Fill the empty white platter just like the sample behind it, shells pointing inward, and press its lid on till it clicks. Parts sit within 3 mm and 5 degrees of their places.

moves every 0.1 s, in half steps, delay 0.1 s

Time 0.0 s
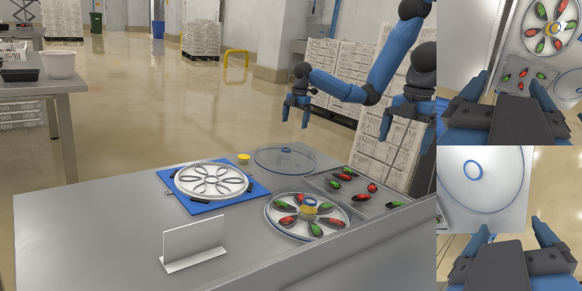C523 R594613590500600500434500575094e670576596 L632578452500600500434500575094e701543485

hold
B500499500
B499496501
B498493502
B497489503
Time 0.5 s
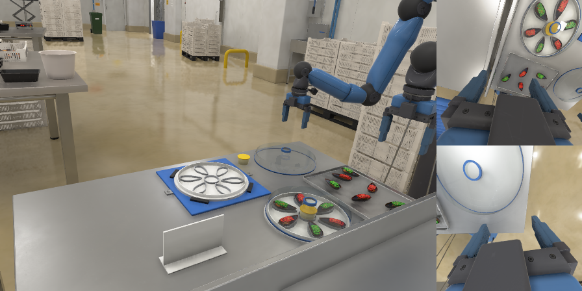C523 R593612591500600500434500575094e670576597 L632578453500600500434500575094e700543487

B496485504
B495481505
B495478506
B494475507
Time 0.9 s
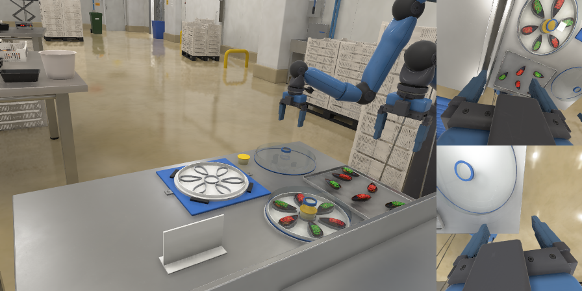C523 R589612596500600500433500574094e665576604 L630578459500600500433500574094e698543493

B493472508
B492469508
B491466509
B491463510
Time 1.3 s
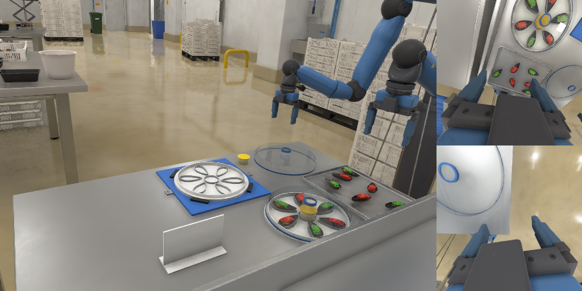C523 R582613605500600500431500572094e658576614 L626578468500600500431500572094e693543505

L500498503 B490460511
B489458511
B489456511
B489455512
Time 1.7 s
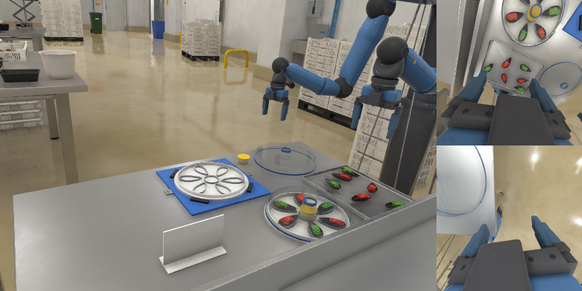C523 R572613616500600500428500570094e648576628 L621578482500600500429500570094e687543520

B489453513
L500500500 B488451513
B488450513
B487449514
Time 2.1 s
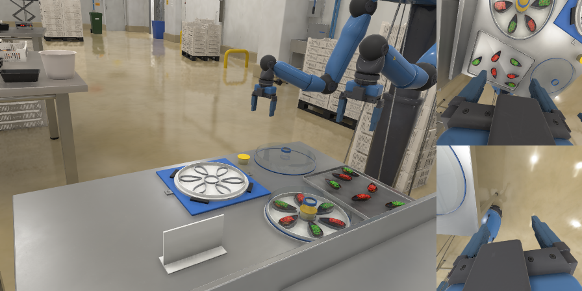C523 R560613629500600500426500567094e635576644 L614578496500600500426500567094e678543537

B487448514
B487448514
B488449514
B487448514
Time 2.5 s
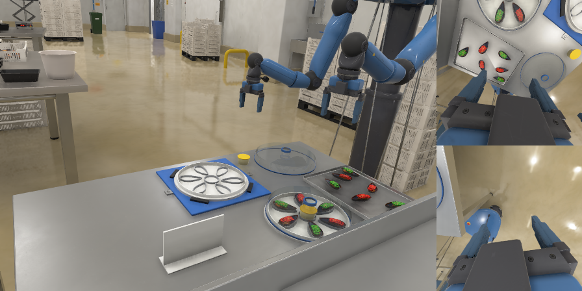C523 R546613642500600500423500564094e621576660 L606578512500600500423500564094e669543556

B487448514
B488449514
B488451513
B488452513
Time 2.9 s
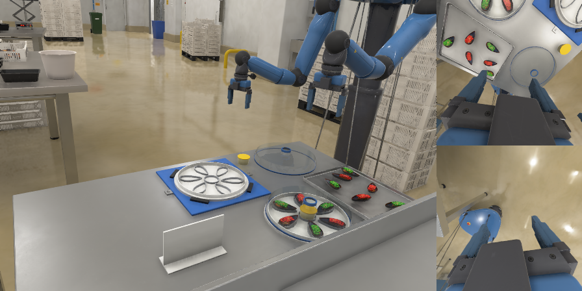C523 R532613654500600500420500560094e606576675 L598578527500600500420500560094e658543573

B488453513
B489454512
B489456511
B490459511
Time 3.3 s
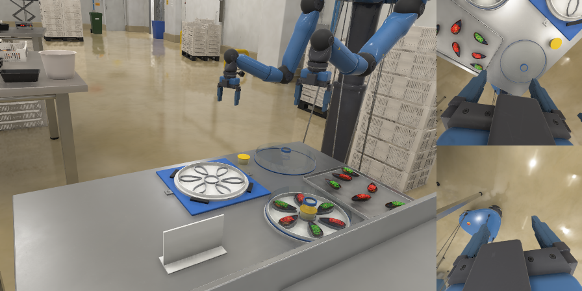C523 R519613665500600500418500557094e592576689 L590578540500600500418500557094e648543589

B490461511
B491463510
B491467509
B492470508
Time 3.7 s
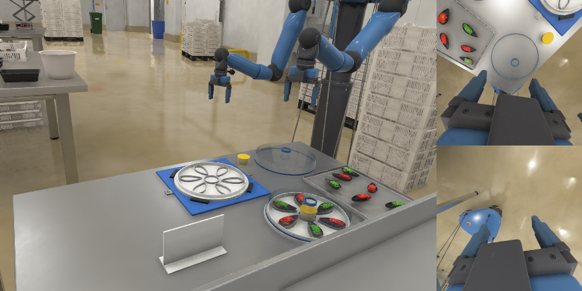C523 R508613673500600500416500555094e581576699 L583578550500600500416500555094e640543601

B493472507
B494475507
B495479506
B496482504
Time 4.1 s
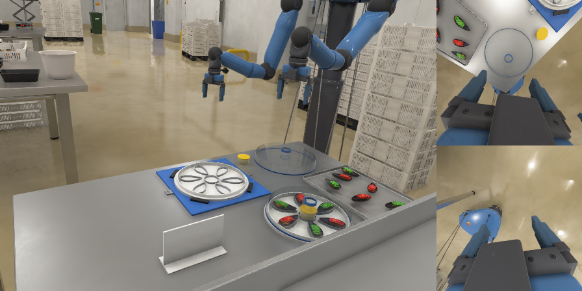C523 R501613678500600500415500553094e573576706 L578578557500600500415500553094e634543609

B496486504
B497490503
B498493502
hold
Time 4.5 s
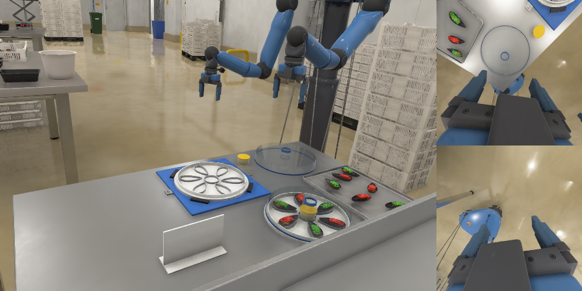C523 R498613680500600500415500552094e569576709 L576578560500600500415500552094e631543612

B501497501
B505492502
B509484504
B513476505
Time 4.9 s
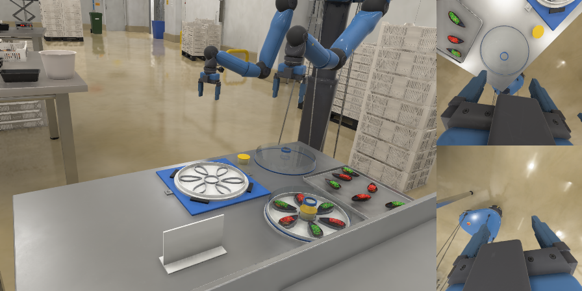C523 R495612679499600500414500551094e565576709 L574578560499600500414499551094e628543613

B516469507
B520462509
R496502501 B523457510
B526452512
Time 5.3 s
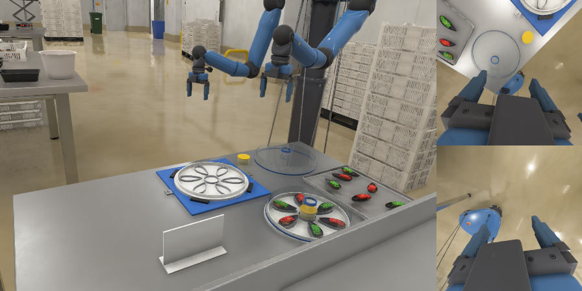C523 R476613677500600500413500549094e546576707 L558578559500600500413500549094e612543613

B529448513
B531445514
B532443514
B532441514
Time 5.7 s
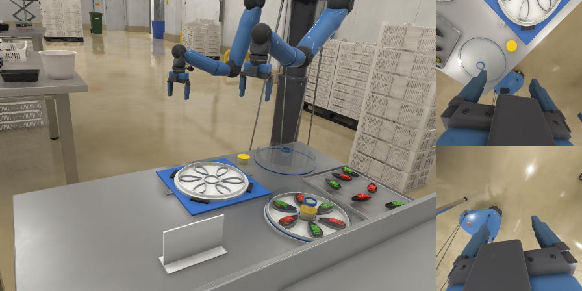C523 R450612670500600500411500545094e519576704 L537578556500600500411500545094e588543612

B532440515
B532441515
B532442514
B531445513
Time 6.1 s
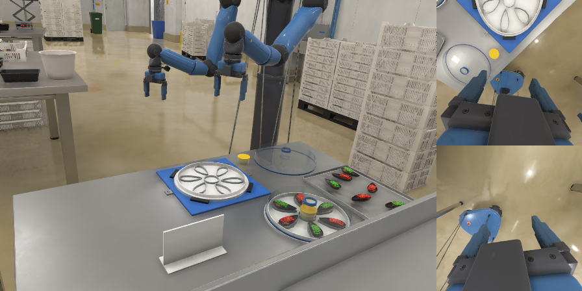C523 R421613662500600500409500541094e489576699 L513578553500600500409500541094e562543611

B528448513
B526453512
B523458510
B520464509
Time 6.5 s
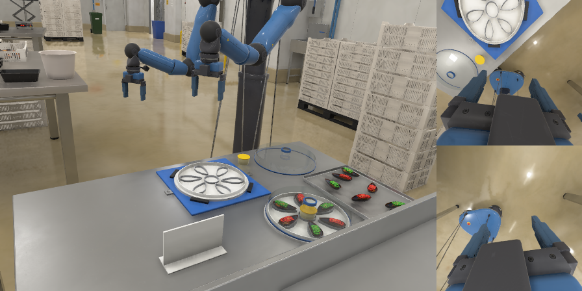C523 R398613655500600500407500538094e465576694 L494578548500600500407500538094e541543609

B516469508
B512476506
B508484504
B505492502
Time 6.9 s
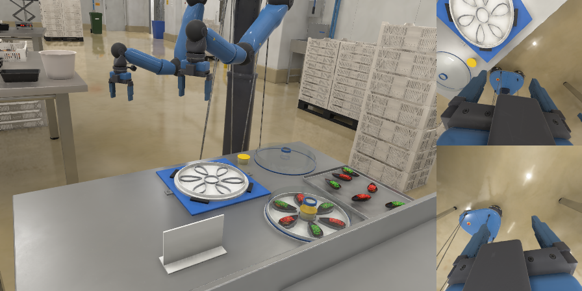C523 R387613651500600500407500536094e453576692 L485578546500600500407500536094e531543608

hold
hold
hold
hold
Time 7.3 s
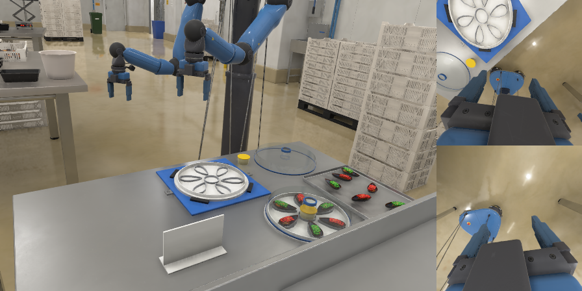C523 R387612650500600500407500536094e452576691 L485578546500600500407500536094e530543607

hold
hold
hold
hold
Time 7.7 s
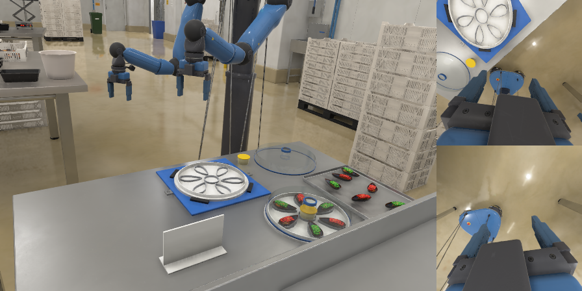C523 R387613650500600500407500536094e452576691 L485578546500600500407500536094e530543607

hold
hold
B502500500
B505501500
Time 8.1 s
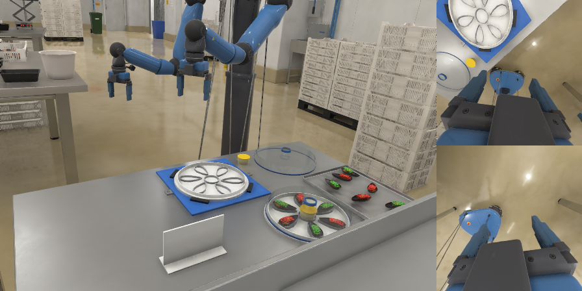C523 R387612650500600500407500536094e452576691 L485578546500600500407500536094e530543607

B508502500
B511502500
B514502500
B517503500
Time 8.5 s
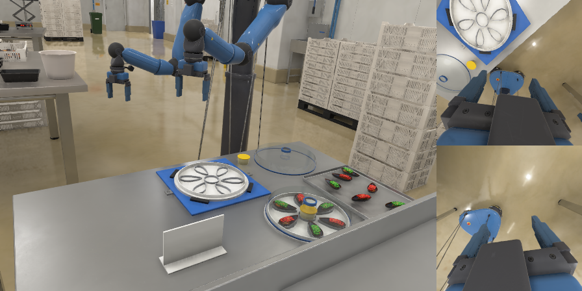C523 R386613646500600500407500536094e451576686 L484578541500600500407500536094e529543602

B519504500
B522504499
B525505499
B527505500
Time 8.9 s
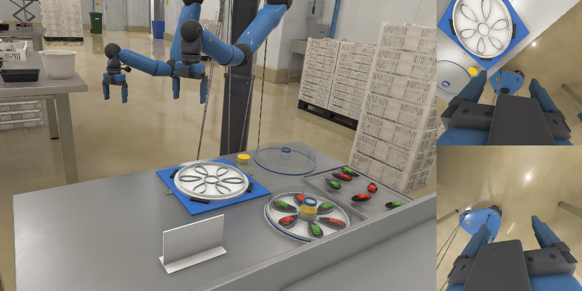C523 R384612636500600500407500536094e449576677 L482578532500600500407500536094e527543593

B529506500
B530506500
B531506500
B533506500
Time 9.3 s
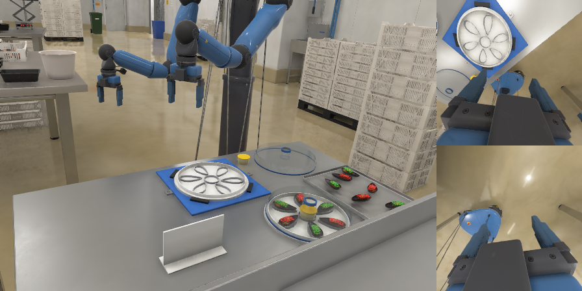C523 R382613622500600500407500536094e447576663 L480578518500600500407500536094e525543579

B534507500
B534507500
B534506499
B534506499
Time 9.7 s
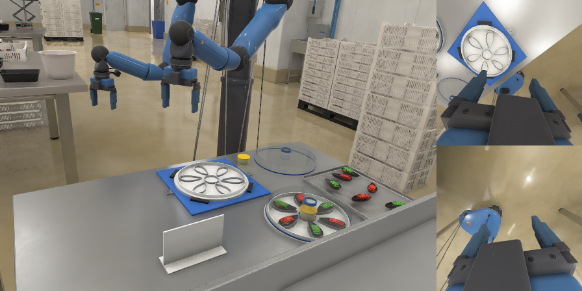C523 R379613607500600500407500536094e444576648 L477578503500600500407500536094e522543564

B534507500
B533507500
B532506500
B531506500
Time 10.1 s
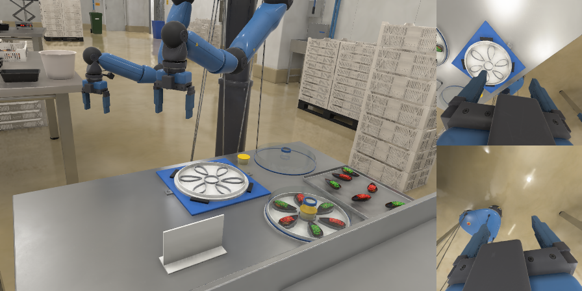C523 R376613592500600500407500536094e441576633 L474578488500600500407500536094e519543549

B529506500
B527505500
B525504500
B523504499
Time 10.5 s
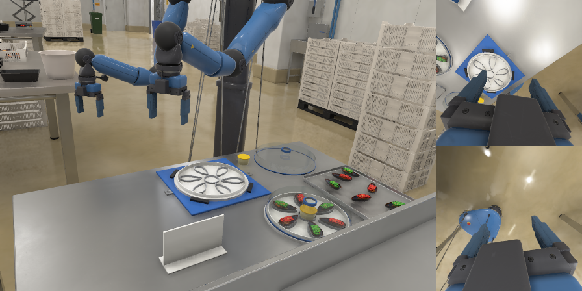C523 R374613580500600500407500536094e439576621 L472578475500600500407500536094e517543536

B521504499
B518504500
B515503500
B512502500
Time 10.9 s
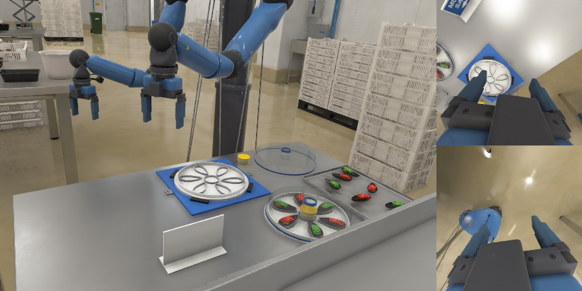C523 R372613572500600500407500536094e438576613 L470578467500600500407500536094e515543528

B509502500
B505501500
B502500500
hold
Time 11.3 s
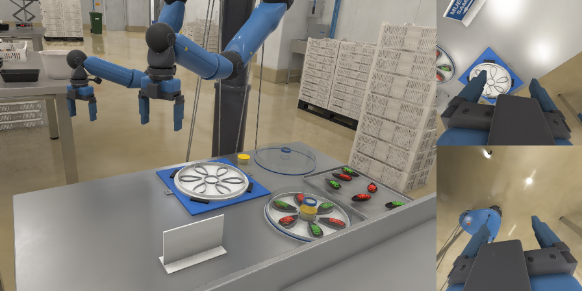C523 R372613569500600500407500536094e437576610 L469578464500600500407500536094e515543526

hold
hold
hold
hold
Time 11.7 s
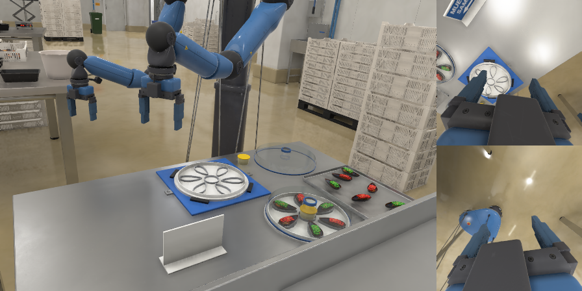C523 R372613570500600500407500536094e437576610 L469578465500600500407500536094e515543526

R500502500 L500502500
R500514500e500514500 L500514500e500514500
R501528501e500530500 L501528501e500530500
R500532500e500536500 L501532501e500536500
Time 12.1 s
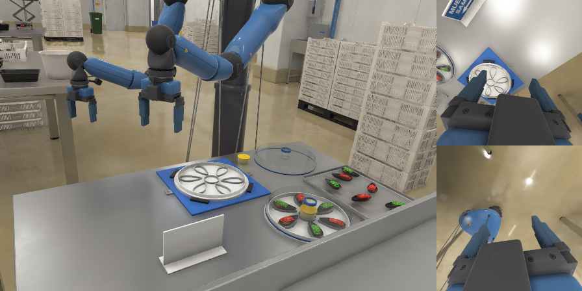C523 R372616569500600500407500536094e437579610 L469581465500600500407500536094e515547526

R500526500e499528499 L499524499e499528499
R500512500 L499512499
hold
hold
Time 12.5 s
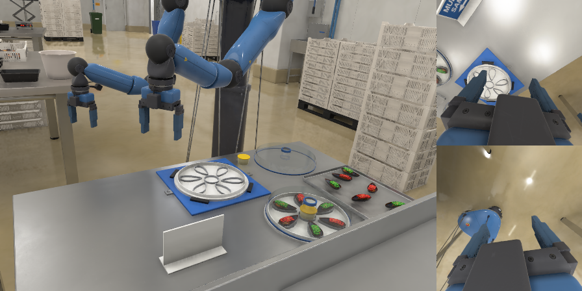C523 R372619569500600500407500536094e437583610 L469585464500600500407500536094e515550526

hold
hold
L506516508500500500474
L516534518500502500500
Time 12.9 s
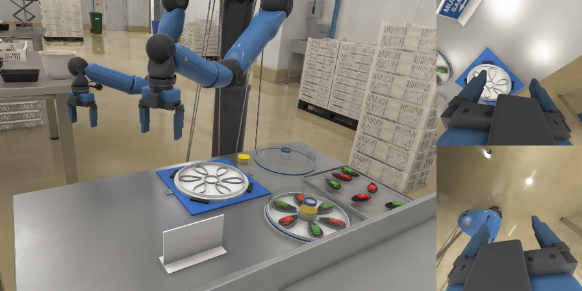C523 R372619569500600500407500536094e437582610 L470586465500600500407500536094e515551526

R500500500 L527552532500504500500
L537564545500504500500
L546572556500504500500
L553574563500504500500
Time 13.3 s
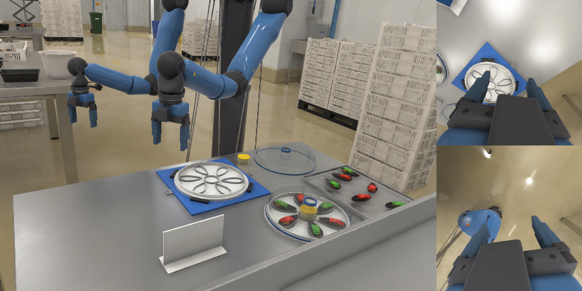C523 R372620569500600500407500536094e437582610 L477600475500600500408500539068e523564536

L554574567500504500500
L556570569500504500500
L560564573501504499500
L563558576501504499500
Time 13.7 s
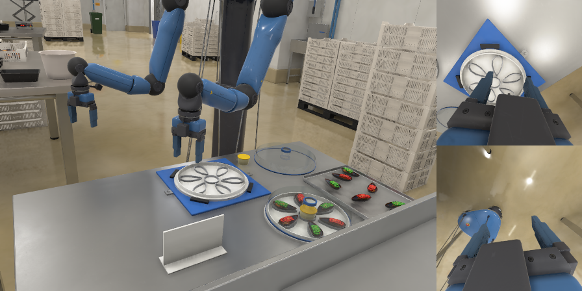C523 R372620569500600500407500536094e437582610 L490615490500600500409500542068e536577553

L564550580500504500500
L567540583500504500500
L570528586501504499500
L570518586501504499500
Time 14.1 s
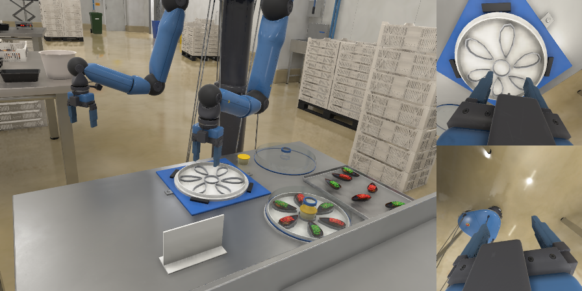C523 R372620569500600500407500536094e437582610 L505624509500600500411500545068e550585572

L571510587500504500500
L573502589500506500500
L571502590
L570506589501504499500
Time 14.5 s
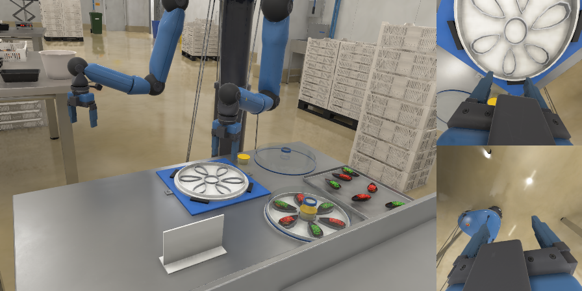C523 R372620569500600500407500536094e437582610 L521626529500600499412500548068e565585594

L567510583501504499500
L563512576501504499500
L551514562500504500500
L536516544500504500500
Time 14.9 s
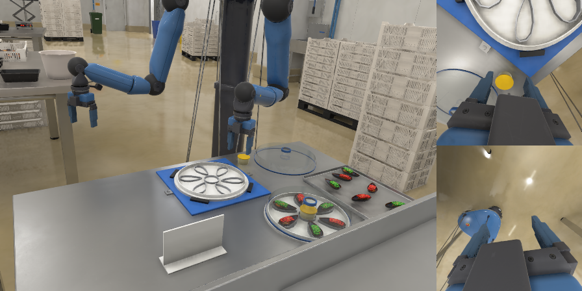C523 R372620570500600500407500536094e437582610 L535628545500600499414500551068e576579613

L520514525
L507510510
L501506501
hold
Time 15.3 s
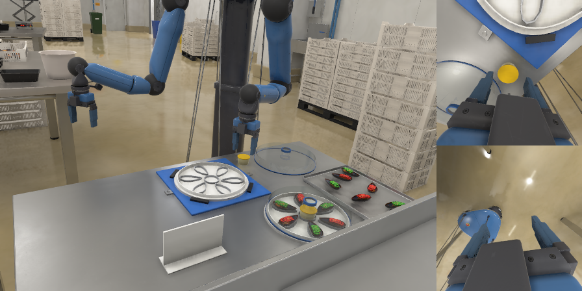C523 R372620569500600500407500536094e437582610 L537631549500600500415500552068e578577617

hold
hold
L503512500
L503526497
L503530497
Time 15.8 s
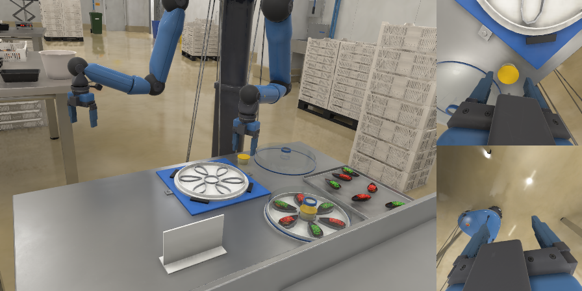C523 R372620569500600500407500536094e437582610 L538633549500600500414500552068e578577618

L501526499
L500520500
L500512500
L500504500
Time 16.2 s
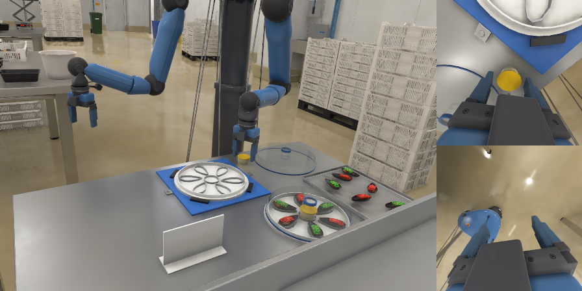C523 R372620569500600500407500536094e437582610 L538638548500600500414500552068e578577618

hold
L500500500500500500475
L500500500
hold
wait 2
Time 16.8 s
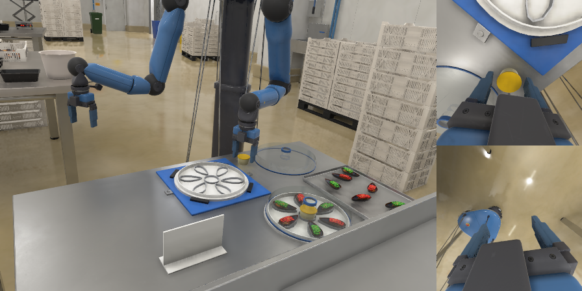C523 R372620569500600500407500536094e437582610 L538638548500600500414500552064e578577618

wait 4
L500500500500500500490
hold
hold
hold
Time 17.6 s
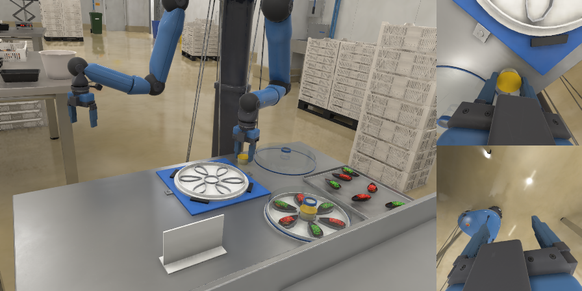C523 R372620569500600500407500536094e437582610 L538638548500600500414500552050e578577618

hold
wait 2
L500480500
L497460494
L479454470500502500500
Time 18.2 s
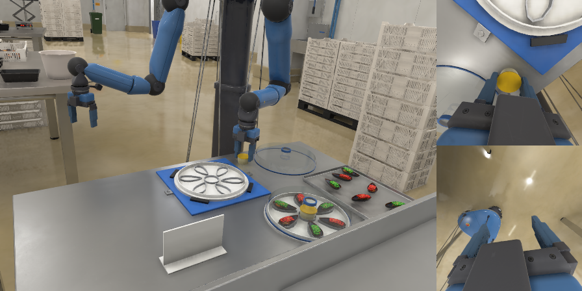C523 R372620569500600500407500536094e437582610 L538635548500600500414500552049e577577617

L459456442
L444468420
L436480406
L431490402
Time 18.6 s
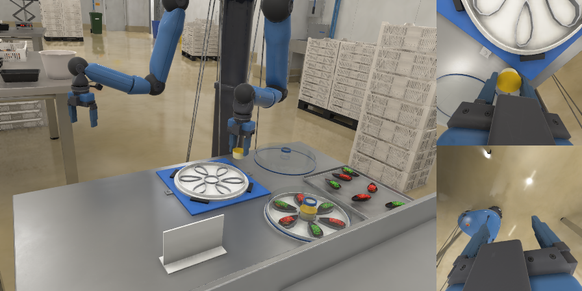C523 R372619570500600500407500536094e437583610 L528627534500600500415500553049e567584598

L431496404500502500500
L436500409
L440502416
L451504432
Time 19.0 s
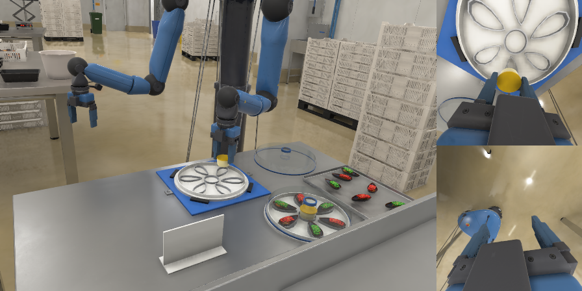C523 R372620569500600500407500536094e437583610 L513627513501600501415500553049e553585576

L466504449
L481504470
L490504487
hold
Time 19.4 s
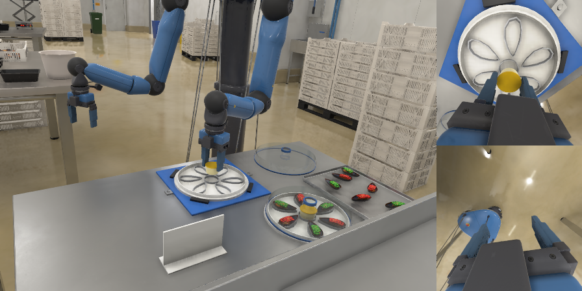C523 R372620569500600500407500536094e437583610 L506628503500600500415500553049e549584569

L500500500
hold
hold
L503512500
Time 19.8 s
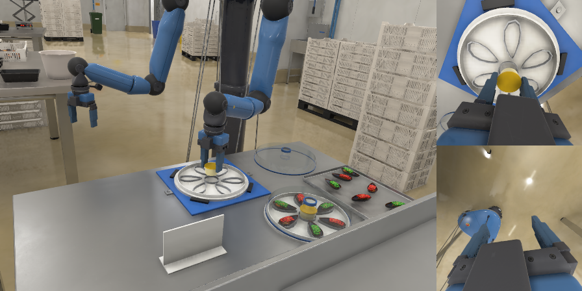C523 R372620569500600500407500536094e437582610 L506628503500600500415500553049e549584569

L506524500
L504526499
L503522500
L500514500
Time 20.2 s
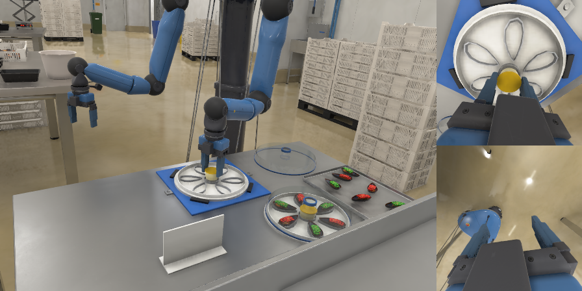C523 R372620569500600500407500536094e437582610 L507634503500600500415500553049e549584570

L500508500500500500513
hold
hold
hold
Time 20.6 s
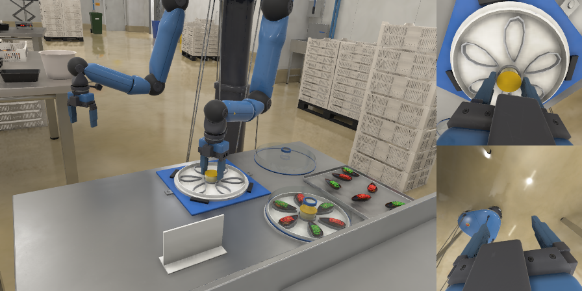C523 R372620569500600500407500536094e437582610 L507635503500600500415500553062e549584570

hold
hold
L500482500
L506464500500500500483
L535464501
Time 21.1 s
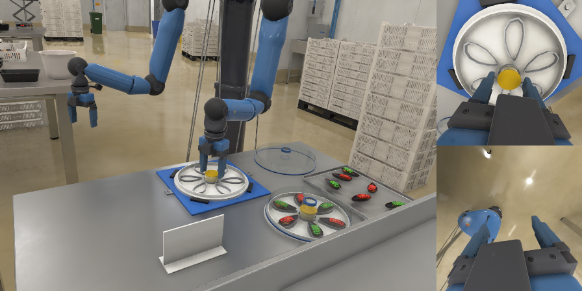C523 R372620569500600500407500536094e437582610 L507631503500600500415500553062e549584570

L572472501
L598482501
L610492499500500500500
L615498501
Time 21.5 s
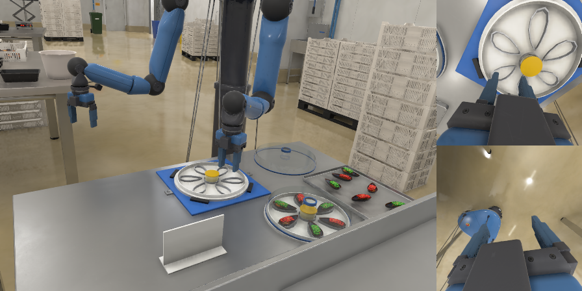C523 R372620569500600500407500536094e437582610 L527627503499600500415499553045e555585575

L615498501
L615500501
L616500499
L616500499
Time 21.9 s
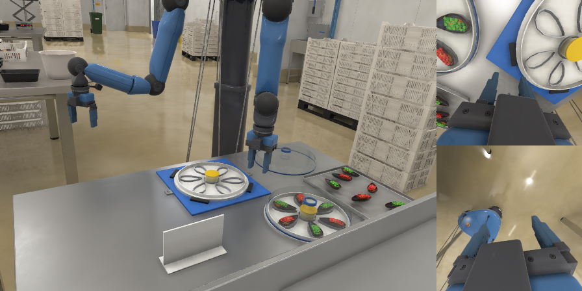C523 R372620569500600500407500536094e437582610 L553626503499600500415499553045e558586580

L616502499
L616502499
L616500499
L616500499
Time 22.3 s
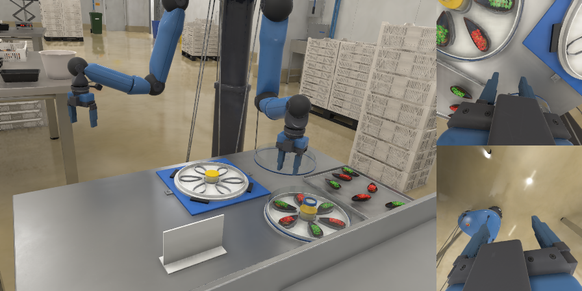C523 R372620569500600500407500536094e437582610 L578626503499600500415499553045e560586578

L616500499
L616500499
L617500498
L616500499
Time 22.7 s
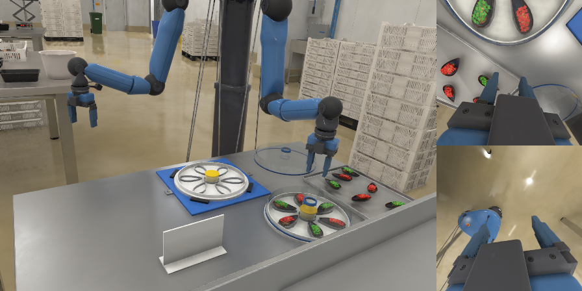C523 R372620569500600500407500536094e437582610 L604626503499600500415499553045e566585571

L616500499
L616502499
L616504499
L610508499
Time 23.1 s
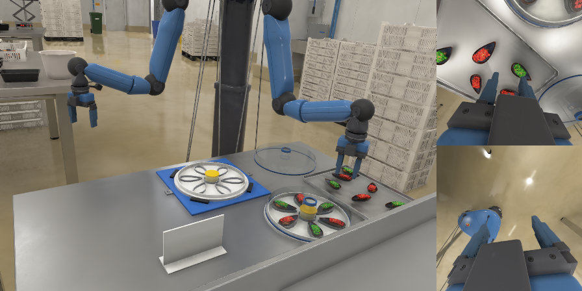C523 R372620569500600500407500536094e437582610 L629627503499600500415499553045e577581562

L603512498
L582514499
L557514500
L533512498
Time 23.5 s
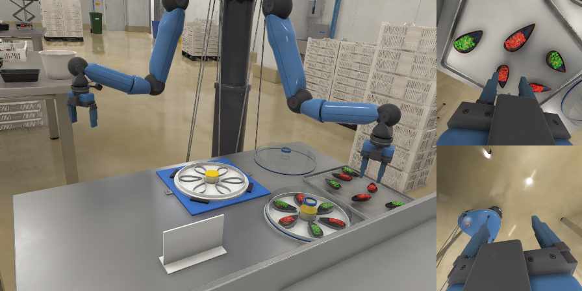C523 R372619569500600500407500536094e437582610 L647630503499600500415499553045e588576556

L513510498
L503504500
hold
hold
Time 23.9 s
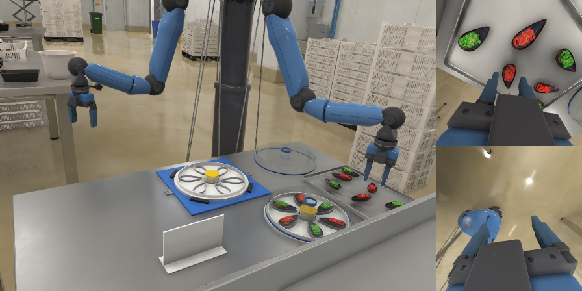C523 R372620569500600500407500536094e437582610 L649631503500600500415500553045e589576556

hold
L501514499500502500500
L500526497
L500528497500502500500
L500524500
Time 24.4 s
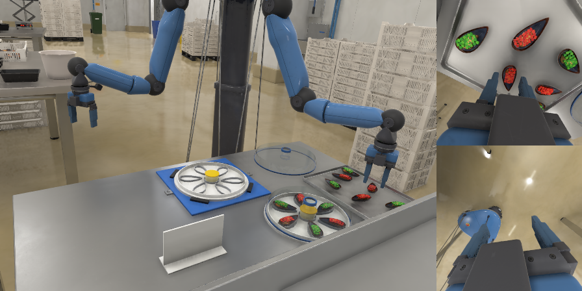C523 R372620569500600500407500536094e437582610 L649635502500600500416500554045e590575555

L500518500
L500512500
hold
hold
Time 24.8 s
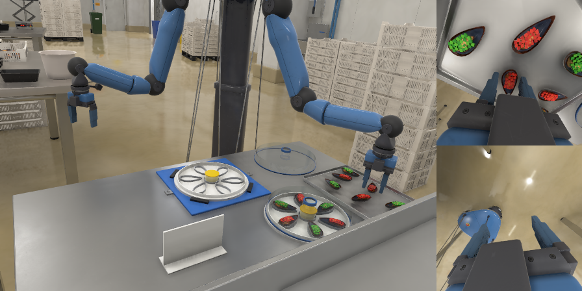C523 R372620569500600500407500536094e437582610 L649639502500600500416500555045e590575555

L500500500500500500480
hold
hold
hold
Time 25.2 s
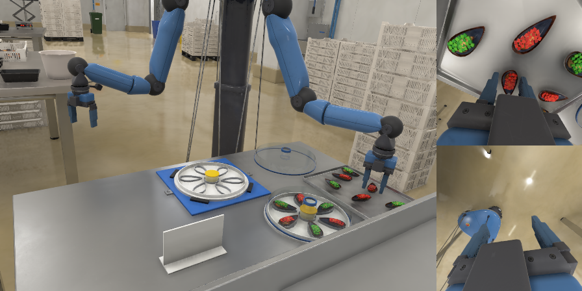C523 R372620569500600500407500536094e437582610 L649639502500600500416500555045e590575555

hold
hold
hold
L499500501500500500492
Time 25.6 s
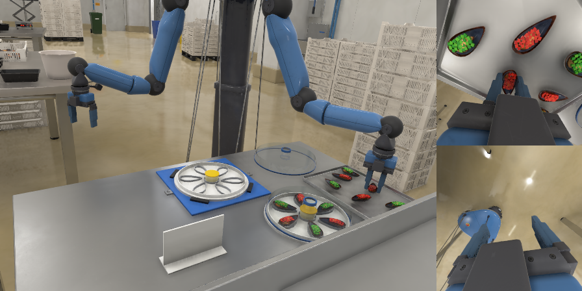C523 R372620569500600500407500536094e437582610 L649639502500600500416500555030e590575555

hold
hold
L500500500500500500504
L500496500
L500480500
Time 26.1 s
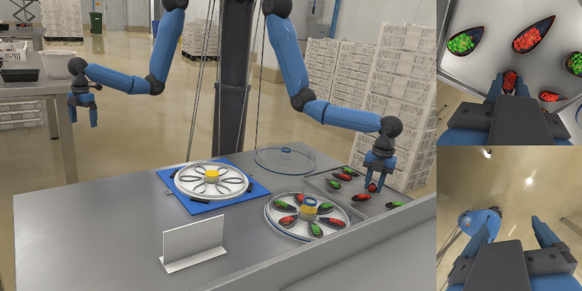C523 R372620569500600500407500536094e437582610 L649639502500600500416500555030e590575555

L496462499
L472450497500498500500
L441446495
L412456489
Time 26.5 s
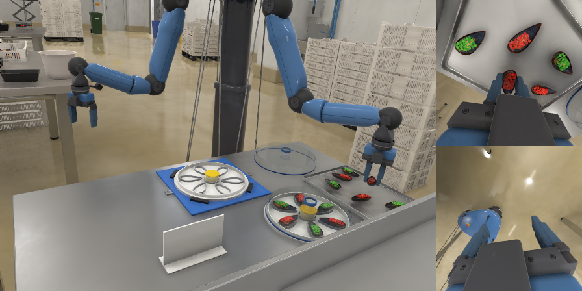C523 R372619569500600500407500536094e437582610 L643629501500600500416501554030e585578557

L394472488
L385484488501498501500
L384492487
L384498487
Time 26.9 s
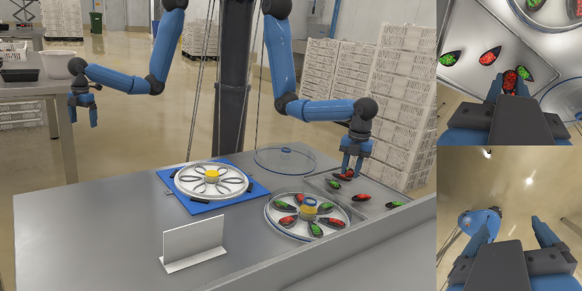C523 R372620569500600500407500536094e437583610 L618624499501600500415500553030e573582562

L384500487
L384500487499498501500
L384500487
L383500485
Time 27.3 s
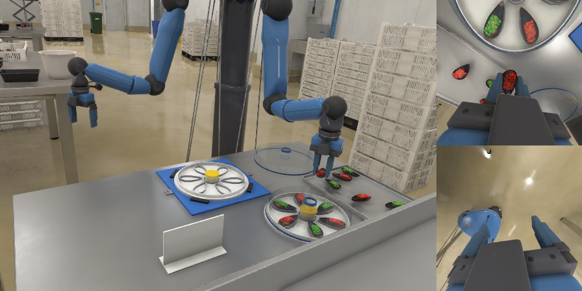C523 R372620569500600500407500536094e437582610 L593624496501600500415501552030e564584568

L383500485500498503500
L384502487
L384502487
L383500485
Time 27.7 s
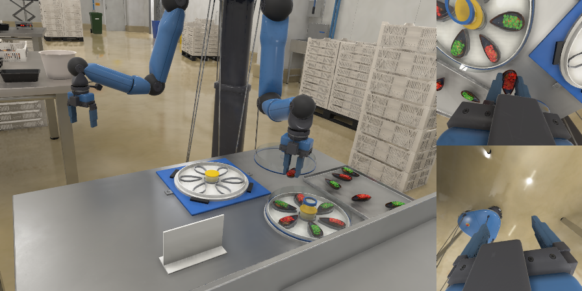C523 R372620569500600500407500536094e437583610 L567624493500600500414500551030e559585570

L383500485500498500500
L383500485
L383500485500498503500
L384500487
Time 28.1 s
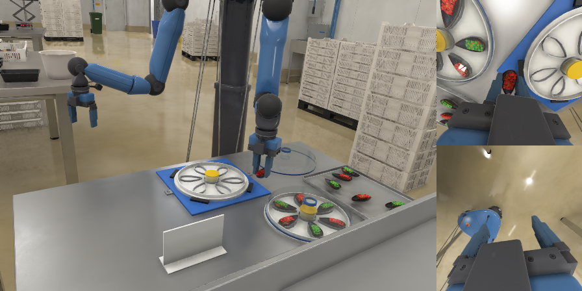C523 R372620569500600500407500536094e437582610 L541624489501600500414501550030e555584566

L384500487
L383498485
L383500485500498500500
L388510488
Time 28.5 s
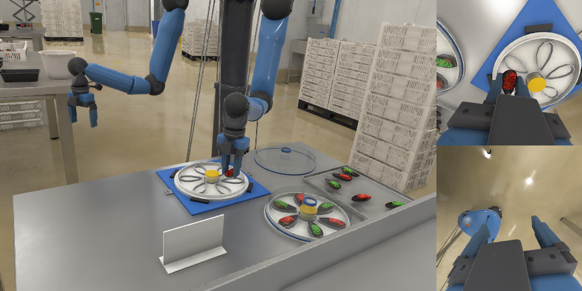C523 R372620569500600500407500536094e437582610 L516624486501600500413501549030e547581558

L398518489
L422526491
L449528492
L473522496
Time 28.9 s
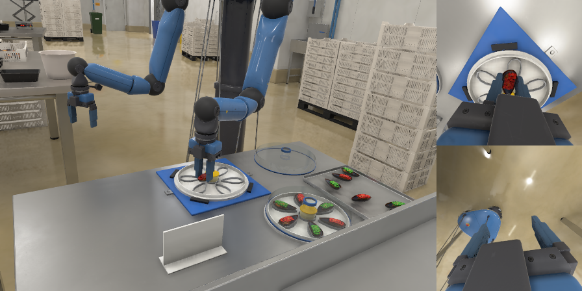C523 R371620569500600500407500536094e437583610 L498630484501600500413501549030e539578552

L490512499
L499506501
hold
L500500500
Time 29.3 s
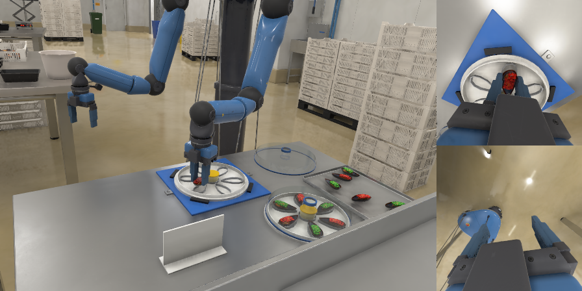C523 R372620569500600500407500536094e437582610 L497632484500600500413500549030e539578552

hold
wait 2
L500510500499498501500
L500518500499496501500
L501520501
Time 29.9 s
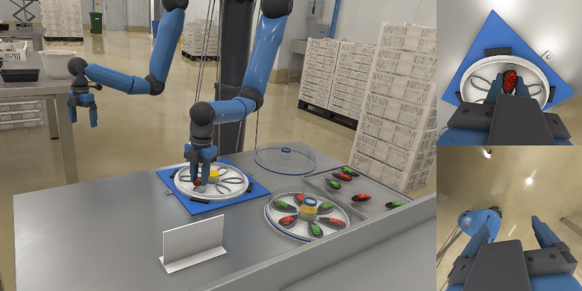C523 R372620569500600500407500536094e437583610 L497633484500600500412500548030e539578552

L500516500
L500512500
L500506500500500500515
hold
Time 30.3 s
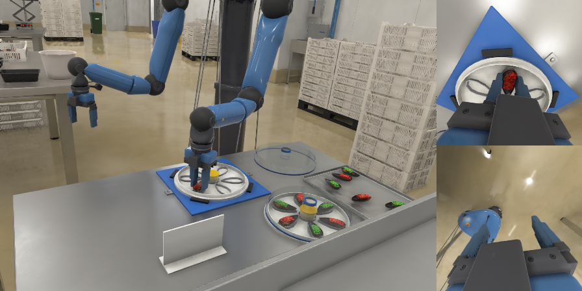C523 R372620569500600500407500536094e437582610 L497637484500600500412500548030e539578552

hold
hold
L500500500
hold
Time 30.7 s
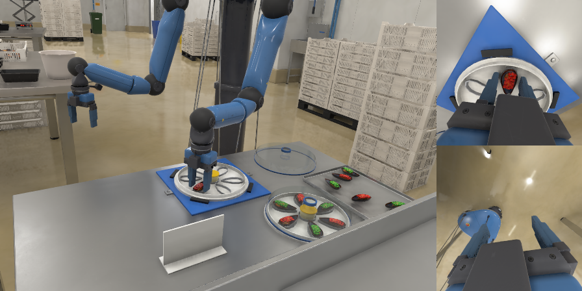C523 R372620569500600500407500536094e437582610 L497637484500600500412500548045e539578552

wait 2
L500480500500502500500
L506462500500508500500
L533460501500514500500
L565466502500516500500
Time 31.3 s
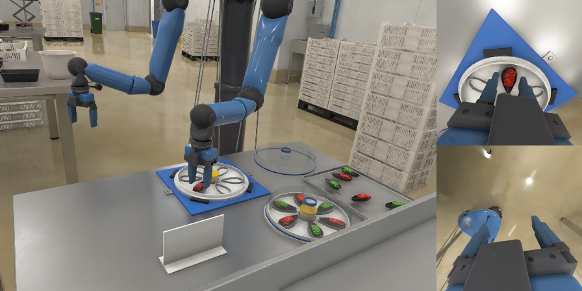C523 R372620569500600500407500536094e437582610 L498632484500600500414500552045e540579553

L592474501500518500500
L607484502500518500500
L612492503500518500500
L612498503501518499500
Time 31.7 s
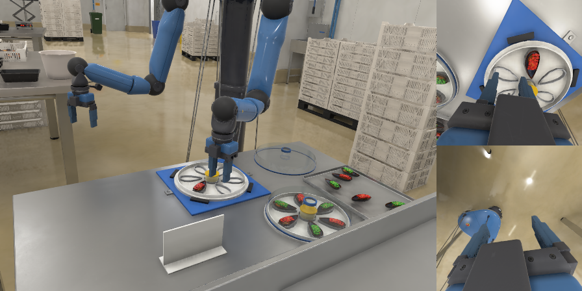C523 R372620569500600500407500536094e437582610 L519627485499600499422500563045e549582559

L610500502501518499500
L613500502501518499500
L613500502500518497500
L612500501499520499500
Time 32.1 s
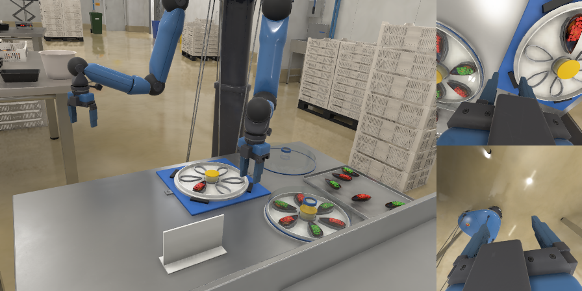C523 R372620569500600500407500536094e437582610 L544626485499600500432499573045e556583563

L613502502500520500500
L613500502499518499500
L613500502500518497500
L613500502500518497500
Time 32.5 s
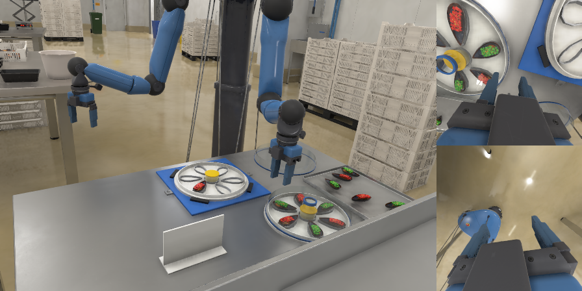C523 R372620569500600500407500536094e437582610 L569627486499600500443500582045e561584563

L612500501500518497500
L612500501501518499500
L615500501500518500500
L613502502499518499500
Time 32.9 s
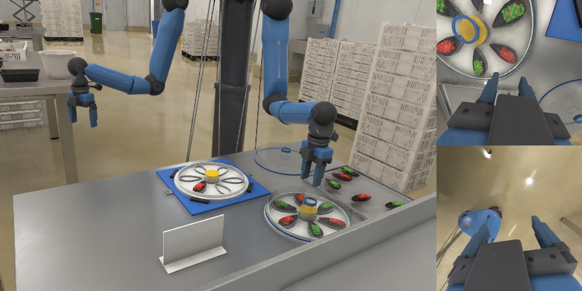C523 R372620569500600500407500536094e437582610 L594627486499600500455499590045e568582559

L613502502500518497500
L612504501500518497500
L606508501499518499500
L599512502499518499500
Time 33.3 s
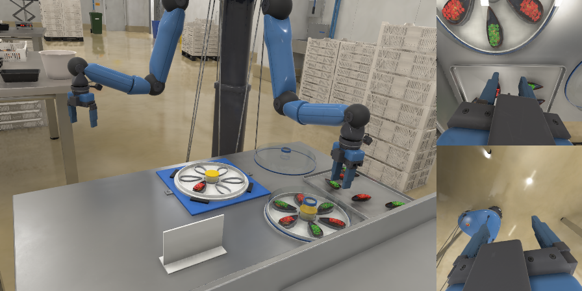C523 R372620569500600500407500536094e437582610 L618628487499600500469500595045e578578553

L581514501501518499500
L557514500501514499500
L531512500499510499500
L511508500
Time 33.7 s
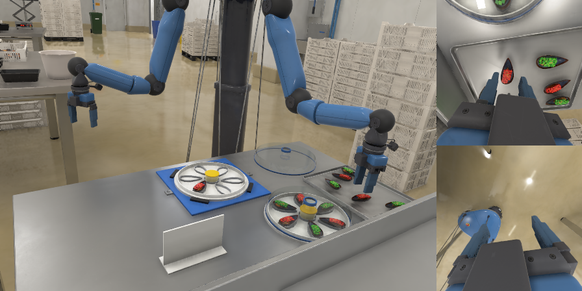C523 R372619569500600500407500536094e437582610 L634631487499600501480499598045e585575550

L503504497
L501500499
hold
hold
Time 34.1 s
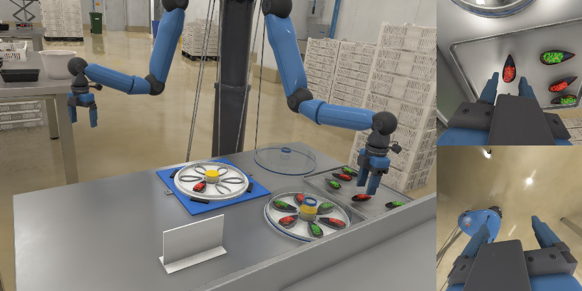C523 R372620569500600500407500536094e437582610 L635632487500600500481500598045e585575550

L500514500
L500526500
L500528500
L500524500
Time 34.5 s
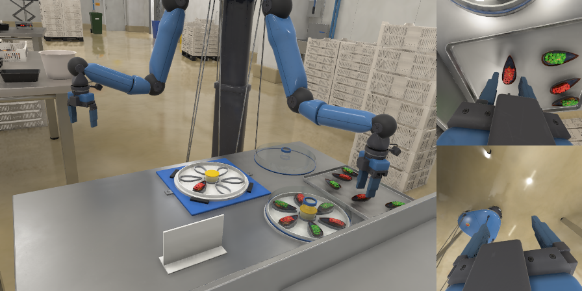C523 R372620569500600500407500536094e437582610 L635635487500600500481500598045e585575550

L500518500
L500512500
hold
hold
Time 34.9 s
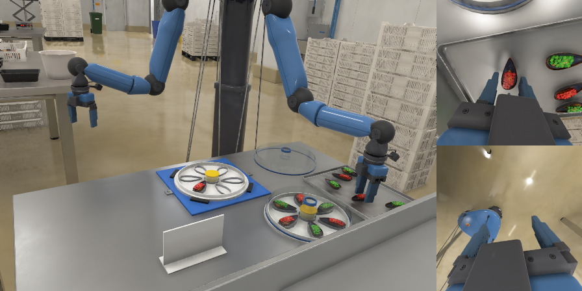C523 R372620569500600500407500536094e437582610 L635639487500600500481500598045e585575550

L499500501500500500480
L499500501
hold
hold
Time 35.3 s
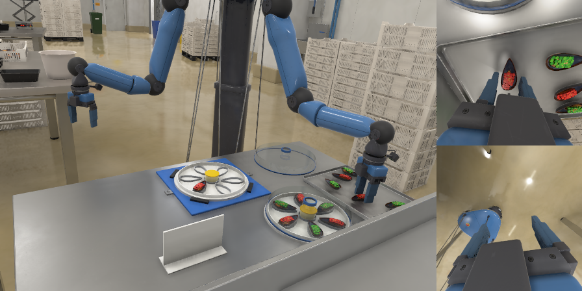C523 R372620569500600500407500536094e437582610 L635639487500600500481500598031e585575550

hold
hold
L500498500500500500492
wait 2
L500480500500490500504
L496460501500480500500
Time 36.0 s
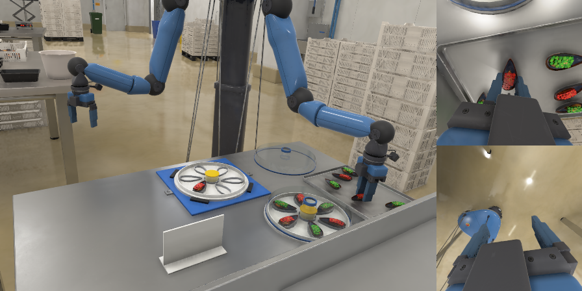C523 R372620569500600500407500536094e437583610 L635639487500600500480500598030e585575550

L470450507500470500500
L439448516500462500500
L411458522501458501500
L393472526501456501500
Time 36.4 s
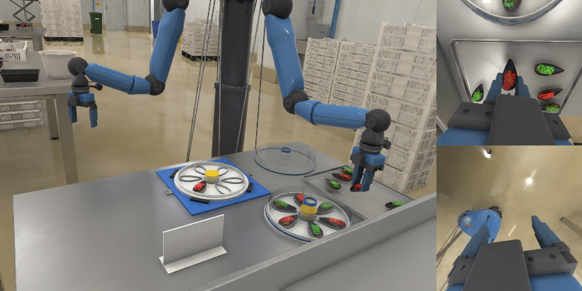C523 R372619569500600500407500536094e437582610 L626628489500600499456501590030e578579555

L384484529501456501500
L383494528501458501500
L384498529501458501500
L384500529500456503500
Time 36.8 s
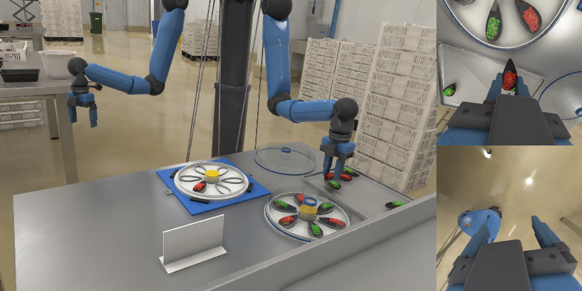C523 R372620569500600500407500536094e437583610 L600624495501600500429500571030e565584567

L383502528499456501500
L381502529500456500500
L381502529501456501500
L384500529500456503500
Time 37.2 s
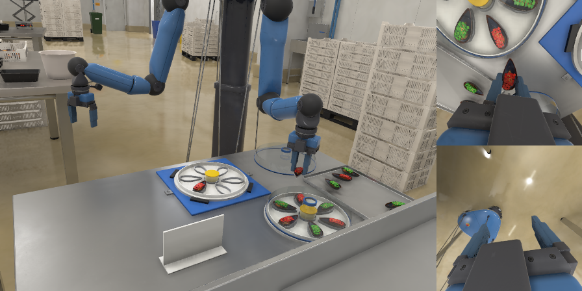C523 R372620569500600500407500536094e437582610 L574624501501600500410501543030e559586579

L384500529500456503500
L383502528500456503500
L383502528500458503500
L383500528500458503500
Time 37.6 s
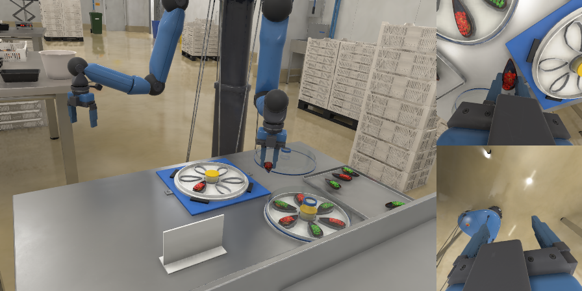C523 R372620569500600500407500536094e437582610 L549624508501600500401501511030e558586585

L381500529501456501500
L381500529501456501500
L383500528500456503500
L384502526500456503500
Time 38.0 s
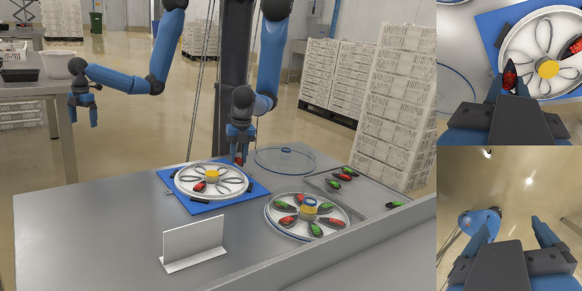C523 R372620569500600500407500536094e437582610 L523624514501600500402501478030e557586582

L390508526500460503500
L398514523500466503500
L424524518501478501500
L452534512501488501500
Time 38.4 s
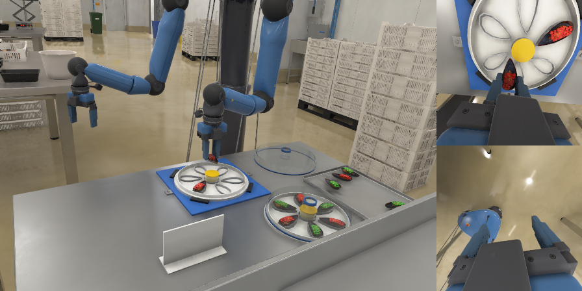C523 R372620569500600500407500536094e437582610 L500627519500600500412500452030e552585577

L477528506
L493514501
L499506501
hold
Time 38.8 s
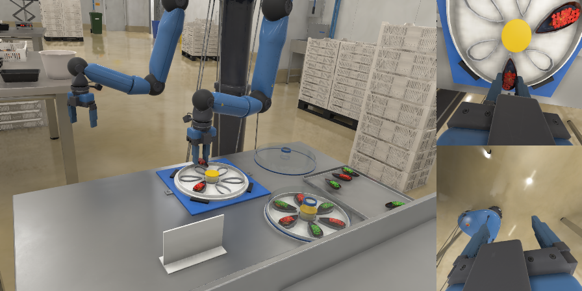C523 R372620569500600500407500536094e437582610 L495632520500600500414500449030e551585576

hold
L500500500
hold
hold
L500510500500498500500
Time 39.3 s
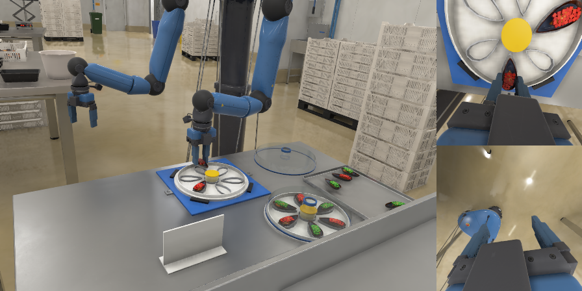C523 R372620569500600500407500536094e437582610 L495632520500600500414500449030e551585576

L499518501
L499520501
L500516500
L501510501
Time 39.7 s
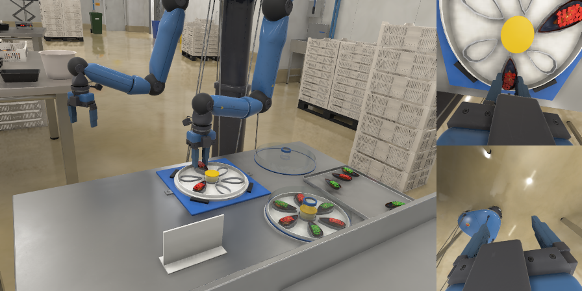C523 R372620569500600500407500536094e437582610 L495636521500600500415500448030e551585577

L501506501500498500515
L500504500
hold
hold
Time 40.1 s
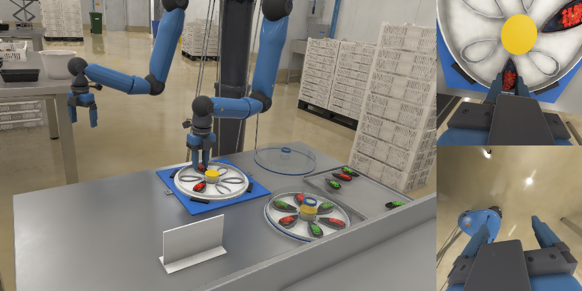C523 R372620569500600500407500536094e437582610 L495637521500600500415500447030e551585577

hold
hold
hold
hold
L500480500
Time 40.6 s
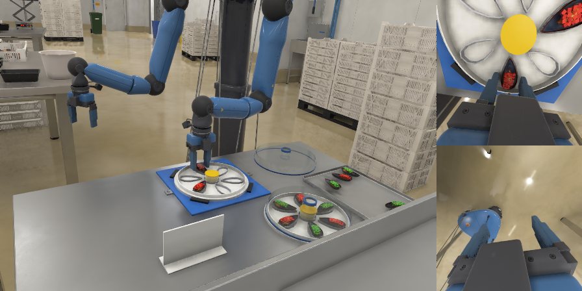C523 R372620569500600500407500536094e437582610 L495637521500600500415500447045e551585577

L506462500
L537458497
L573464494
L599476491
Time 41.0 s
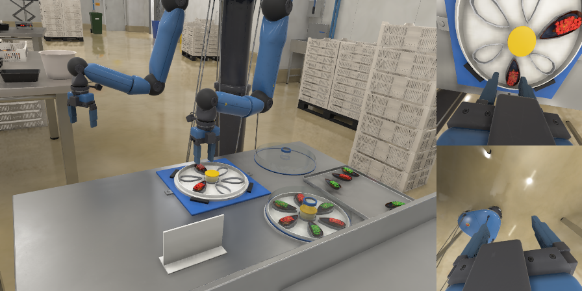C523 R371620569500600500407500536094e437582610 L503628520500600500415500447045e554586579

L613486491499498499500
L617492492
L619496493
L619500493
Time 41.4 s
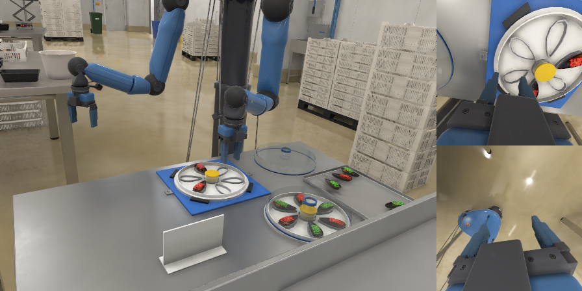C523 R372619569500600500407500536094e437582610 L529626518499600500415499447045e561586589

L620502495
L620502498500498497500
L620500498
L620500501
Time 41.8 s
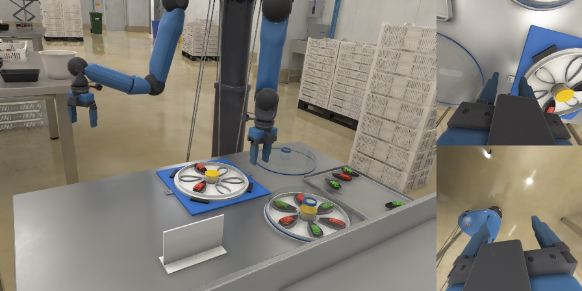C523 R372620569500600500407500536094e437582610 L555626517499600500416499446045e559585595

L619500502
L620500503499498499500
L620500506
L619502510
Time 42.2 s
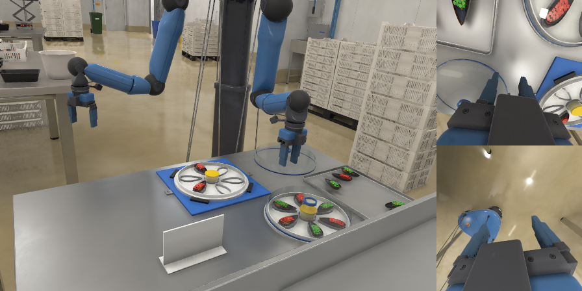C523 R372620569500600500407500536094e437582610 L581626518499600499416498445045e555585592

L622500513
L620500518503498497500
L619500522
L618502529
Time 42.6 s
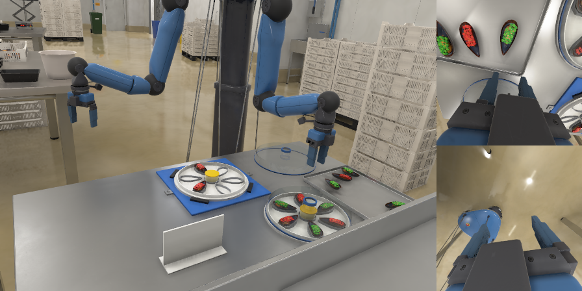C523 R372620569500600500407500536094e437582610 L608626522499600500417499445045e559586583

L616504533
L608508539500498497500
L596510542
L577512539
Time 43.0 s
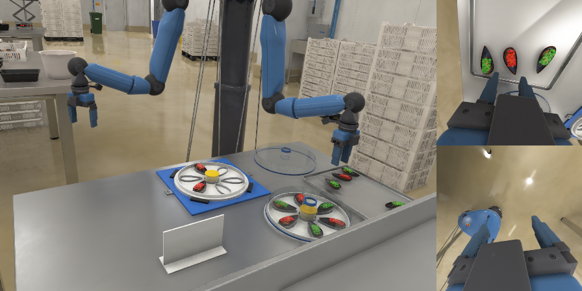C523 R372620569500600500407500536094e437582610 L631628531499600500417499444045e568585577

L554514531
L530514518
L511510508
L504504504
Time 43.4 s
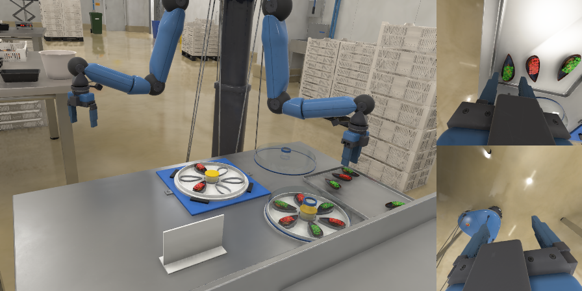C523 R372620569500600500407500536094e437582610 L639631535500600500417500444045e571585576

hold
L500500500
hold
L500502500
L500512500
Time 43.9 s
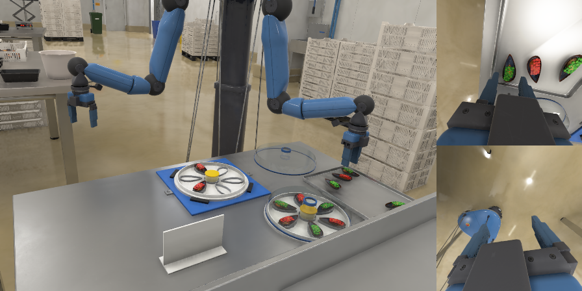C523 R372620569500600500407500536094e437582610 L639631535500600500417500444045e571585576

L501524501
L501528501500502500500
L500526500
L500518500
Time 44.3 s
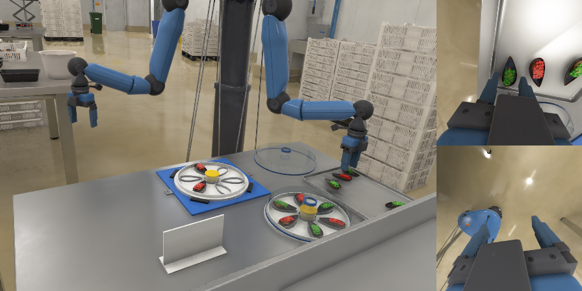C523 R372620569500600500407500536094e437582610 L639637535500600500417500445045e571585576

L500512500
hold
hold
L500500500500500500480
hold
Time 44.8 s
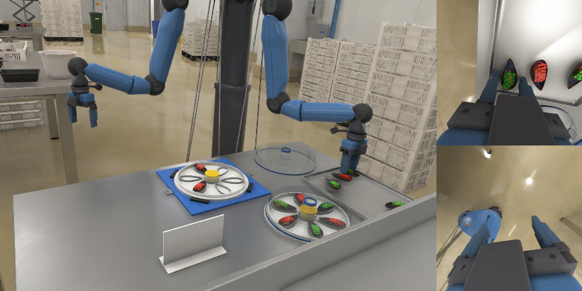C523 R372620569500600500407500536094e437582610 L639639535500600500417500445045e570585576

hold
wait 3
L500498500500500500492
hold
hold
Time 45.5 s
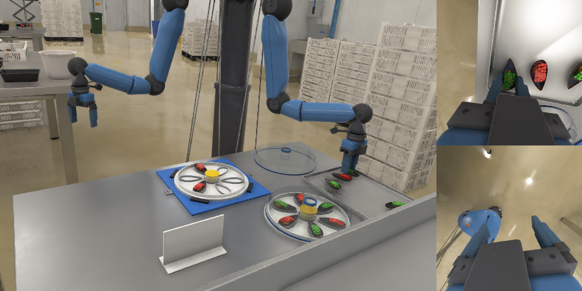C523 R372620569500600500407500536094e437582610 L639638535500600500417500445030e570585576

hold
L500482500500504500500
L496464499500512500500
L470456487500520500500
L442458474500524500500
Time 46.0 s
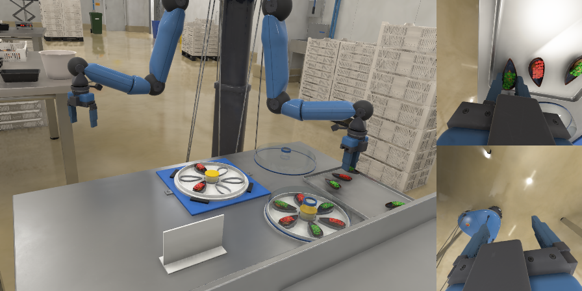C523 R372620569500600500407500536094e437582610 L638633535500600500414500450030e569585577

L418470464500526500500
L402482460499526501500
L395490461499526501500
L395496464499528501500
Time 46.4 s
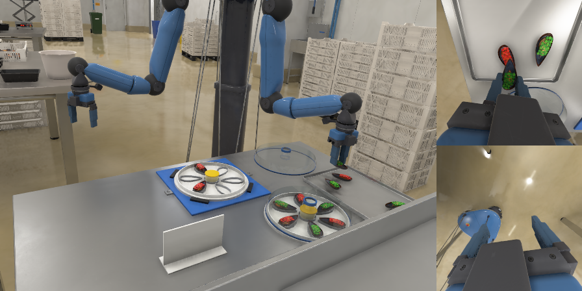C523 R372620569500600500407500536094e437583610 L619627527501600500405501468030e560586581

L394500468500528503500
L391500471500526503500
L390500475499526501500
L388500480499528501500
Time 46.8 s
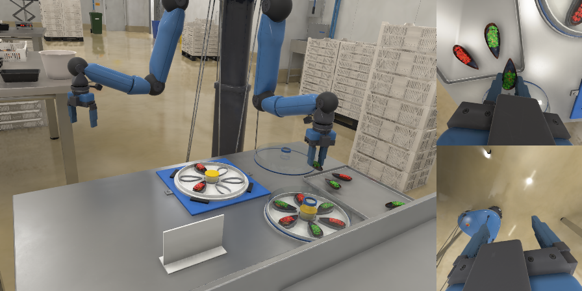C523 R372620569500600500407500536094e437582610 L595627520501600500401501488030e556586589

L387500484500528503500
L387500487500526503500
L388502491500526503500
L388502494499528501500
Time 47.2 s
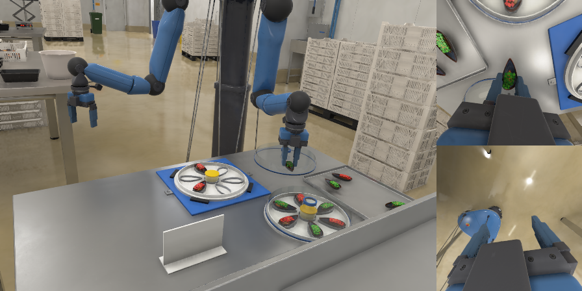C523 R372620569500600500407500536094e437582610 L570627516501600500400501509030e557585594

L387500501499528501500
L388500505500526503500
L388502508501526501500
L388506511501526501500
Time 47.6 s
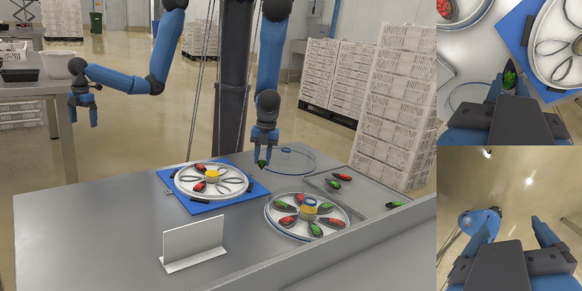C523 R372620569500600500407500536094e437582610 L545627517501600499405501530030e560585593

L391508514500526503500
L401510515500522503500
L421512515501514501500
L444514512501506501500
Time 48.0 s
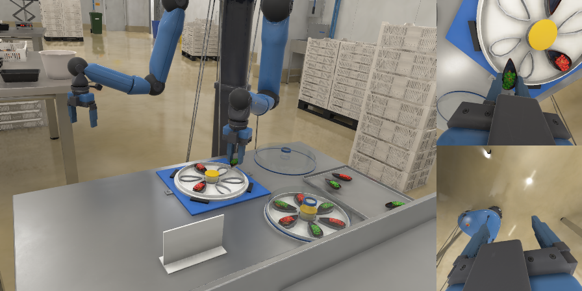C523 R372620569500600500407500536094e437582610 L523629520501600500411501547030e561586588

L468512507500502503500
L487508502
L497504500
L497502500
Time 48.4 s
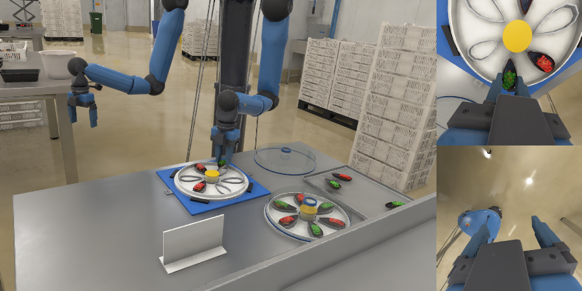C523 R372620569500600500407500536094e437582610 L516631521500600500412500548030e560586587

hold
hold
hold
L501508501
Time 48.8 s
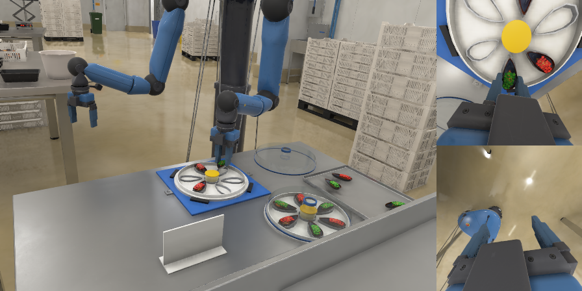C523 R372620569500600500407500536094e437582610 L516631521500600500412500548030e560586587

L501518501
L501520501
L500516500
L500510500
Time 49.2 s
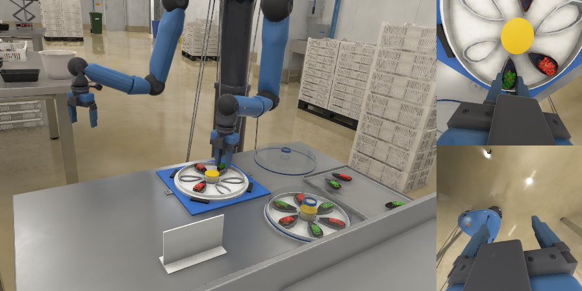C523 R372620569500600500407500536094e437582610 L516635521500600500412500548030e561586587

L500506500500500500515
hold
hold
hold
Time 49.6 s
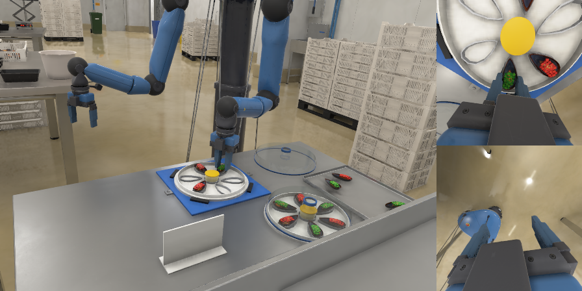C523 R372620569500600500407500536094e437582610 L516636521500600500412500548031e561586587

hold
hold
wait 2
L501482501500492500500
L506464500500484500500
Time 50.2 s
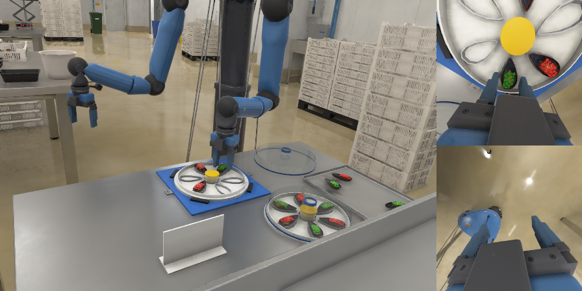C523 R372620569500600500407500536094e437582610 L516636521500600500412500547045e561586587

L535460495500476500500
L569466492500470500500
L593478491500466500500
L606486489500466500500
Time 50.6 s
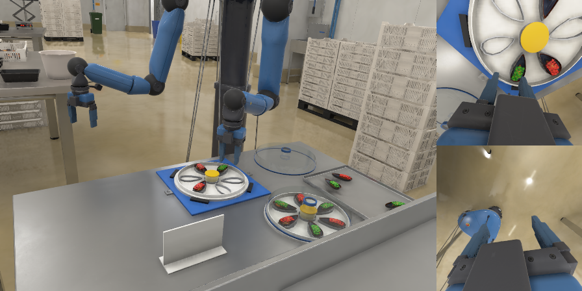C523 R372620569500600500407500536094e437582610 L527628520499600500404500529045e562585591

L613494491501466499500
L614498492500466497500
L615500495500466497500
L615498495500464497500
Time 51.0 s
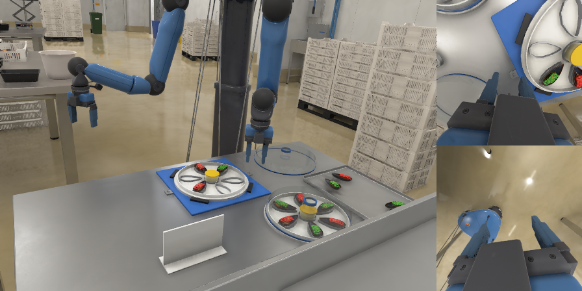C523 R372620569500600500407500536094e437582610 L552626518499600500400499502045e559585596

L616500496500464497500
L616500499500466497500
L616500499499466499500
L615500501500466497500
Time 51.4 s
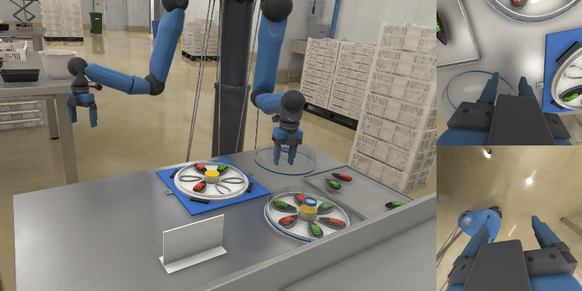C523 R372620569500600500407500536094e437582610 L577626518499600500403499476045e555585592

L616500502500466497500
L616500505501466499500
L616502508501464499500
L616504508500464497500
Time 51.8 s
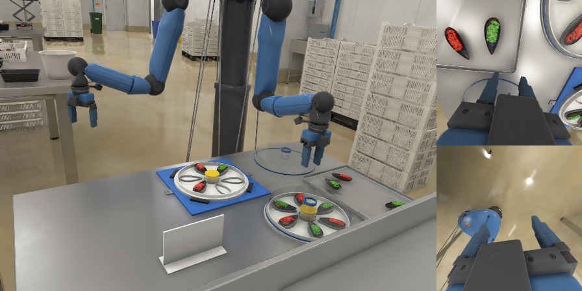C523 R372620569500600500407500536094e437582610 L602626519499600500413499451045e560586582

L610508508500466497500
L600512509501466499500
L581514509501468499500
L558516507500474497500
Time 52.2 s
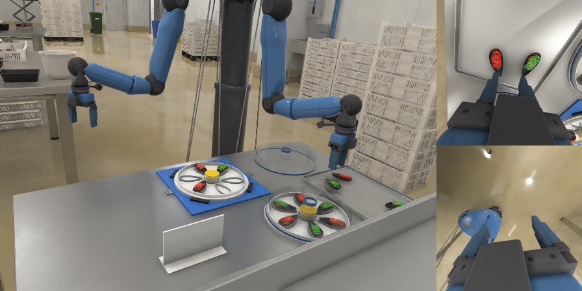C523 R372620569500600500407500536094e437582610 L625629521499600500429499429045e569585574

L534514503500482497500
L514508500499490499500
L503502500
L500502500
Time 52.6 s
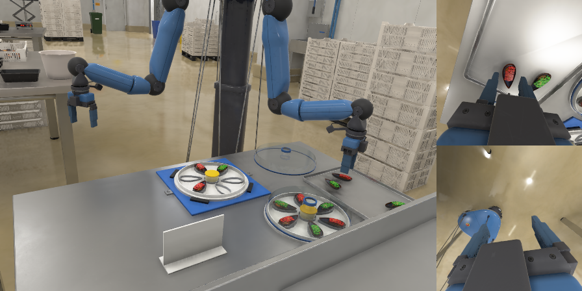C523 R372620569500600500407500536094e437582610 L631631521500600499438500422045e571584573

hold
hold
L500512500
L499524501
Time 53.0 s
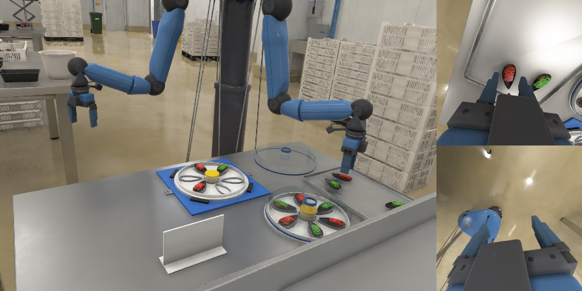C523 R372620569500600500407500536094e437582610 L631632521500600499438500422045e571584573

L499528501
L500526500
L500520500
L500512500
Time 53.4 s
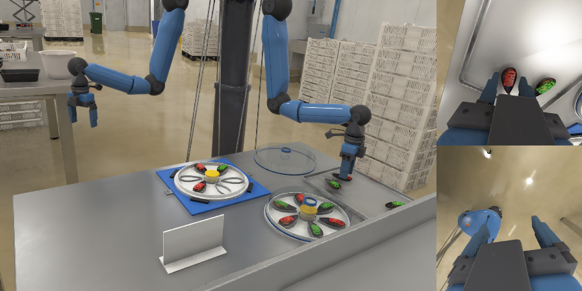C523 R372620569500600500407500536094e437582610 L631638521500600499438500422045e570584573

hold
hold
L500500500500498500480
hold
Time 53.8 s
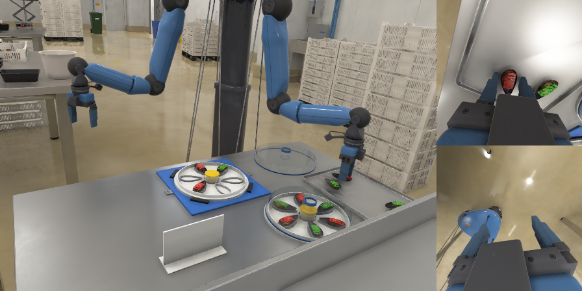C523 R372620569500600500407500536094e437582610 L631639521500600499438500422045e570584573

hold
hold
hold
hold
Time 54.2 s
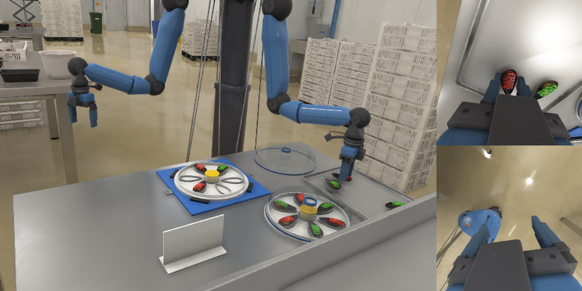C523 R372620569500600500407500536094e437582610 L631639521500600499439500421031e570584573

hold
L500498500500500500492
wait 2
L500500500500500500504
L500496500
L500480500500496500500
L494464500500492500500
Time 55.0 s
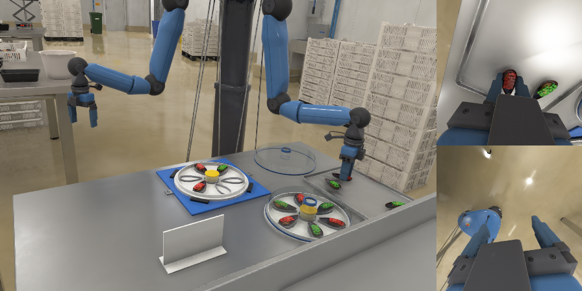C523 R372620569500600500407500536094e437582610 L631638521500600500439500421030e570584573

L466458495501486501500
L432462489501482501500
L405472485500480500500
L391484482500478500500
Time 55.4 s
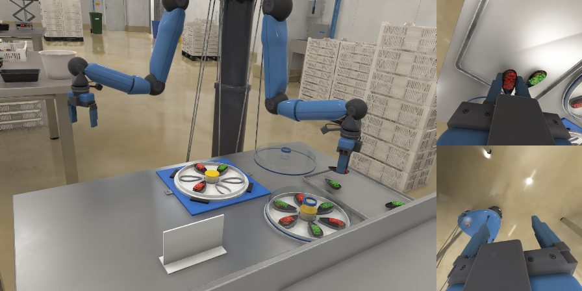C523 R372619569500600500407500536094e437582610 L621629520500600500448500414030e564585577

L385492482501478501500
L384496481500480503500
L385500480499480501500
L387502481499478501500
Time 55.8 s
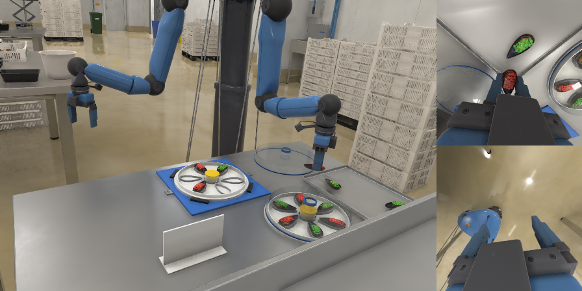C523 R372620569500600500407500536094e437582610 L596628515501600500463501407030e558586585

L384500481499478501500
L384500481500480503500
L385500480500480503500
L385502480500478503500
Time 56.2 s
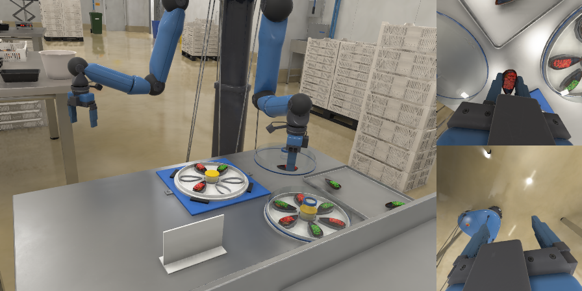C523 R372620569500600500407500536094e437582610 L567628510501600500480500402030e558586588

L385502480499478501500
L385500480499480501500
L390504481500482503500
L398508484500484503500
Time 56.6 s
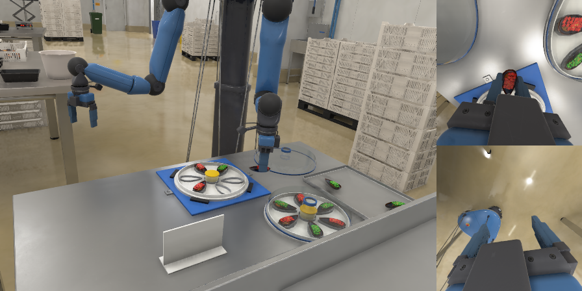C523 R372620569500600500407500536094e437582610 L545628507501600500494500400030e558586583

L418512486500488503500
L441514489
L467512493500498500500
L487508496500498500500
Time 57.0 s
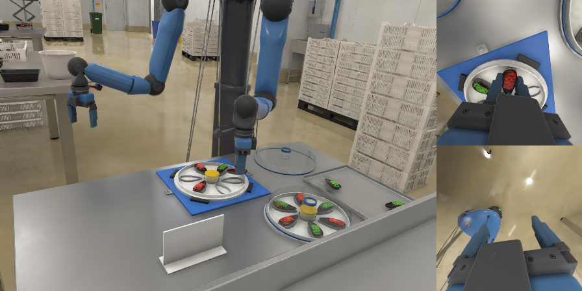C523 R372620569500600500407500536094e437582610 L529631504500600500501500400030e556586578

L496506499
hold
hold
hold
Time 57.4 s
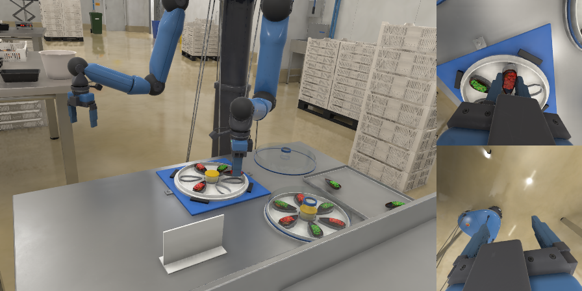C523 R372620569500600500407500536094e437582610 L528632504500600500502500400030e556586577

L499508499
L499518499
L499520499
L500516500
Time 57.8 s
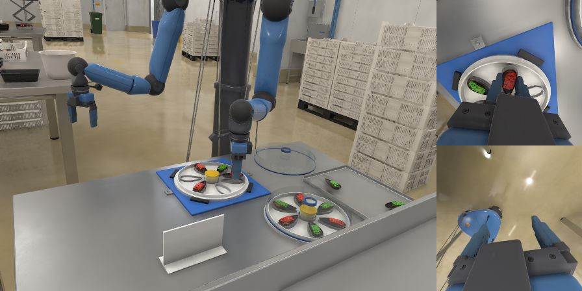C523 R372620569500600500407500536094e437582610 L527635503500600500502500400030e556586577

L500510500
L500506500500500500515
hold
hold
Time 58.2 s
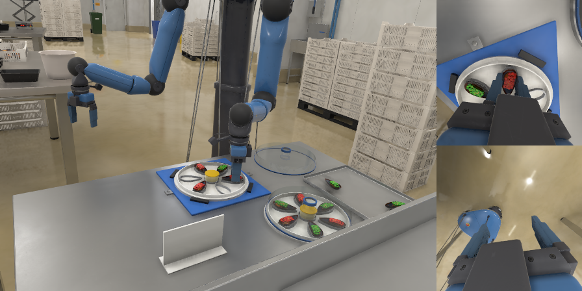C523 R372620569500600500407500536094e437582610 L527637503500600500502500400030e556586577

L500500500
hold
hold
hold
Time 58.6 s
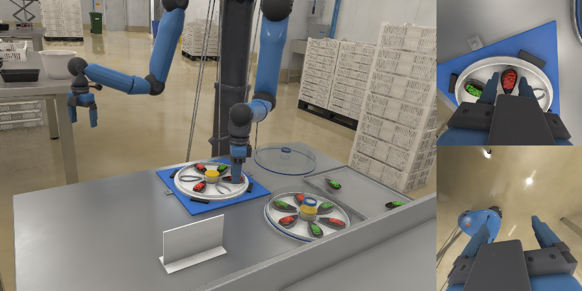C523 R372620569500600500407500536094e437582610 L527637503500600500502500400045e556586577

hold
L500480500
L506460500
L537458494
L572464487
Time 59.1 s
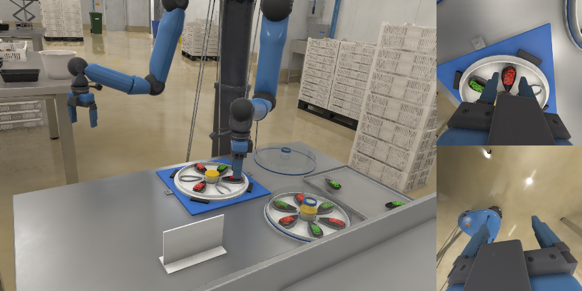C523 R372620569500600500407500536094e437582610 L531630503500600500502500400045e556586577

L597476481
L613486477500502500500
L619492477
L620496478
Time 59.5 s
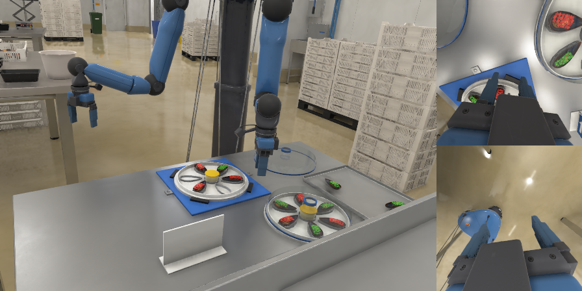C523 R372620569500600500407500536094e437582610 L554626498499600500501500400045e558585576

L619500477
L619500477
L619500477
L619500477
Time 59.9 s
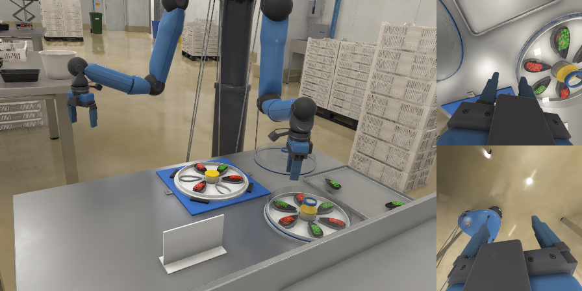C523 R372620569500600500407500536094e437582610 L581626493499600500501500400045e562585569

L620500475
L621500476
L620498478
L620498475
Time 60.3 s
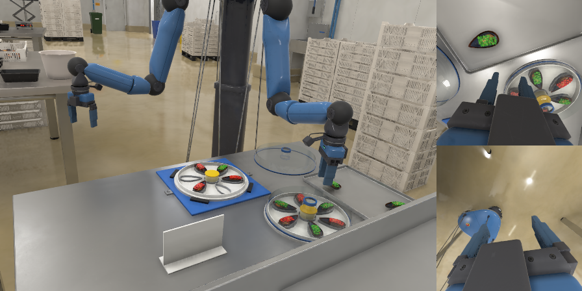C523 R372620569500600500407500536094e437582610 L607626488499600500501500400045e571581558

L620500475
L619500477
L619500477
L619502477499502499500
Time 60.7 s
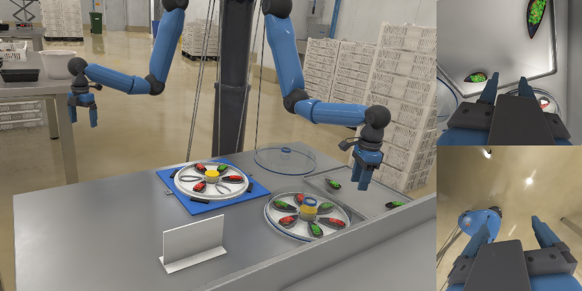C523 R372620569500600500407500536094e437582610 L633626483499600500501500400045e586573547

L614506478
L606510478
L583512481
L561514487
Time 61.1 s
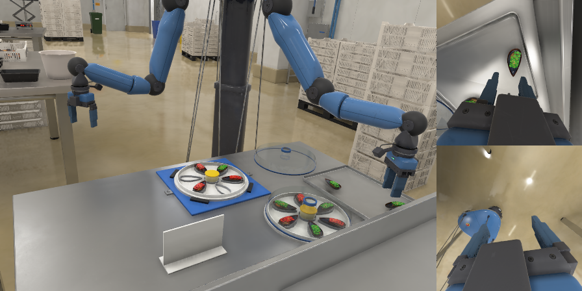C523 R372620569500600500407500536094e437582610 L656629479499600500500500400045e602559537

L534512494
L514508497
hold
hold
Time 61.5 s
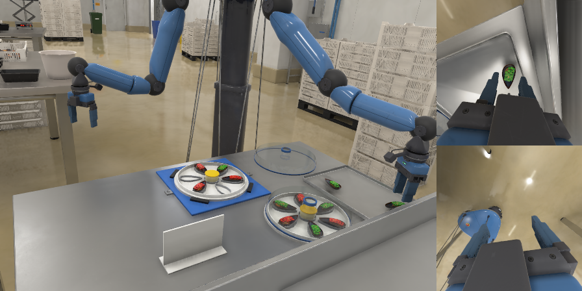C523 R372620569500600500407500536094e437582610 L661631478500600500500500400045e607554534

hold
hold
L499514499
L499526499
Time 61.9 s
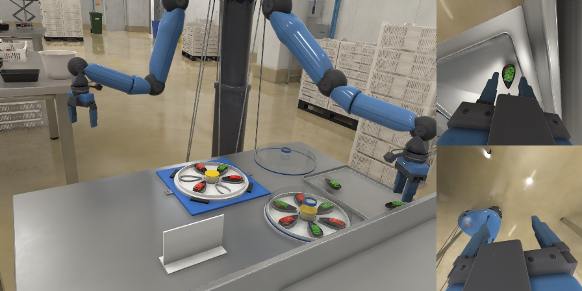C523 R372620569500600500407500536094e437582610 L660632478500600500500500400045e607553534

L499528499
L500524500
L499518501500498500500
L500510500
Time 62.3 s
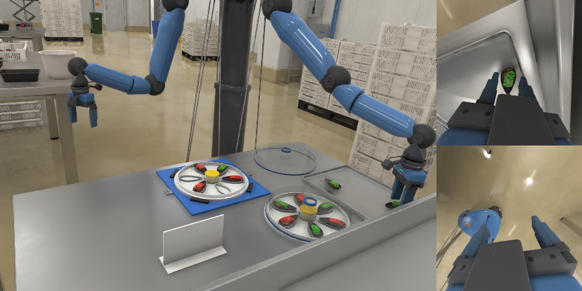C523 R372620569500600500407500536094e437582610 L660638478500600500501500400045e609550531

L500506500
hold
hold
L500500500500500500480
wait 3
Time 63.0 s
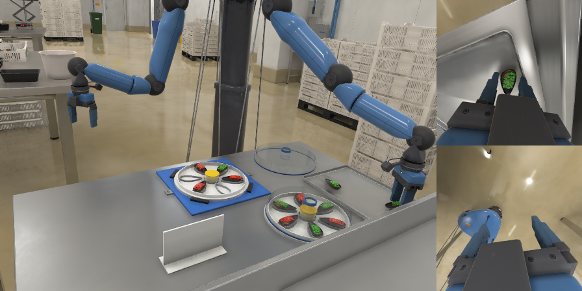C523 R372620569500600500407500536094e437582610 L660639478500600500501500400045e609549531

hold
hold
hold
hold
L500480500500506500492
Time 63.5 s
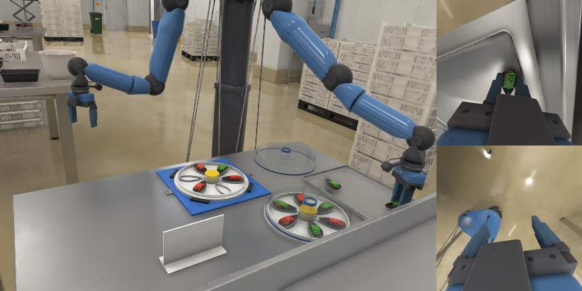C523 R372620569500600500407500536094e437582610 L660639478500600500501500400030e609549531

L497462500500512500500
L476458502500514500500
L455456503500516500500
L432460506500518500500
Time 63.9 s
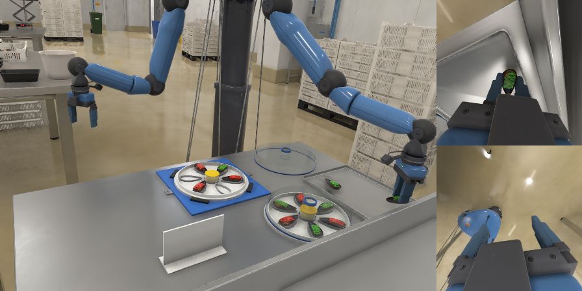C523 R372619569500600500407500536094e437583610 L657631478500600499492499400030e601560536

L407470506501522501500
L388482508501524501500
L383490508501524501500
L381496507501524501500
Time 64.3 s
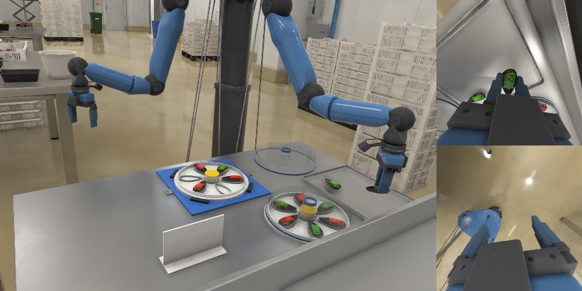C523 R372620569500600500407500536094e437583610 L636625479501600499476500403030e586572544

L381500507501522501500
L383502508501522501500
L381502509501524501500
L380500508501524501500
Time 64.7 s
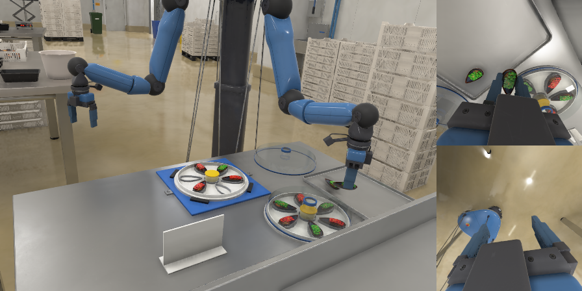C523 R372620569500600500407500536094e437582610 L610624480501600500459500409030e573579552

L381500507500524500500
L384500507499524501500
L383500508500524503500
L381500507501524501500
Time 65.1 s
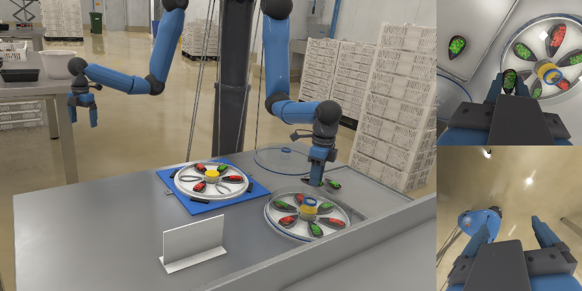C523 R372620569500600500407500536094e437582610 L584624482501600500443500418030e564582559

L383502505501524501500
L384502507500522503500
L383500508500522503500
L381502507500524500500
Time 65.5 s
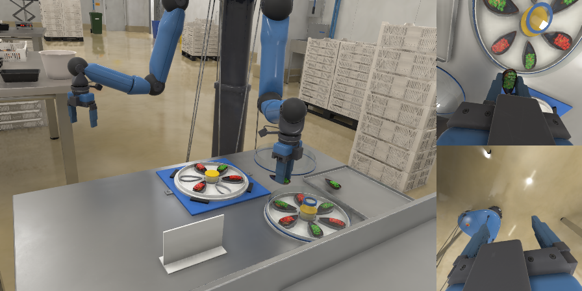C523 R372620569500600500407500536094e437582610 L558625483500600500429500429030e557583562

L381504507500524500500
L385508505501522501500
L391514505500520503500
L405520505500516503500
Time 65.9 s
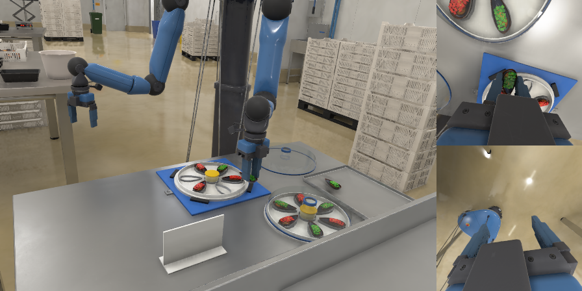C523 R372620569500600500407500536094e437582610 L532626485501600500418501443030e551582560

L429522503500510500500
L455520500500506500500
L479516502
L494508500
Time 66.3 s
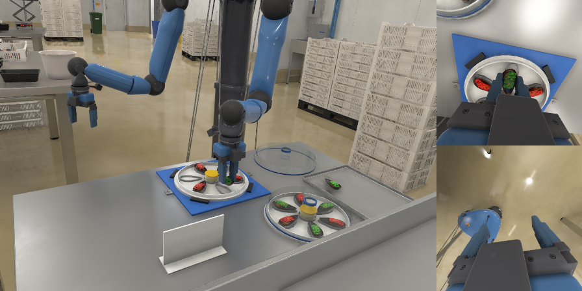C523 R372620569500600500407500536094e437582610 L518631485501600500414501449030e548582559

L500502500
L500500500
hold
hold
L500510500
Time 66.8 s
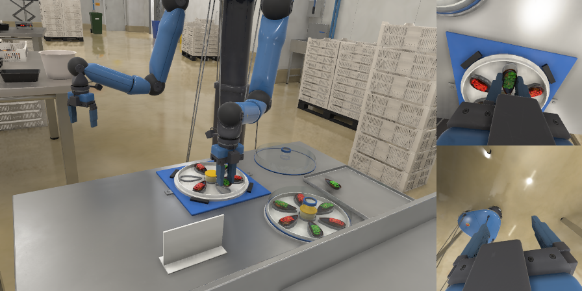C523 R372620569500600500407500536094e437582610 L518631485500600500414500449030e548582559

L500520500
L500520500499500501500
L500516500
L500512500
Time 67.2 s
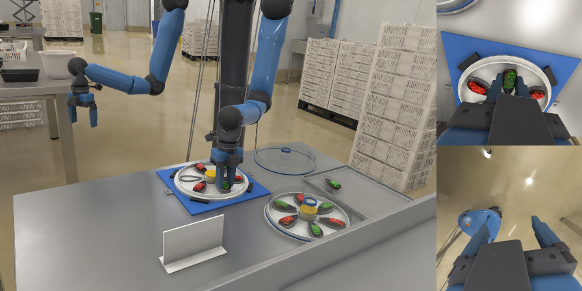C523 R372620569500600500407500536094e437582610 L518635485500600500414500449030e548582559

L499506501500500500515
hold
L500500500
hold
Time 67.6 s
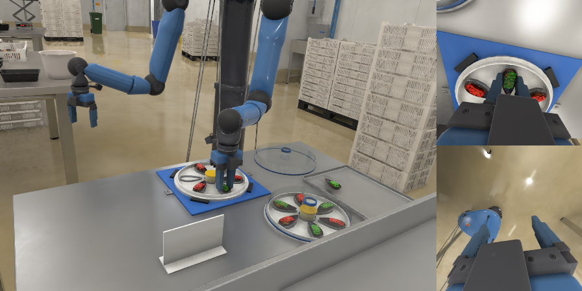C523 R372620569500600500407500536094e437582610 L518637485500600500414500449030e548582559

hold
hold
hold
hold
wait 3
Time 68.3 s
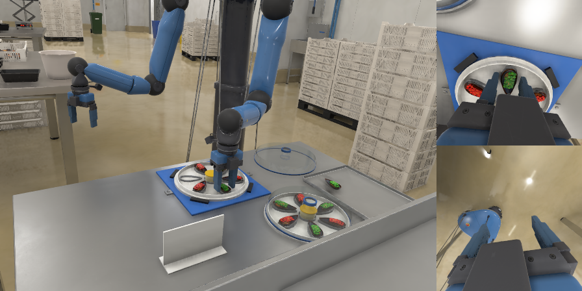C523 R372620569500600500407500536094e437582610 L518637485500600500414500449045e548582559

hold
L500480500
L506464503500502500500
L534460508500504500500
L565466514500506500500
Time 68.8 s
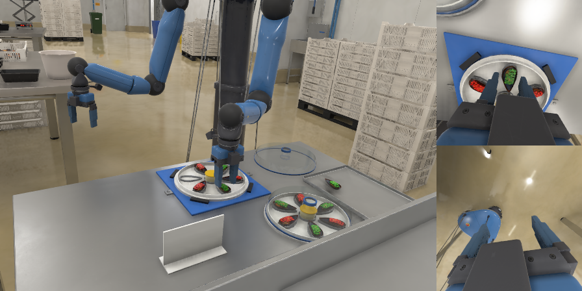C523 R372620569500600500407500536094e437582610 L521630486500600499413500450045e549582560

L589476518500506500500
L605486522501504499500
L610494522501504499500
L610498522500506500500
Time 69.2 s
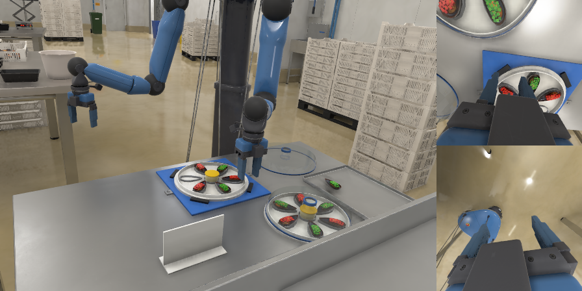C523 R372620569500600500407500536094e437582610 L543627490500600500411499453045e556584568

L610498522500506500500
L609500523501506499500
L610500522500506497500
L610500522500506497500
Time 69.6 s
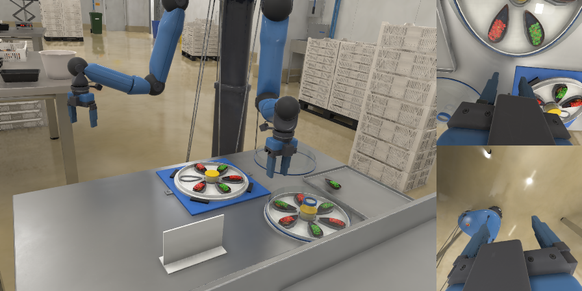C523 R372620569500600500407500536094e437582610 L567626495499600500409499458045e559585573

L610500522
L610502522501504499500
L610504522501506499500
L609504520500506497500
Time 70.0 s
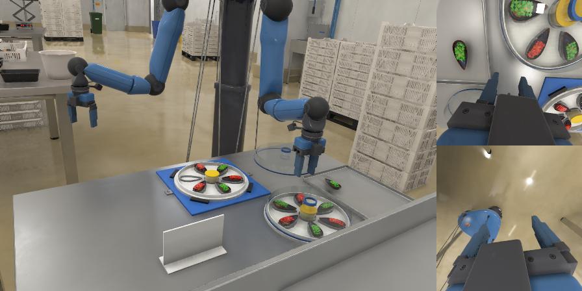C523 R372620569500600500407500536094e437582610 L591627500499600500408499461045e563585573

L606508520500506497500
L599512519501506499500
L579514514501504499500
L555516509499504499500
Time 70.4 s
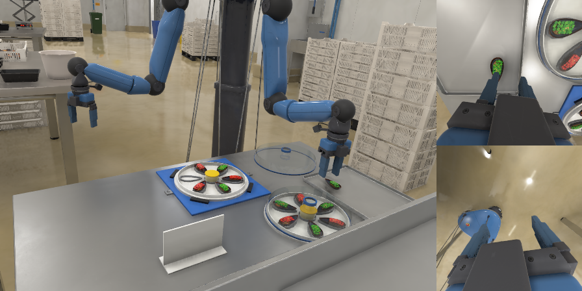C523 R372620569500600500407500536094e437582610 L612629505499600500406499465045e568584569

L531514505
L513510501
L503504500501500499500
hold
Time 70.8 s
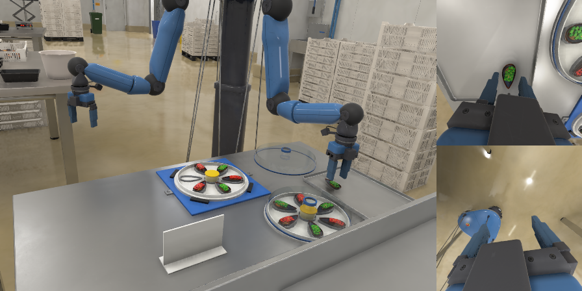C523 R372620569500600500407500536094e437582610 L616631505500600500406500466045e569584569

hold
L503514500
L503526500
L501528501
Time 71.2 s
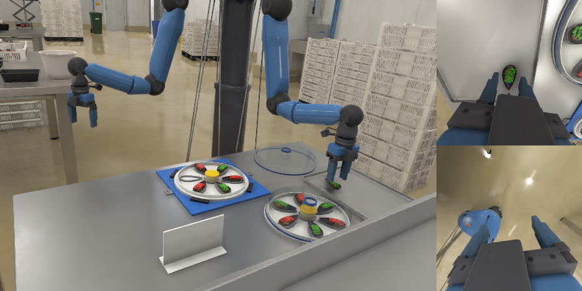C523 R372620569500600500407500536094e437583610 L617634505500600500406500466045e569584569

L499526501
L499518501
L500510500
L500506500
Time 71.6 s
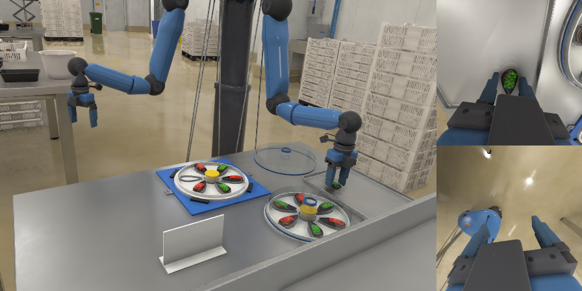C523 R372620569500600500407500536094e437582610 L617639505500600500406500466045e569584569

hold
hold
L500498500500500500480
hold
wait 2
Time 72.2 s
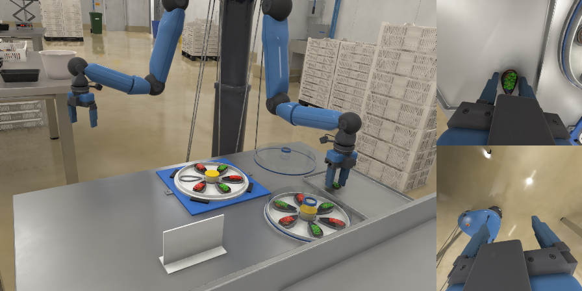C523 R372620569500600500407500536094e437582610 L617639505500600500406500466044e569584569

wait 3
L500500500500500500492
hold
hold
L500480500500510500504
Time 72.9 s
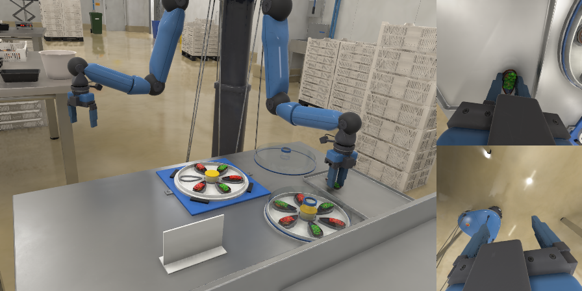C523 R372620569500600500407500536094e437582610 L617639505500600500406500466030e569584569

L496460501500522500500
L467452499500532500500
L434454499500542500500
L407464498500546500500
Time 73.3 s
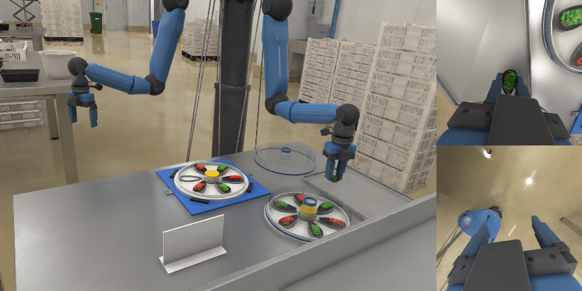C523 R372619569500600500407500536094e437582610 L609629505500600500401500490030e566585571

L390478498500546500500
L384488498501546501500
L381494498501546501500
L380498497499548501500
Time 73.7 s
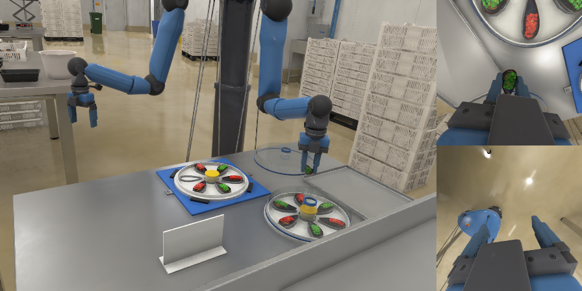C523 R372620569500600500407500536094e437582610 L584626505501600500403501525030e560586579

L383500497500548503500
L383502497500546503500
L380502497500546503500
L380500497501548501500
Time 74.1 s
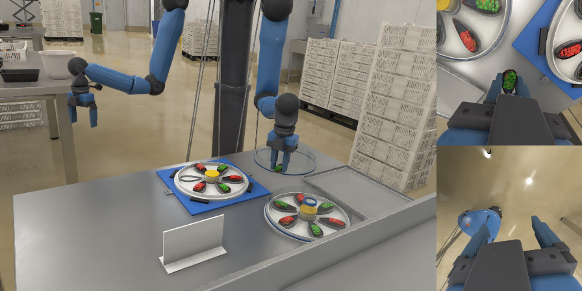C523 R372620569500600500407500536094e437582610 L558626504501600500419501558030e558586582

L380500497500548500500
L380500497499546501500
L381500495500546503500
L381500495500546503500
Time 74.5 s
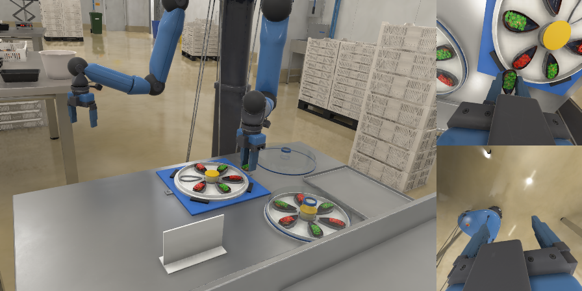C523 R372620569500600500407500536094e437583610 L531626503501600500445501584030e556586577

L380500497501546501500
L380500497501548501500
L380502494500546503500
L385504497500542503500
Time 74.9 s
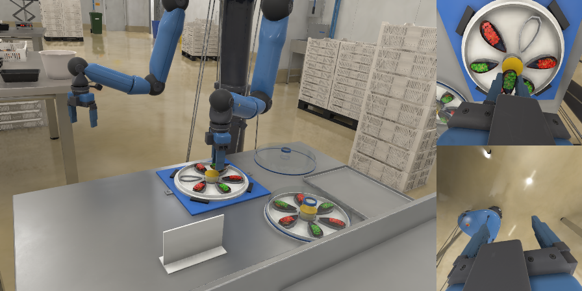C523 R372620569500600500407500536094e437583610 L505626503501600500478500598030e548584568

L395508498500536500500
L419518496499524501500
L448526496500512503500
L473522499
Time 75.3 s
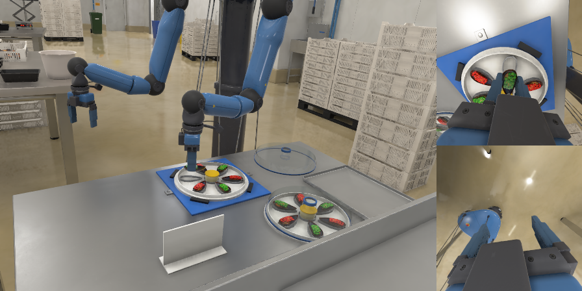C523 R371620569500600500407500536094e437583610 L487630502501600500498500600030e539581562

L492512500500502500500
L499506499
hold
hold
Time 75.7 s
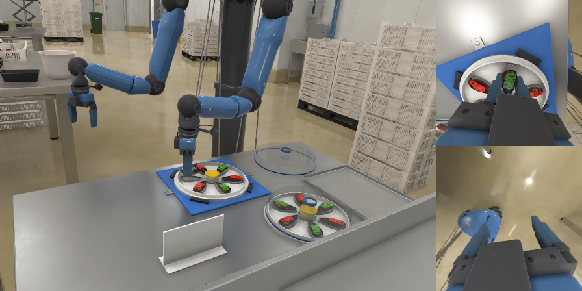C523 R372620569500600500407500536094e437582610 L486632502501600500499500600030e538581561

hold
L500508500
L503518500499502501500
L503520500
L501516501
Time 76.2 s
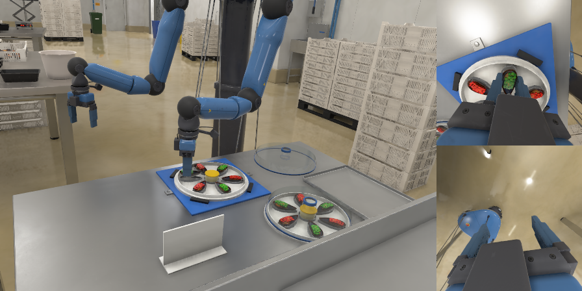C523 R372620569500600500407500536094e437582610 L486635502500600500499500600030e539581562

L500510500
L500508500500500500515
hold
hold
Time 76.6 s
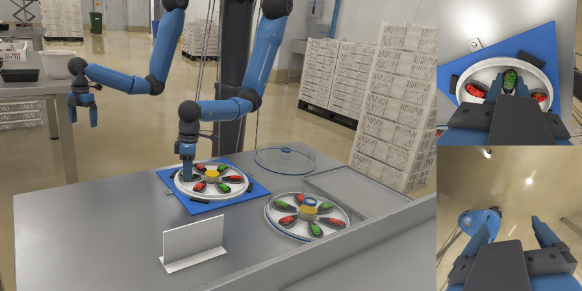C523 R372620569500600500407500536094e437582610 L486637502500600500500500600030e539581562

hold
hold
hold
L500480500
L504460501500500500515
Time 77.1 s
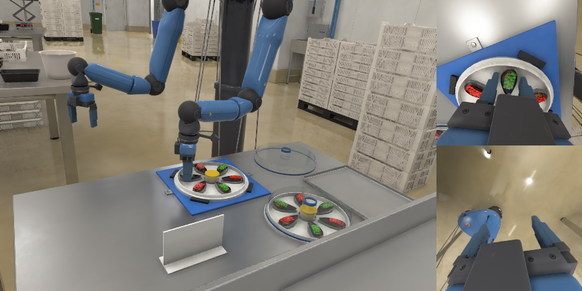C523 R372620569500600500407500536094e437583610 L486637502500600500500500600045e539581562

L531450508
L562450517
L588460525
L608474530
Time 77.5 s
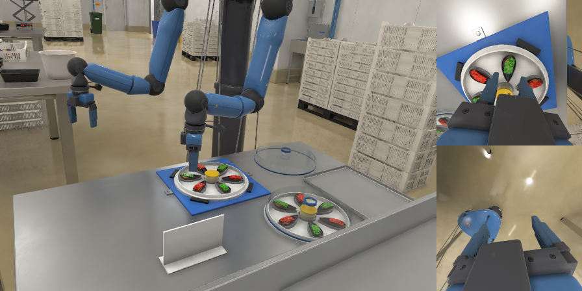C523 R371620569500600500407500536094e437582610 L495626504500600499500501600052e546584568

L616486530
L616494530501500499500
L615498532
L613500530
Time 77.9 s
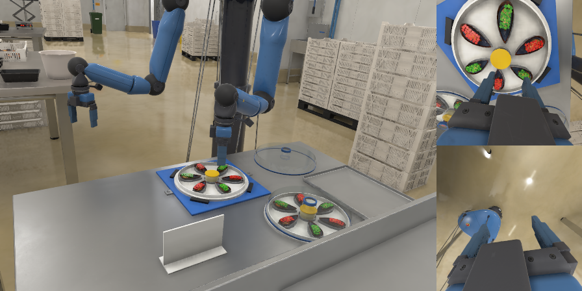C523 R372620569500600500407500536094e437582610 L520623511499600500500500600060e557586581

L611500530
L603500529
L584502523
L562502517
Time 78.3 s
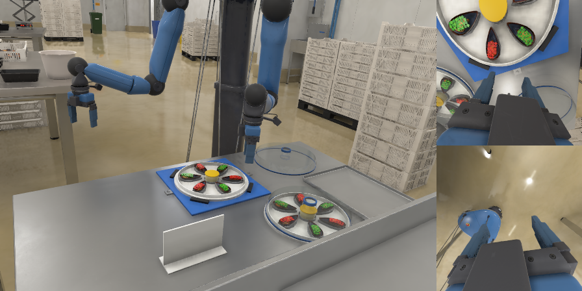C523 R372620569500600500407500536094e437582610 L543623518499600500500500600060e560585594

L537500508
L518500504
hold
L503500500
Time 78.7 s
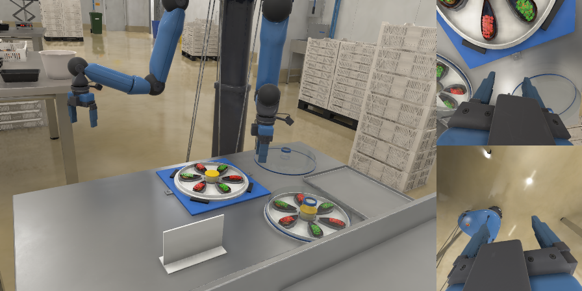C523 R372620569500600500407500536094e437582610 L551623519500600500500500600060e560585596

hold
hold
B499500501
B495499510
B489496525
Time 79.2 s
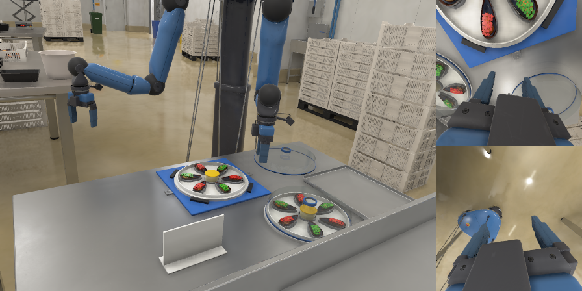C523 R372620569500600500407500536094e437582610 L551623520500600500499500600060e560585597

B481494542
B475492554
B472491560
B472490562
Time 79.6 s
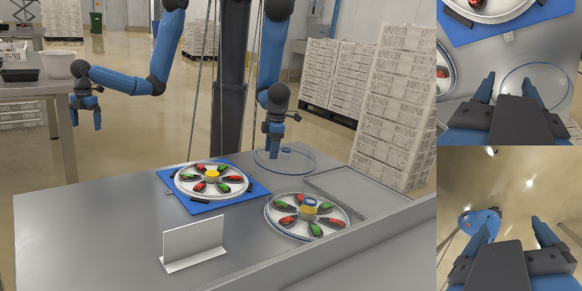C523 R381620559500600500403500523094e440582609 L565623535500600500485500599060e564585615

B474492557
B479493547
B487495532
B495498514
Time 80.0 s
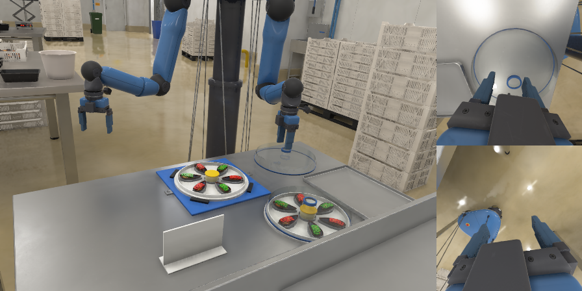C523 R393619550500600500400500507094e443582608 L579623556500600500470500595060e564585632

hold
hold
hold
hold
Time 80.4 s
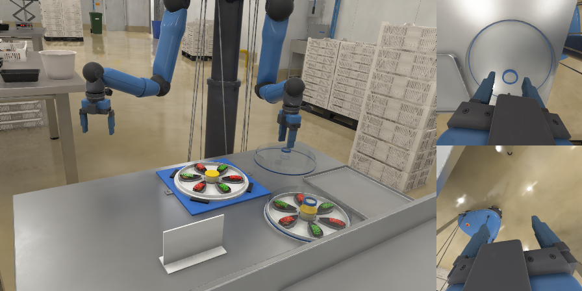C523 R394620548500600500400500506094e443583608 L580623557500600500468500595060e564585633

hold
hold
hold
hold
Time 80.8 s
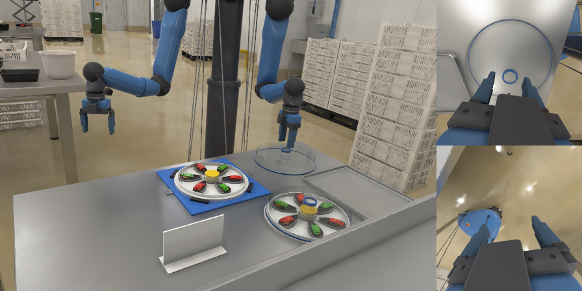C523 R394619549500600500400500506094e443582608 L580623557500600500468500595060e564585633

L506510506
L513520513
L509520511
L501518504
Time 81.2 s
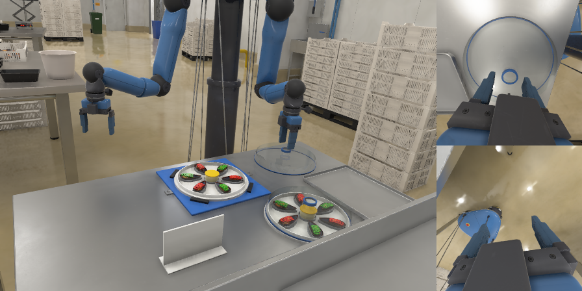C523 R394620549500600500400500506094e443582608 L581626559500600500468500595060e563585635

L500524500
L500530500
L500524500
L500516500
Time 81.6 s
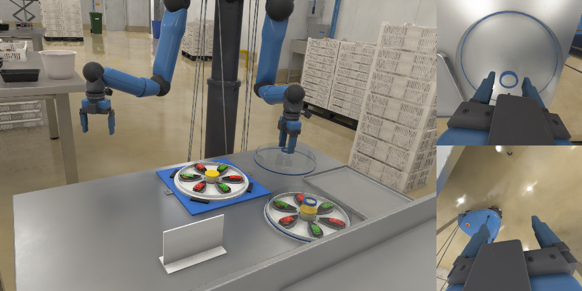C523 R394620549500600500400500506094e443582608 L581632559500600500468500595060e563584636

hold
hold
L500500500500500500460
L500500500500500500460
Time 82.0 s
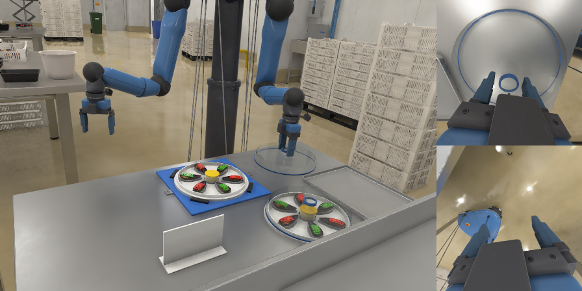C523 R394620549500600500400500506094e443582608 L581633559500600500468500595060e563584636

L500500500500500500460
hold
L500500500500500500460
L500500500500500500490
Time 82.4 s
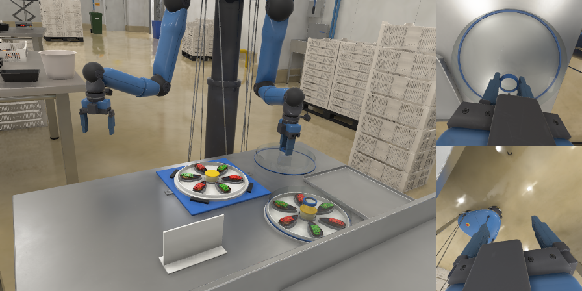C523 R394620549500600500400500506094e443582608 L581633559500600500468500595038e563584636

L500500500500500500490
L500500500500500500490
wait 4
L500480500
L493462496
L469454478
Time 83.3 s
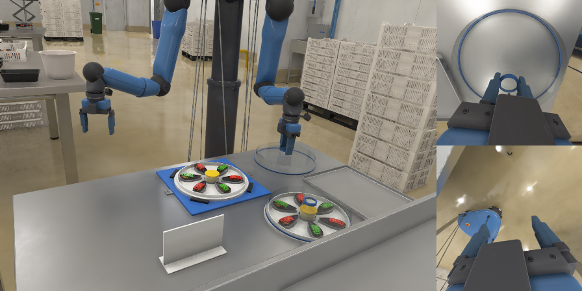C523 R394620549500600500400500506094e443582608 L581630559500600500468500595038e564585635

L445456457
L425468443
L412482433
L406492430
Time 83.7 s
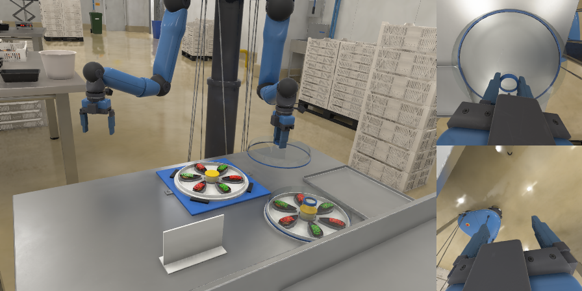C523 R394620549500600500400500506094e443583608 L568622549501600500468500595038e567586623

L406494430
L406494430
L406492430
L406494430
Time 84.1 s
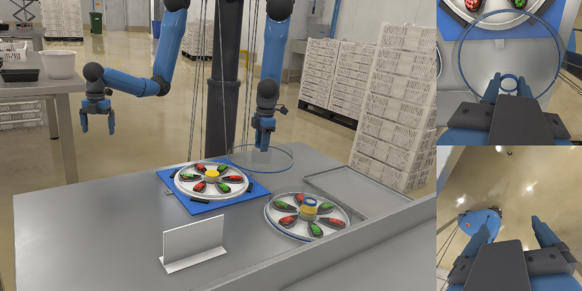C523 R394620549500600500400500506094e443583608 L547621533501600500468500595038e563584605

L405498429
L406500427
L408500429
L409500433
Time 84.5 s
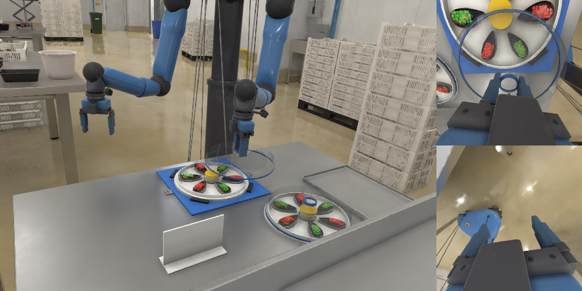C523 R394620549500600500400500506094e444583608 L526621517501600501468500595038e553578587

L418500438
L435500450
L452500464
L472500478
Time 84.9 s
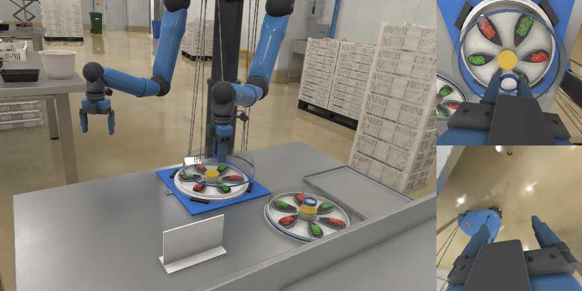C523 R394620549500600500400500506094e443583608 L510621505501600500468500595038e544570575

L489500489
L496500496
hold
hold
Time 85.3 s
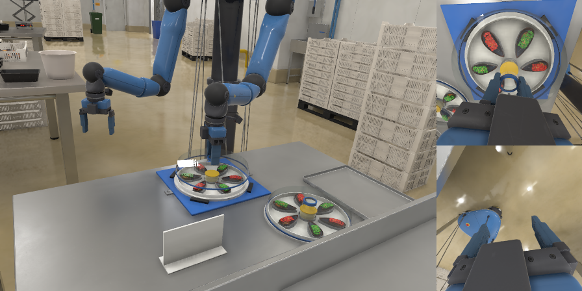C523 R394620549500600500400500506094e443582608 L507621503500600500468500595038e543569574

hold
hold
L499512499
L499524499
L499528499
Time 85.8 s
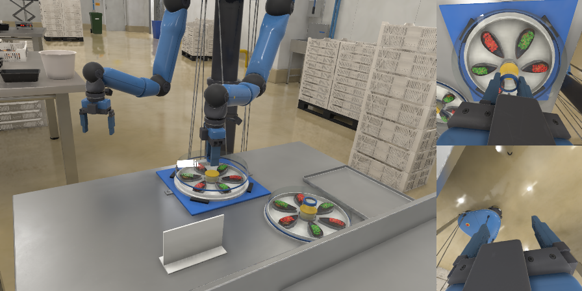C523 R394620549500600500400500506094e443582608 L506624502500600500468500595038e543569573

L500526500
L500520500
L500516500
L500514500
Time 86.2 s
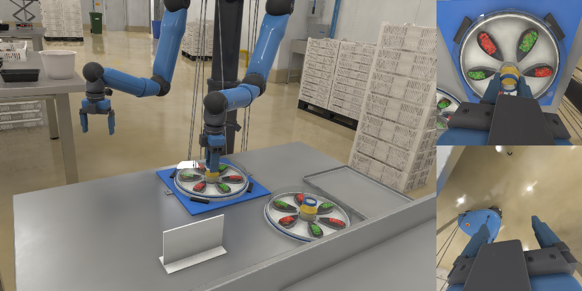C523 R394620549500600500400500506094e443582608 L506629502500600500468500595038e543569573

L501514501
L501520501
L501526501
hold
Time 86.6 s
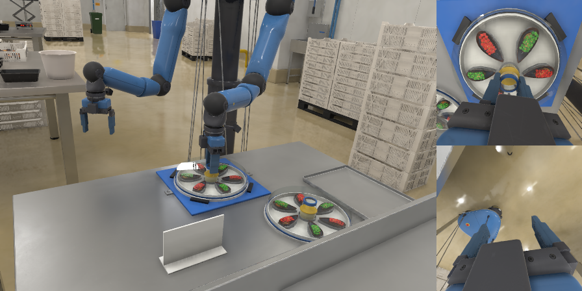C523 R394619549500600500400500506094e444582608 L506629502500600500468500595038e542568573

hold
hold
L501514501
L501502501
L501496501
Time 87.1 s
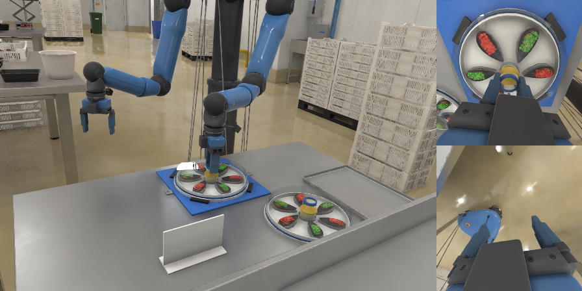C523 R394620549500600500400500506094e443583608 L506629502500600500468500595038e543569573

L501490501
L501488501
hold
hold
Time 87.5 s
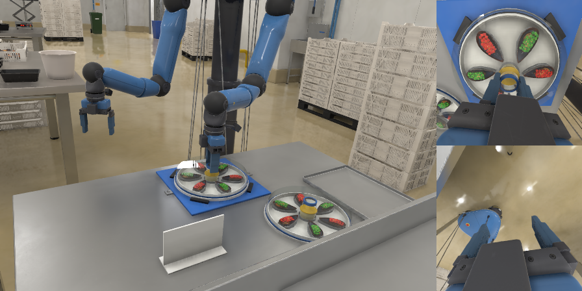C523 R394620549500600500400500506094e443583608 L506628502500600500468500595038e543569574

hold
L499504499
L500510500500500500524
hold
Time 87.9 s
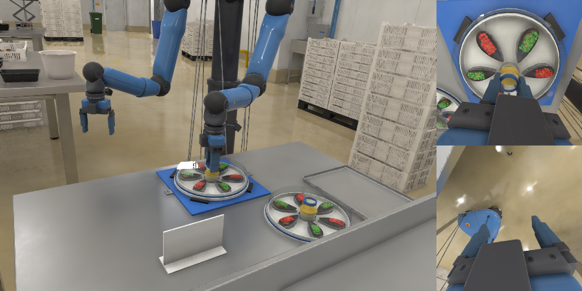C523 R394620549500600500400500506094e443582608 L506629502500600500468500595038e543569573

L500502503
hold
hold
hold
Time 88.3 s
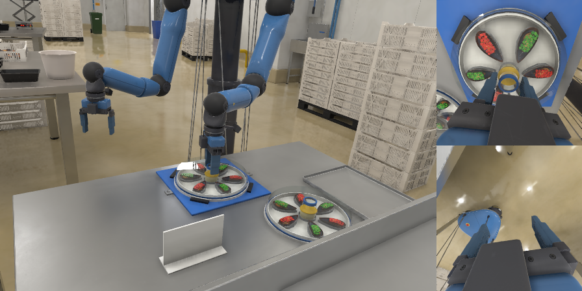C523 R394620549500600500400500506094e443582608 L506629503500600500468500595062e543569574

L500496500
L500482500
L504466501
L526458514
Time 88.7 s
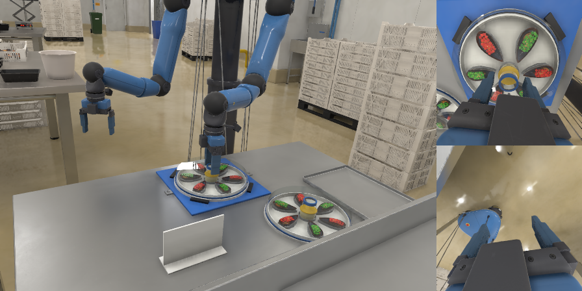C523 R394620549500600500400500506094e443582608 L506626502500600500468500595062e543569574

L550462529
L571474545
L587486555
L595496557
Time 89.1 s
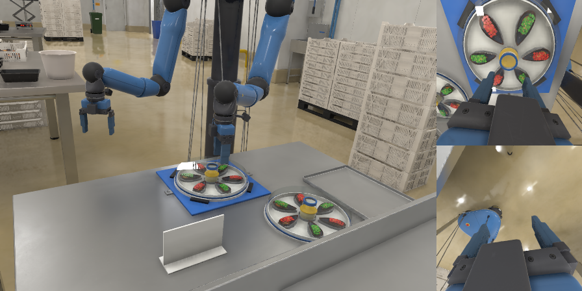C523 R394620549500600500400500506094e443582608 L518619510500600500468500595062e551577584

L595500557
L589502555
L582504550
L567504541
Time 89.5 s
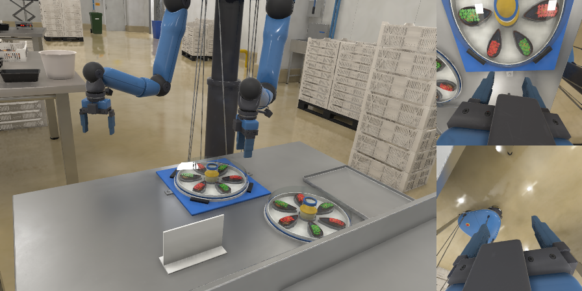C523 R394620549500600500400500506094e443582608 L539619522500600500468500595062e561583597

L548504531
L530504518
L514504508
L504502504
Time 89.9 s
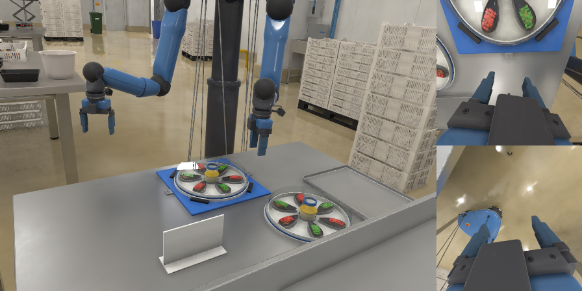C523 R394619549500600500400500506094e443582608 L548620528500600500468500595062e563584603

L501500501
hold
hold
hold
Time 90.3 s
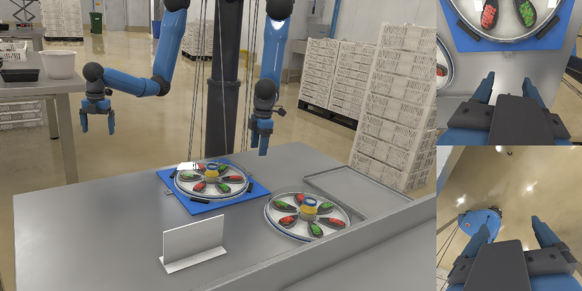C523 R394620549500600500400500506094e443582608 L548620528500600500468500595062e563584603

hold
hold
hold
hold
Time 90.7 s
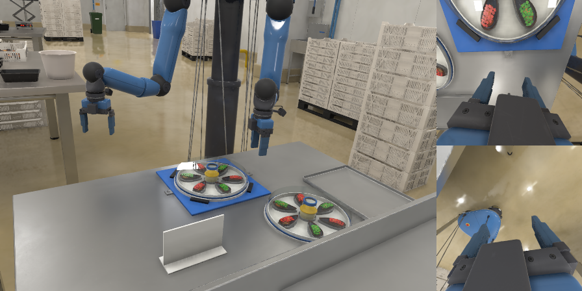C523 R394620549500600500400500506094e443582608 L548620528500600500468500595062e563584603

hold
hold
hold
hold
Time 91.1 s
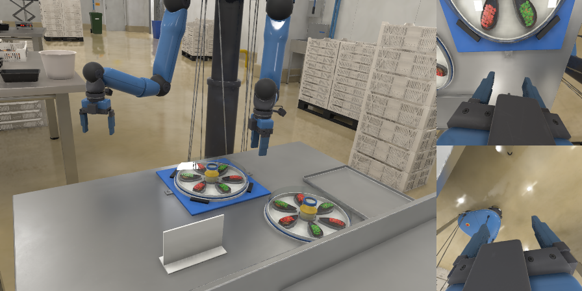C523 R394620549500600500400500506094e443582608 L548620528500600500468500595062e563584603

done
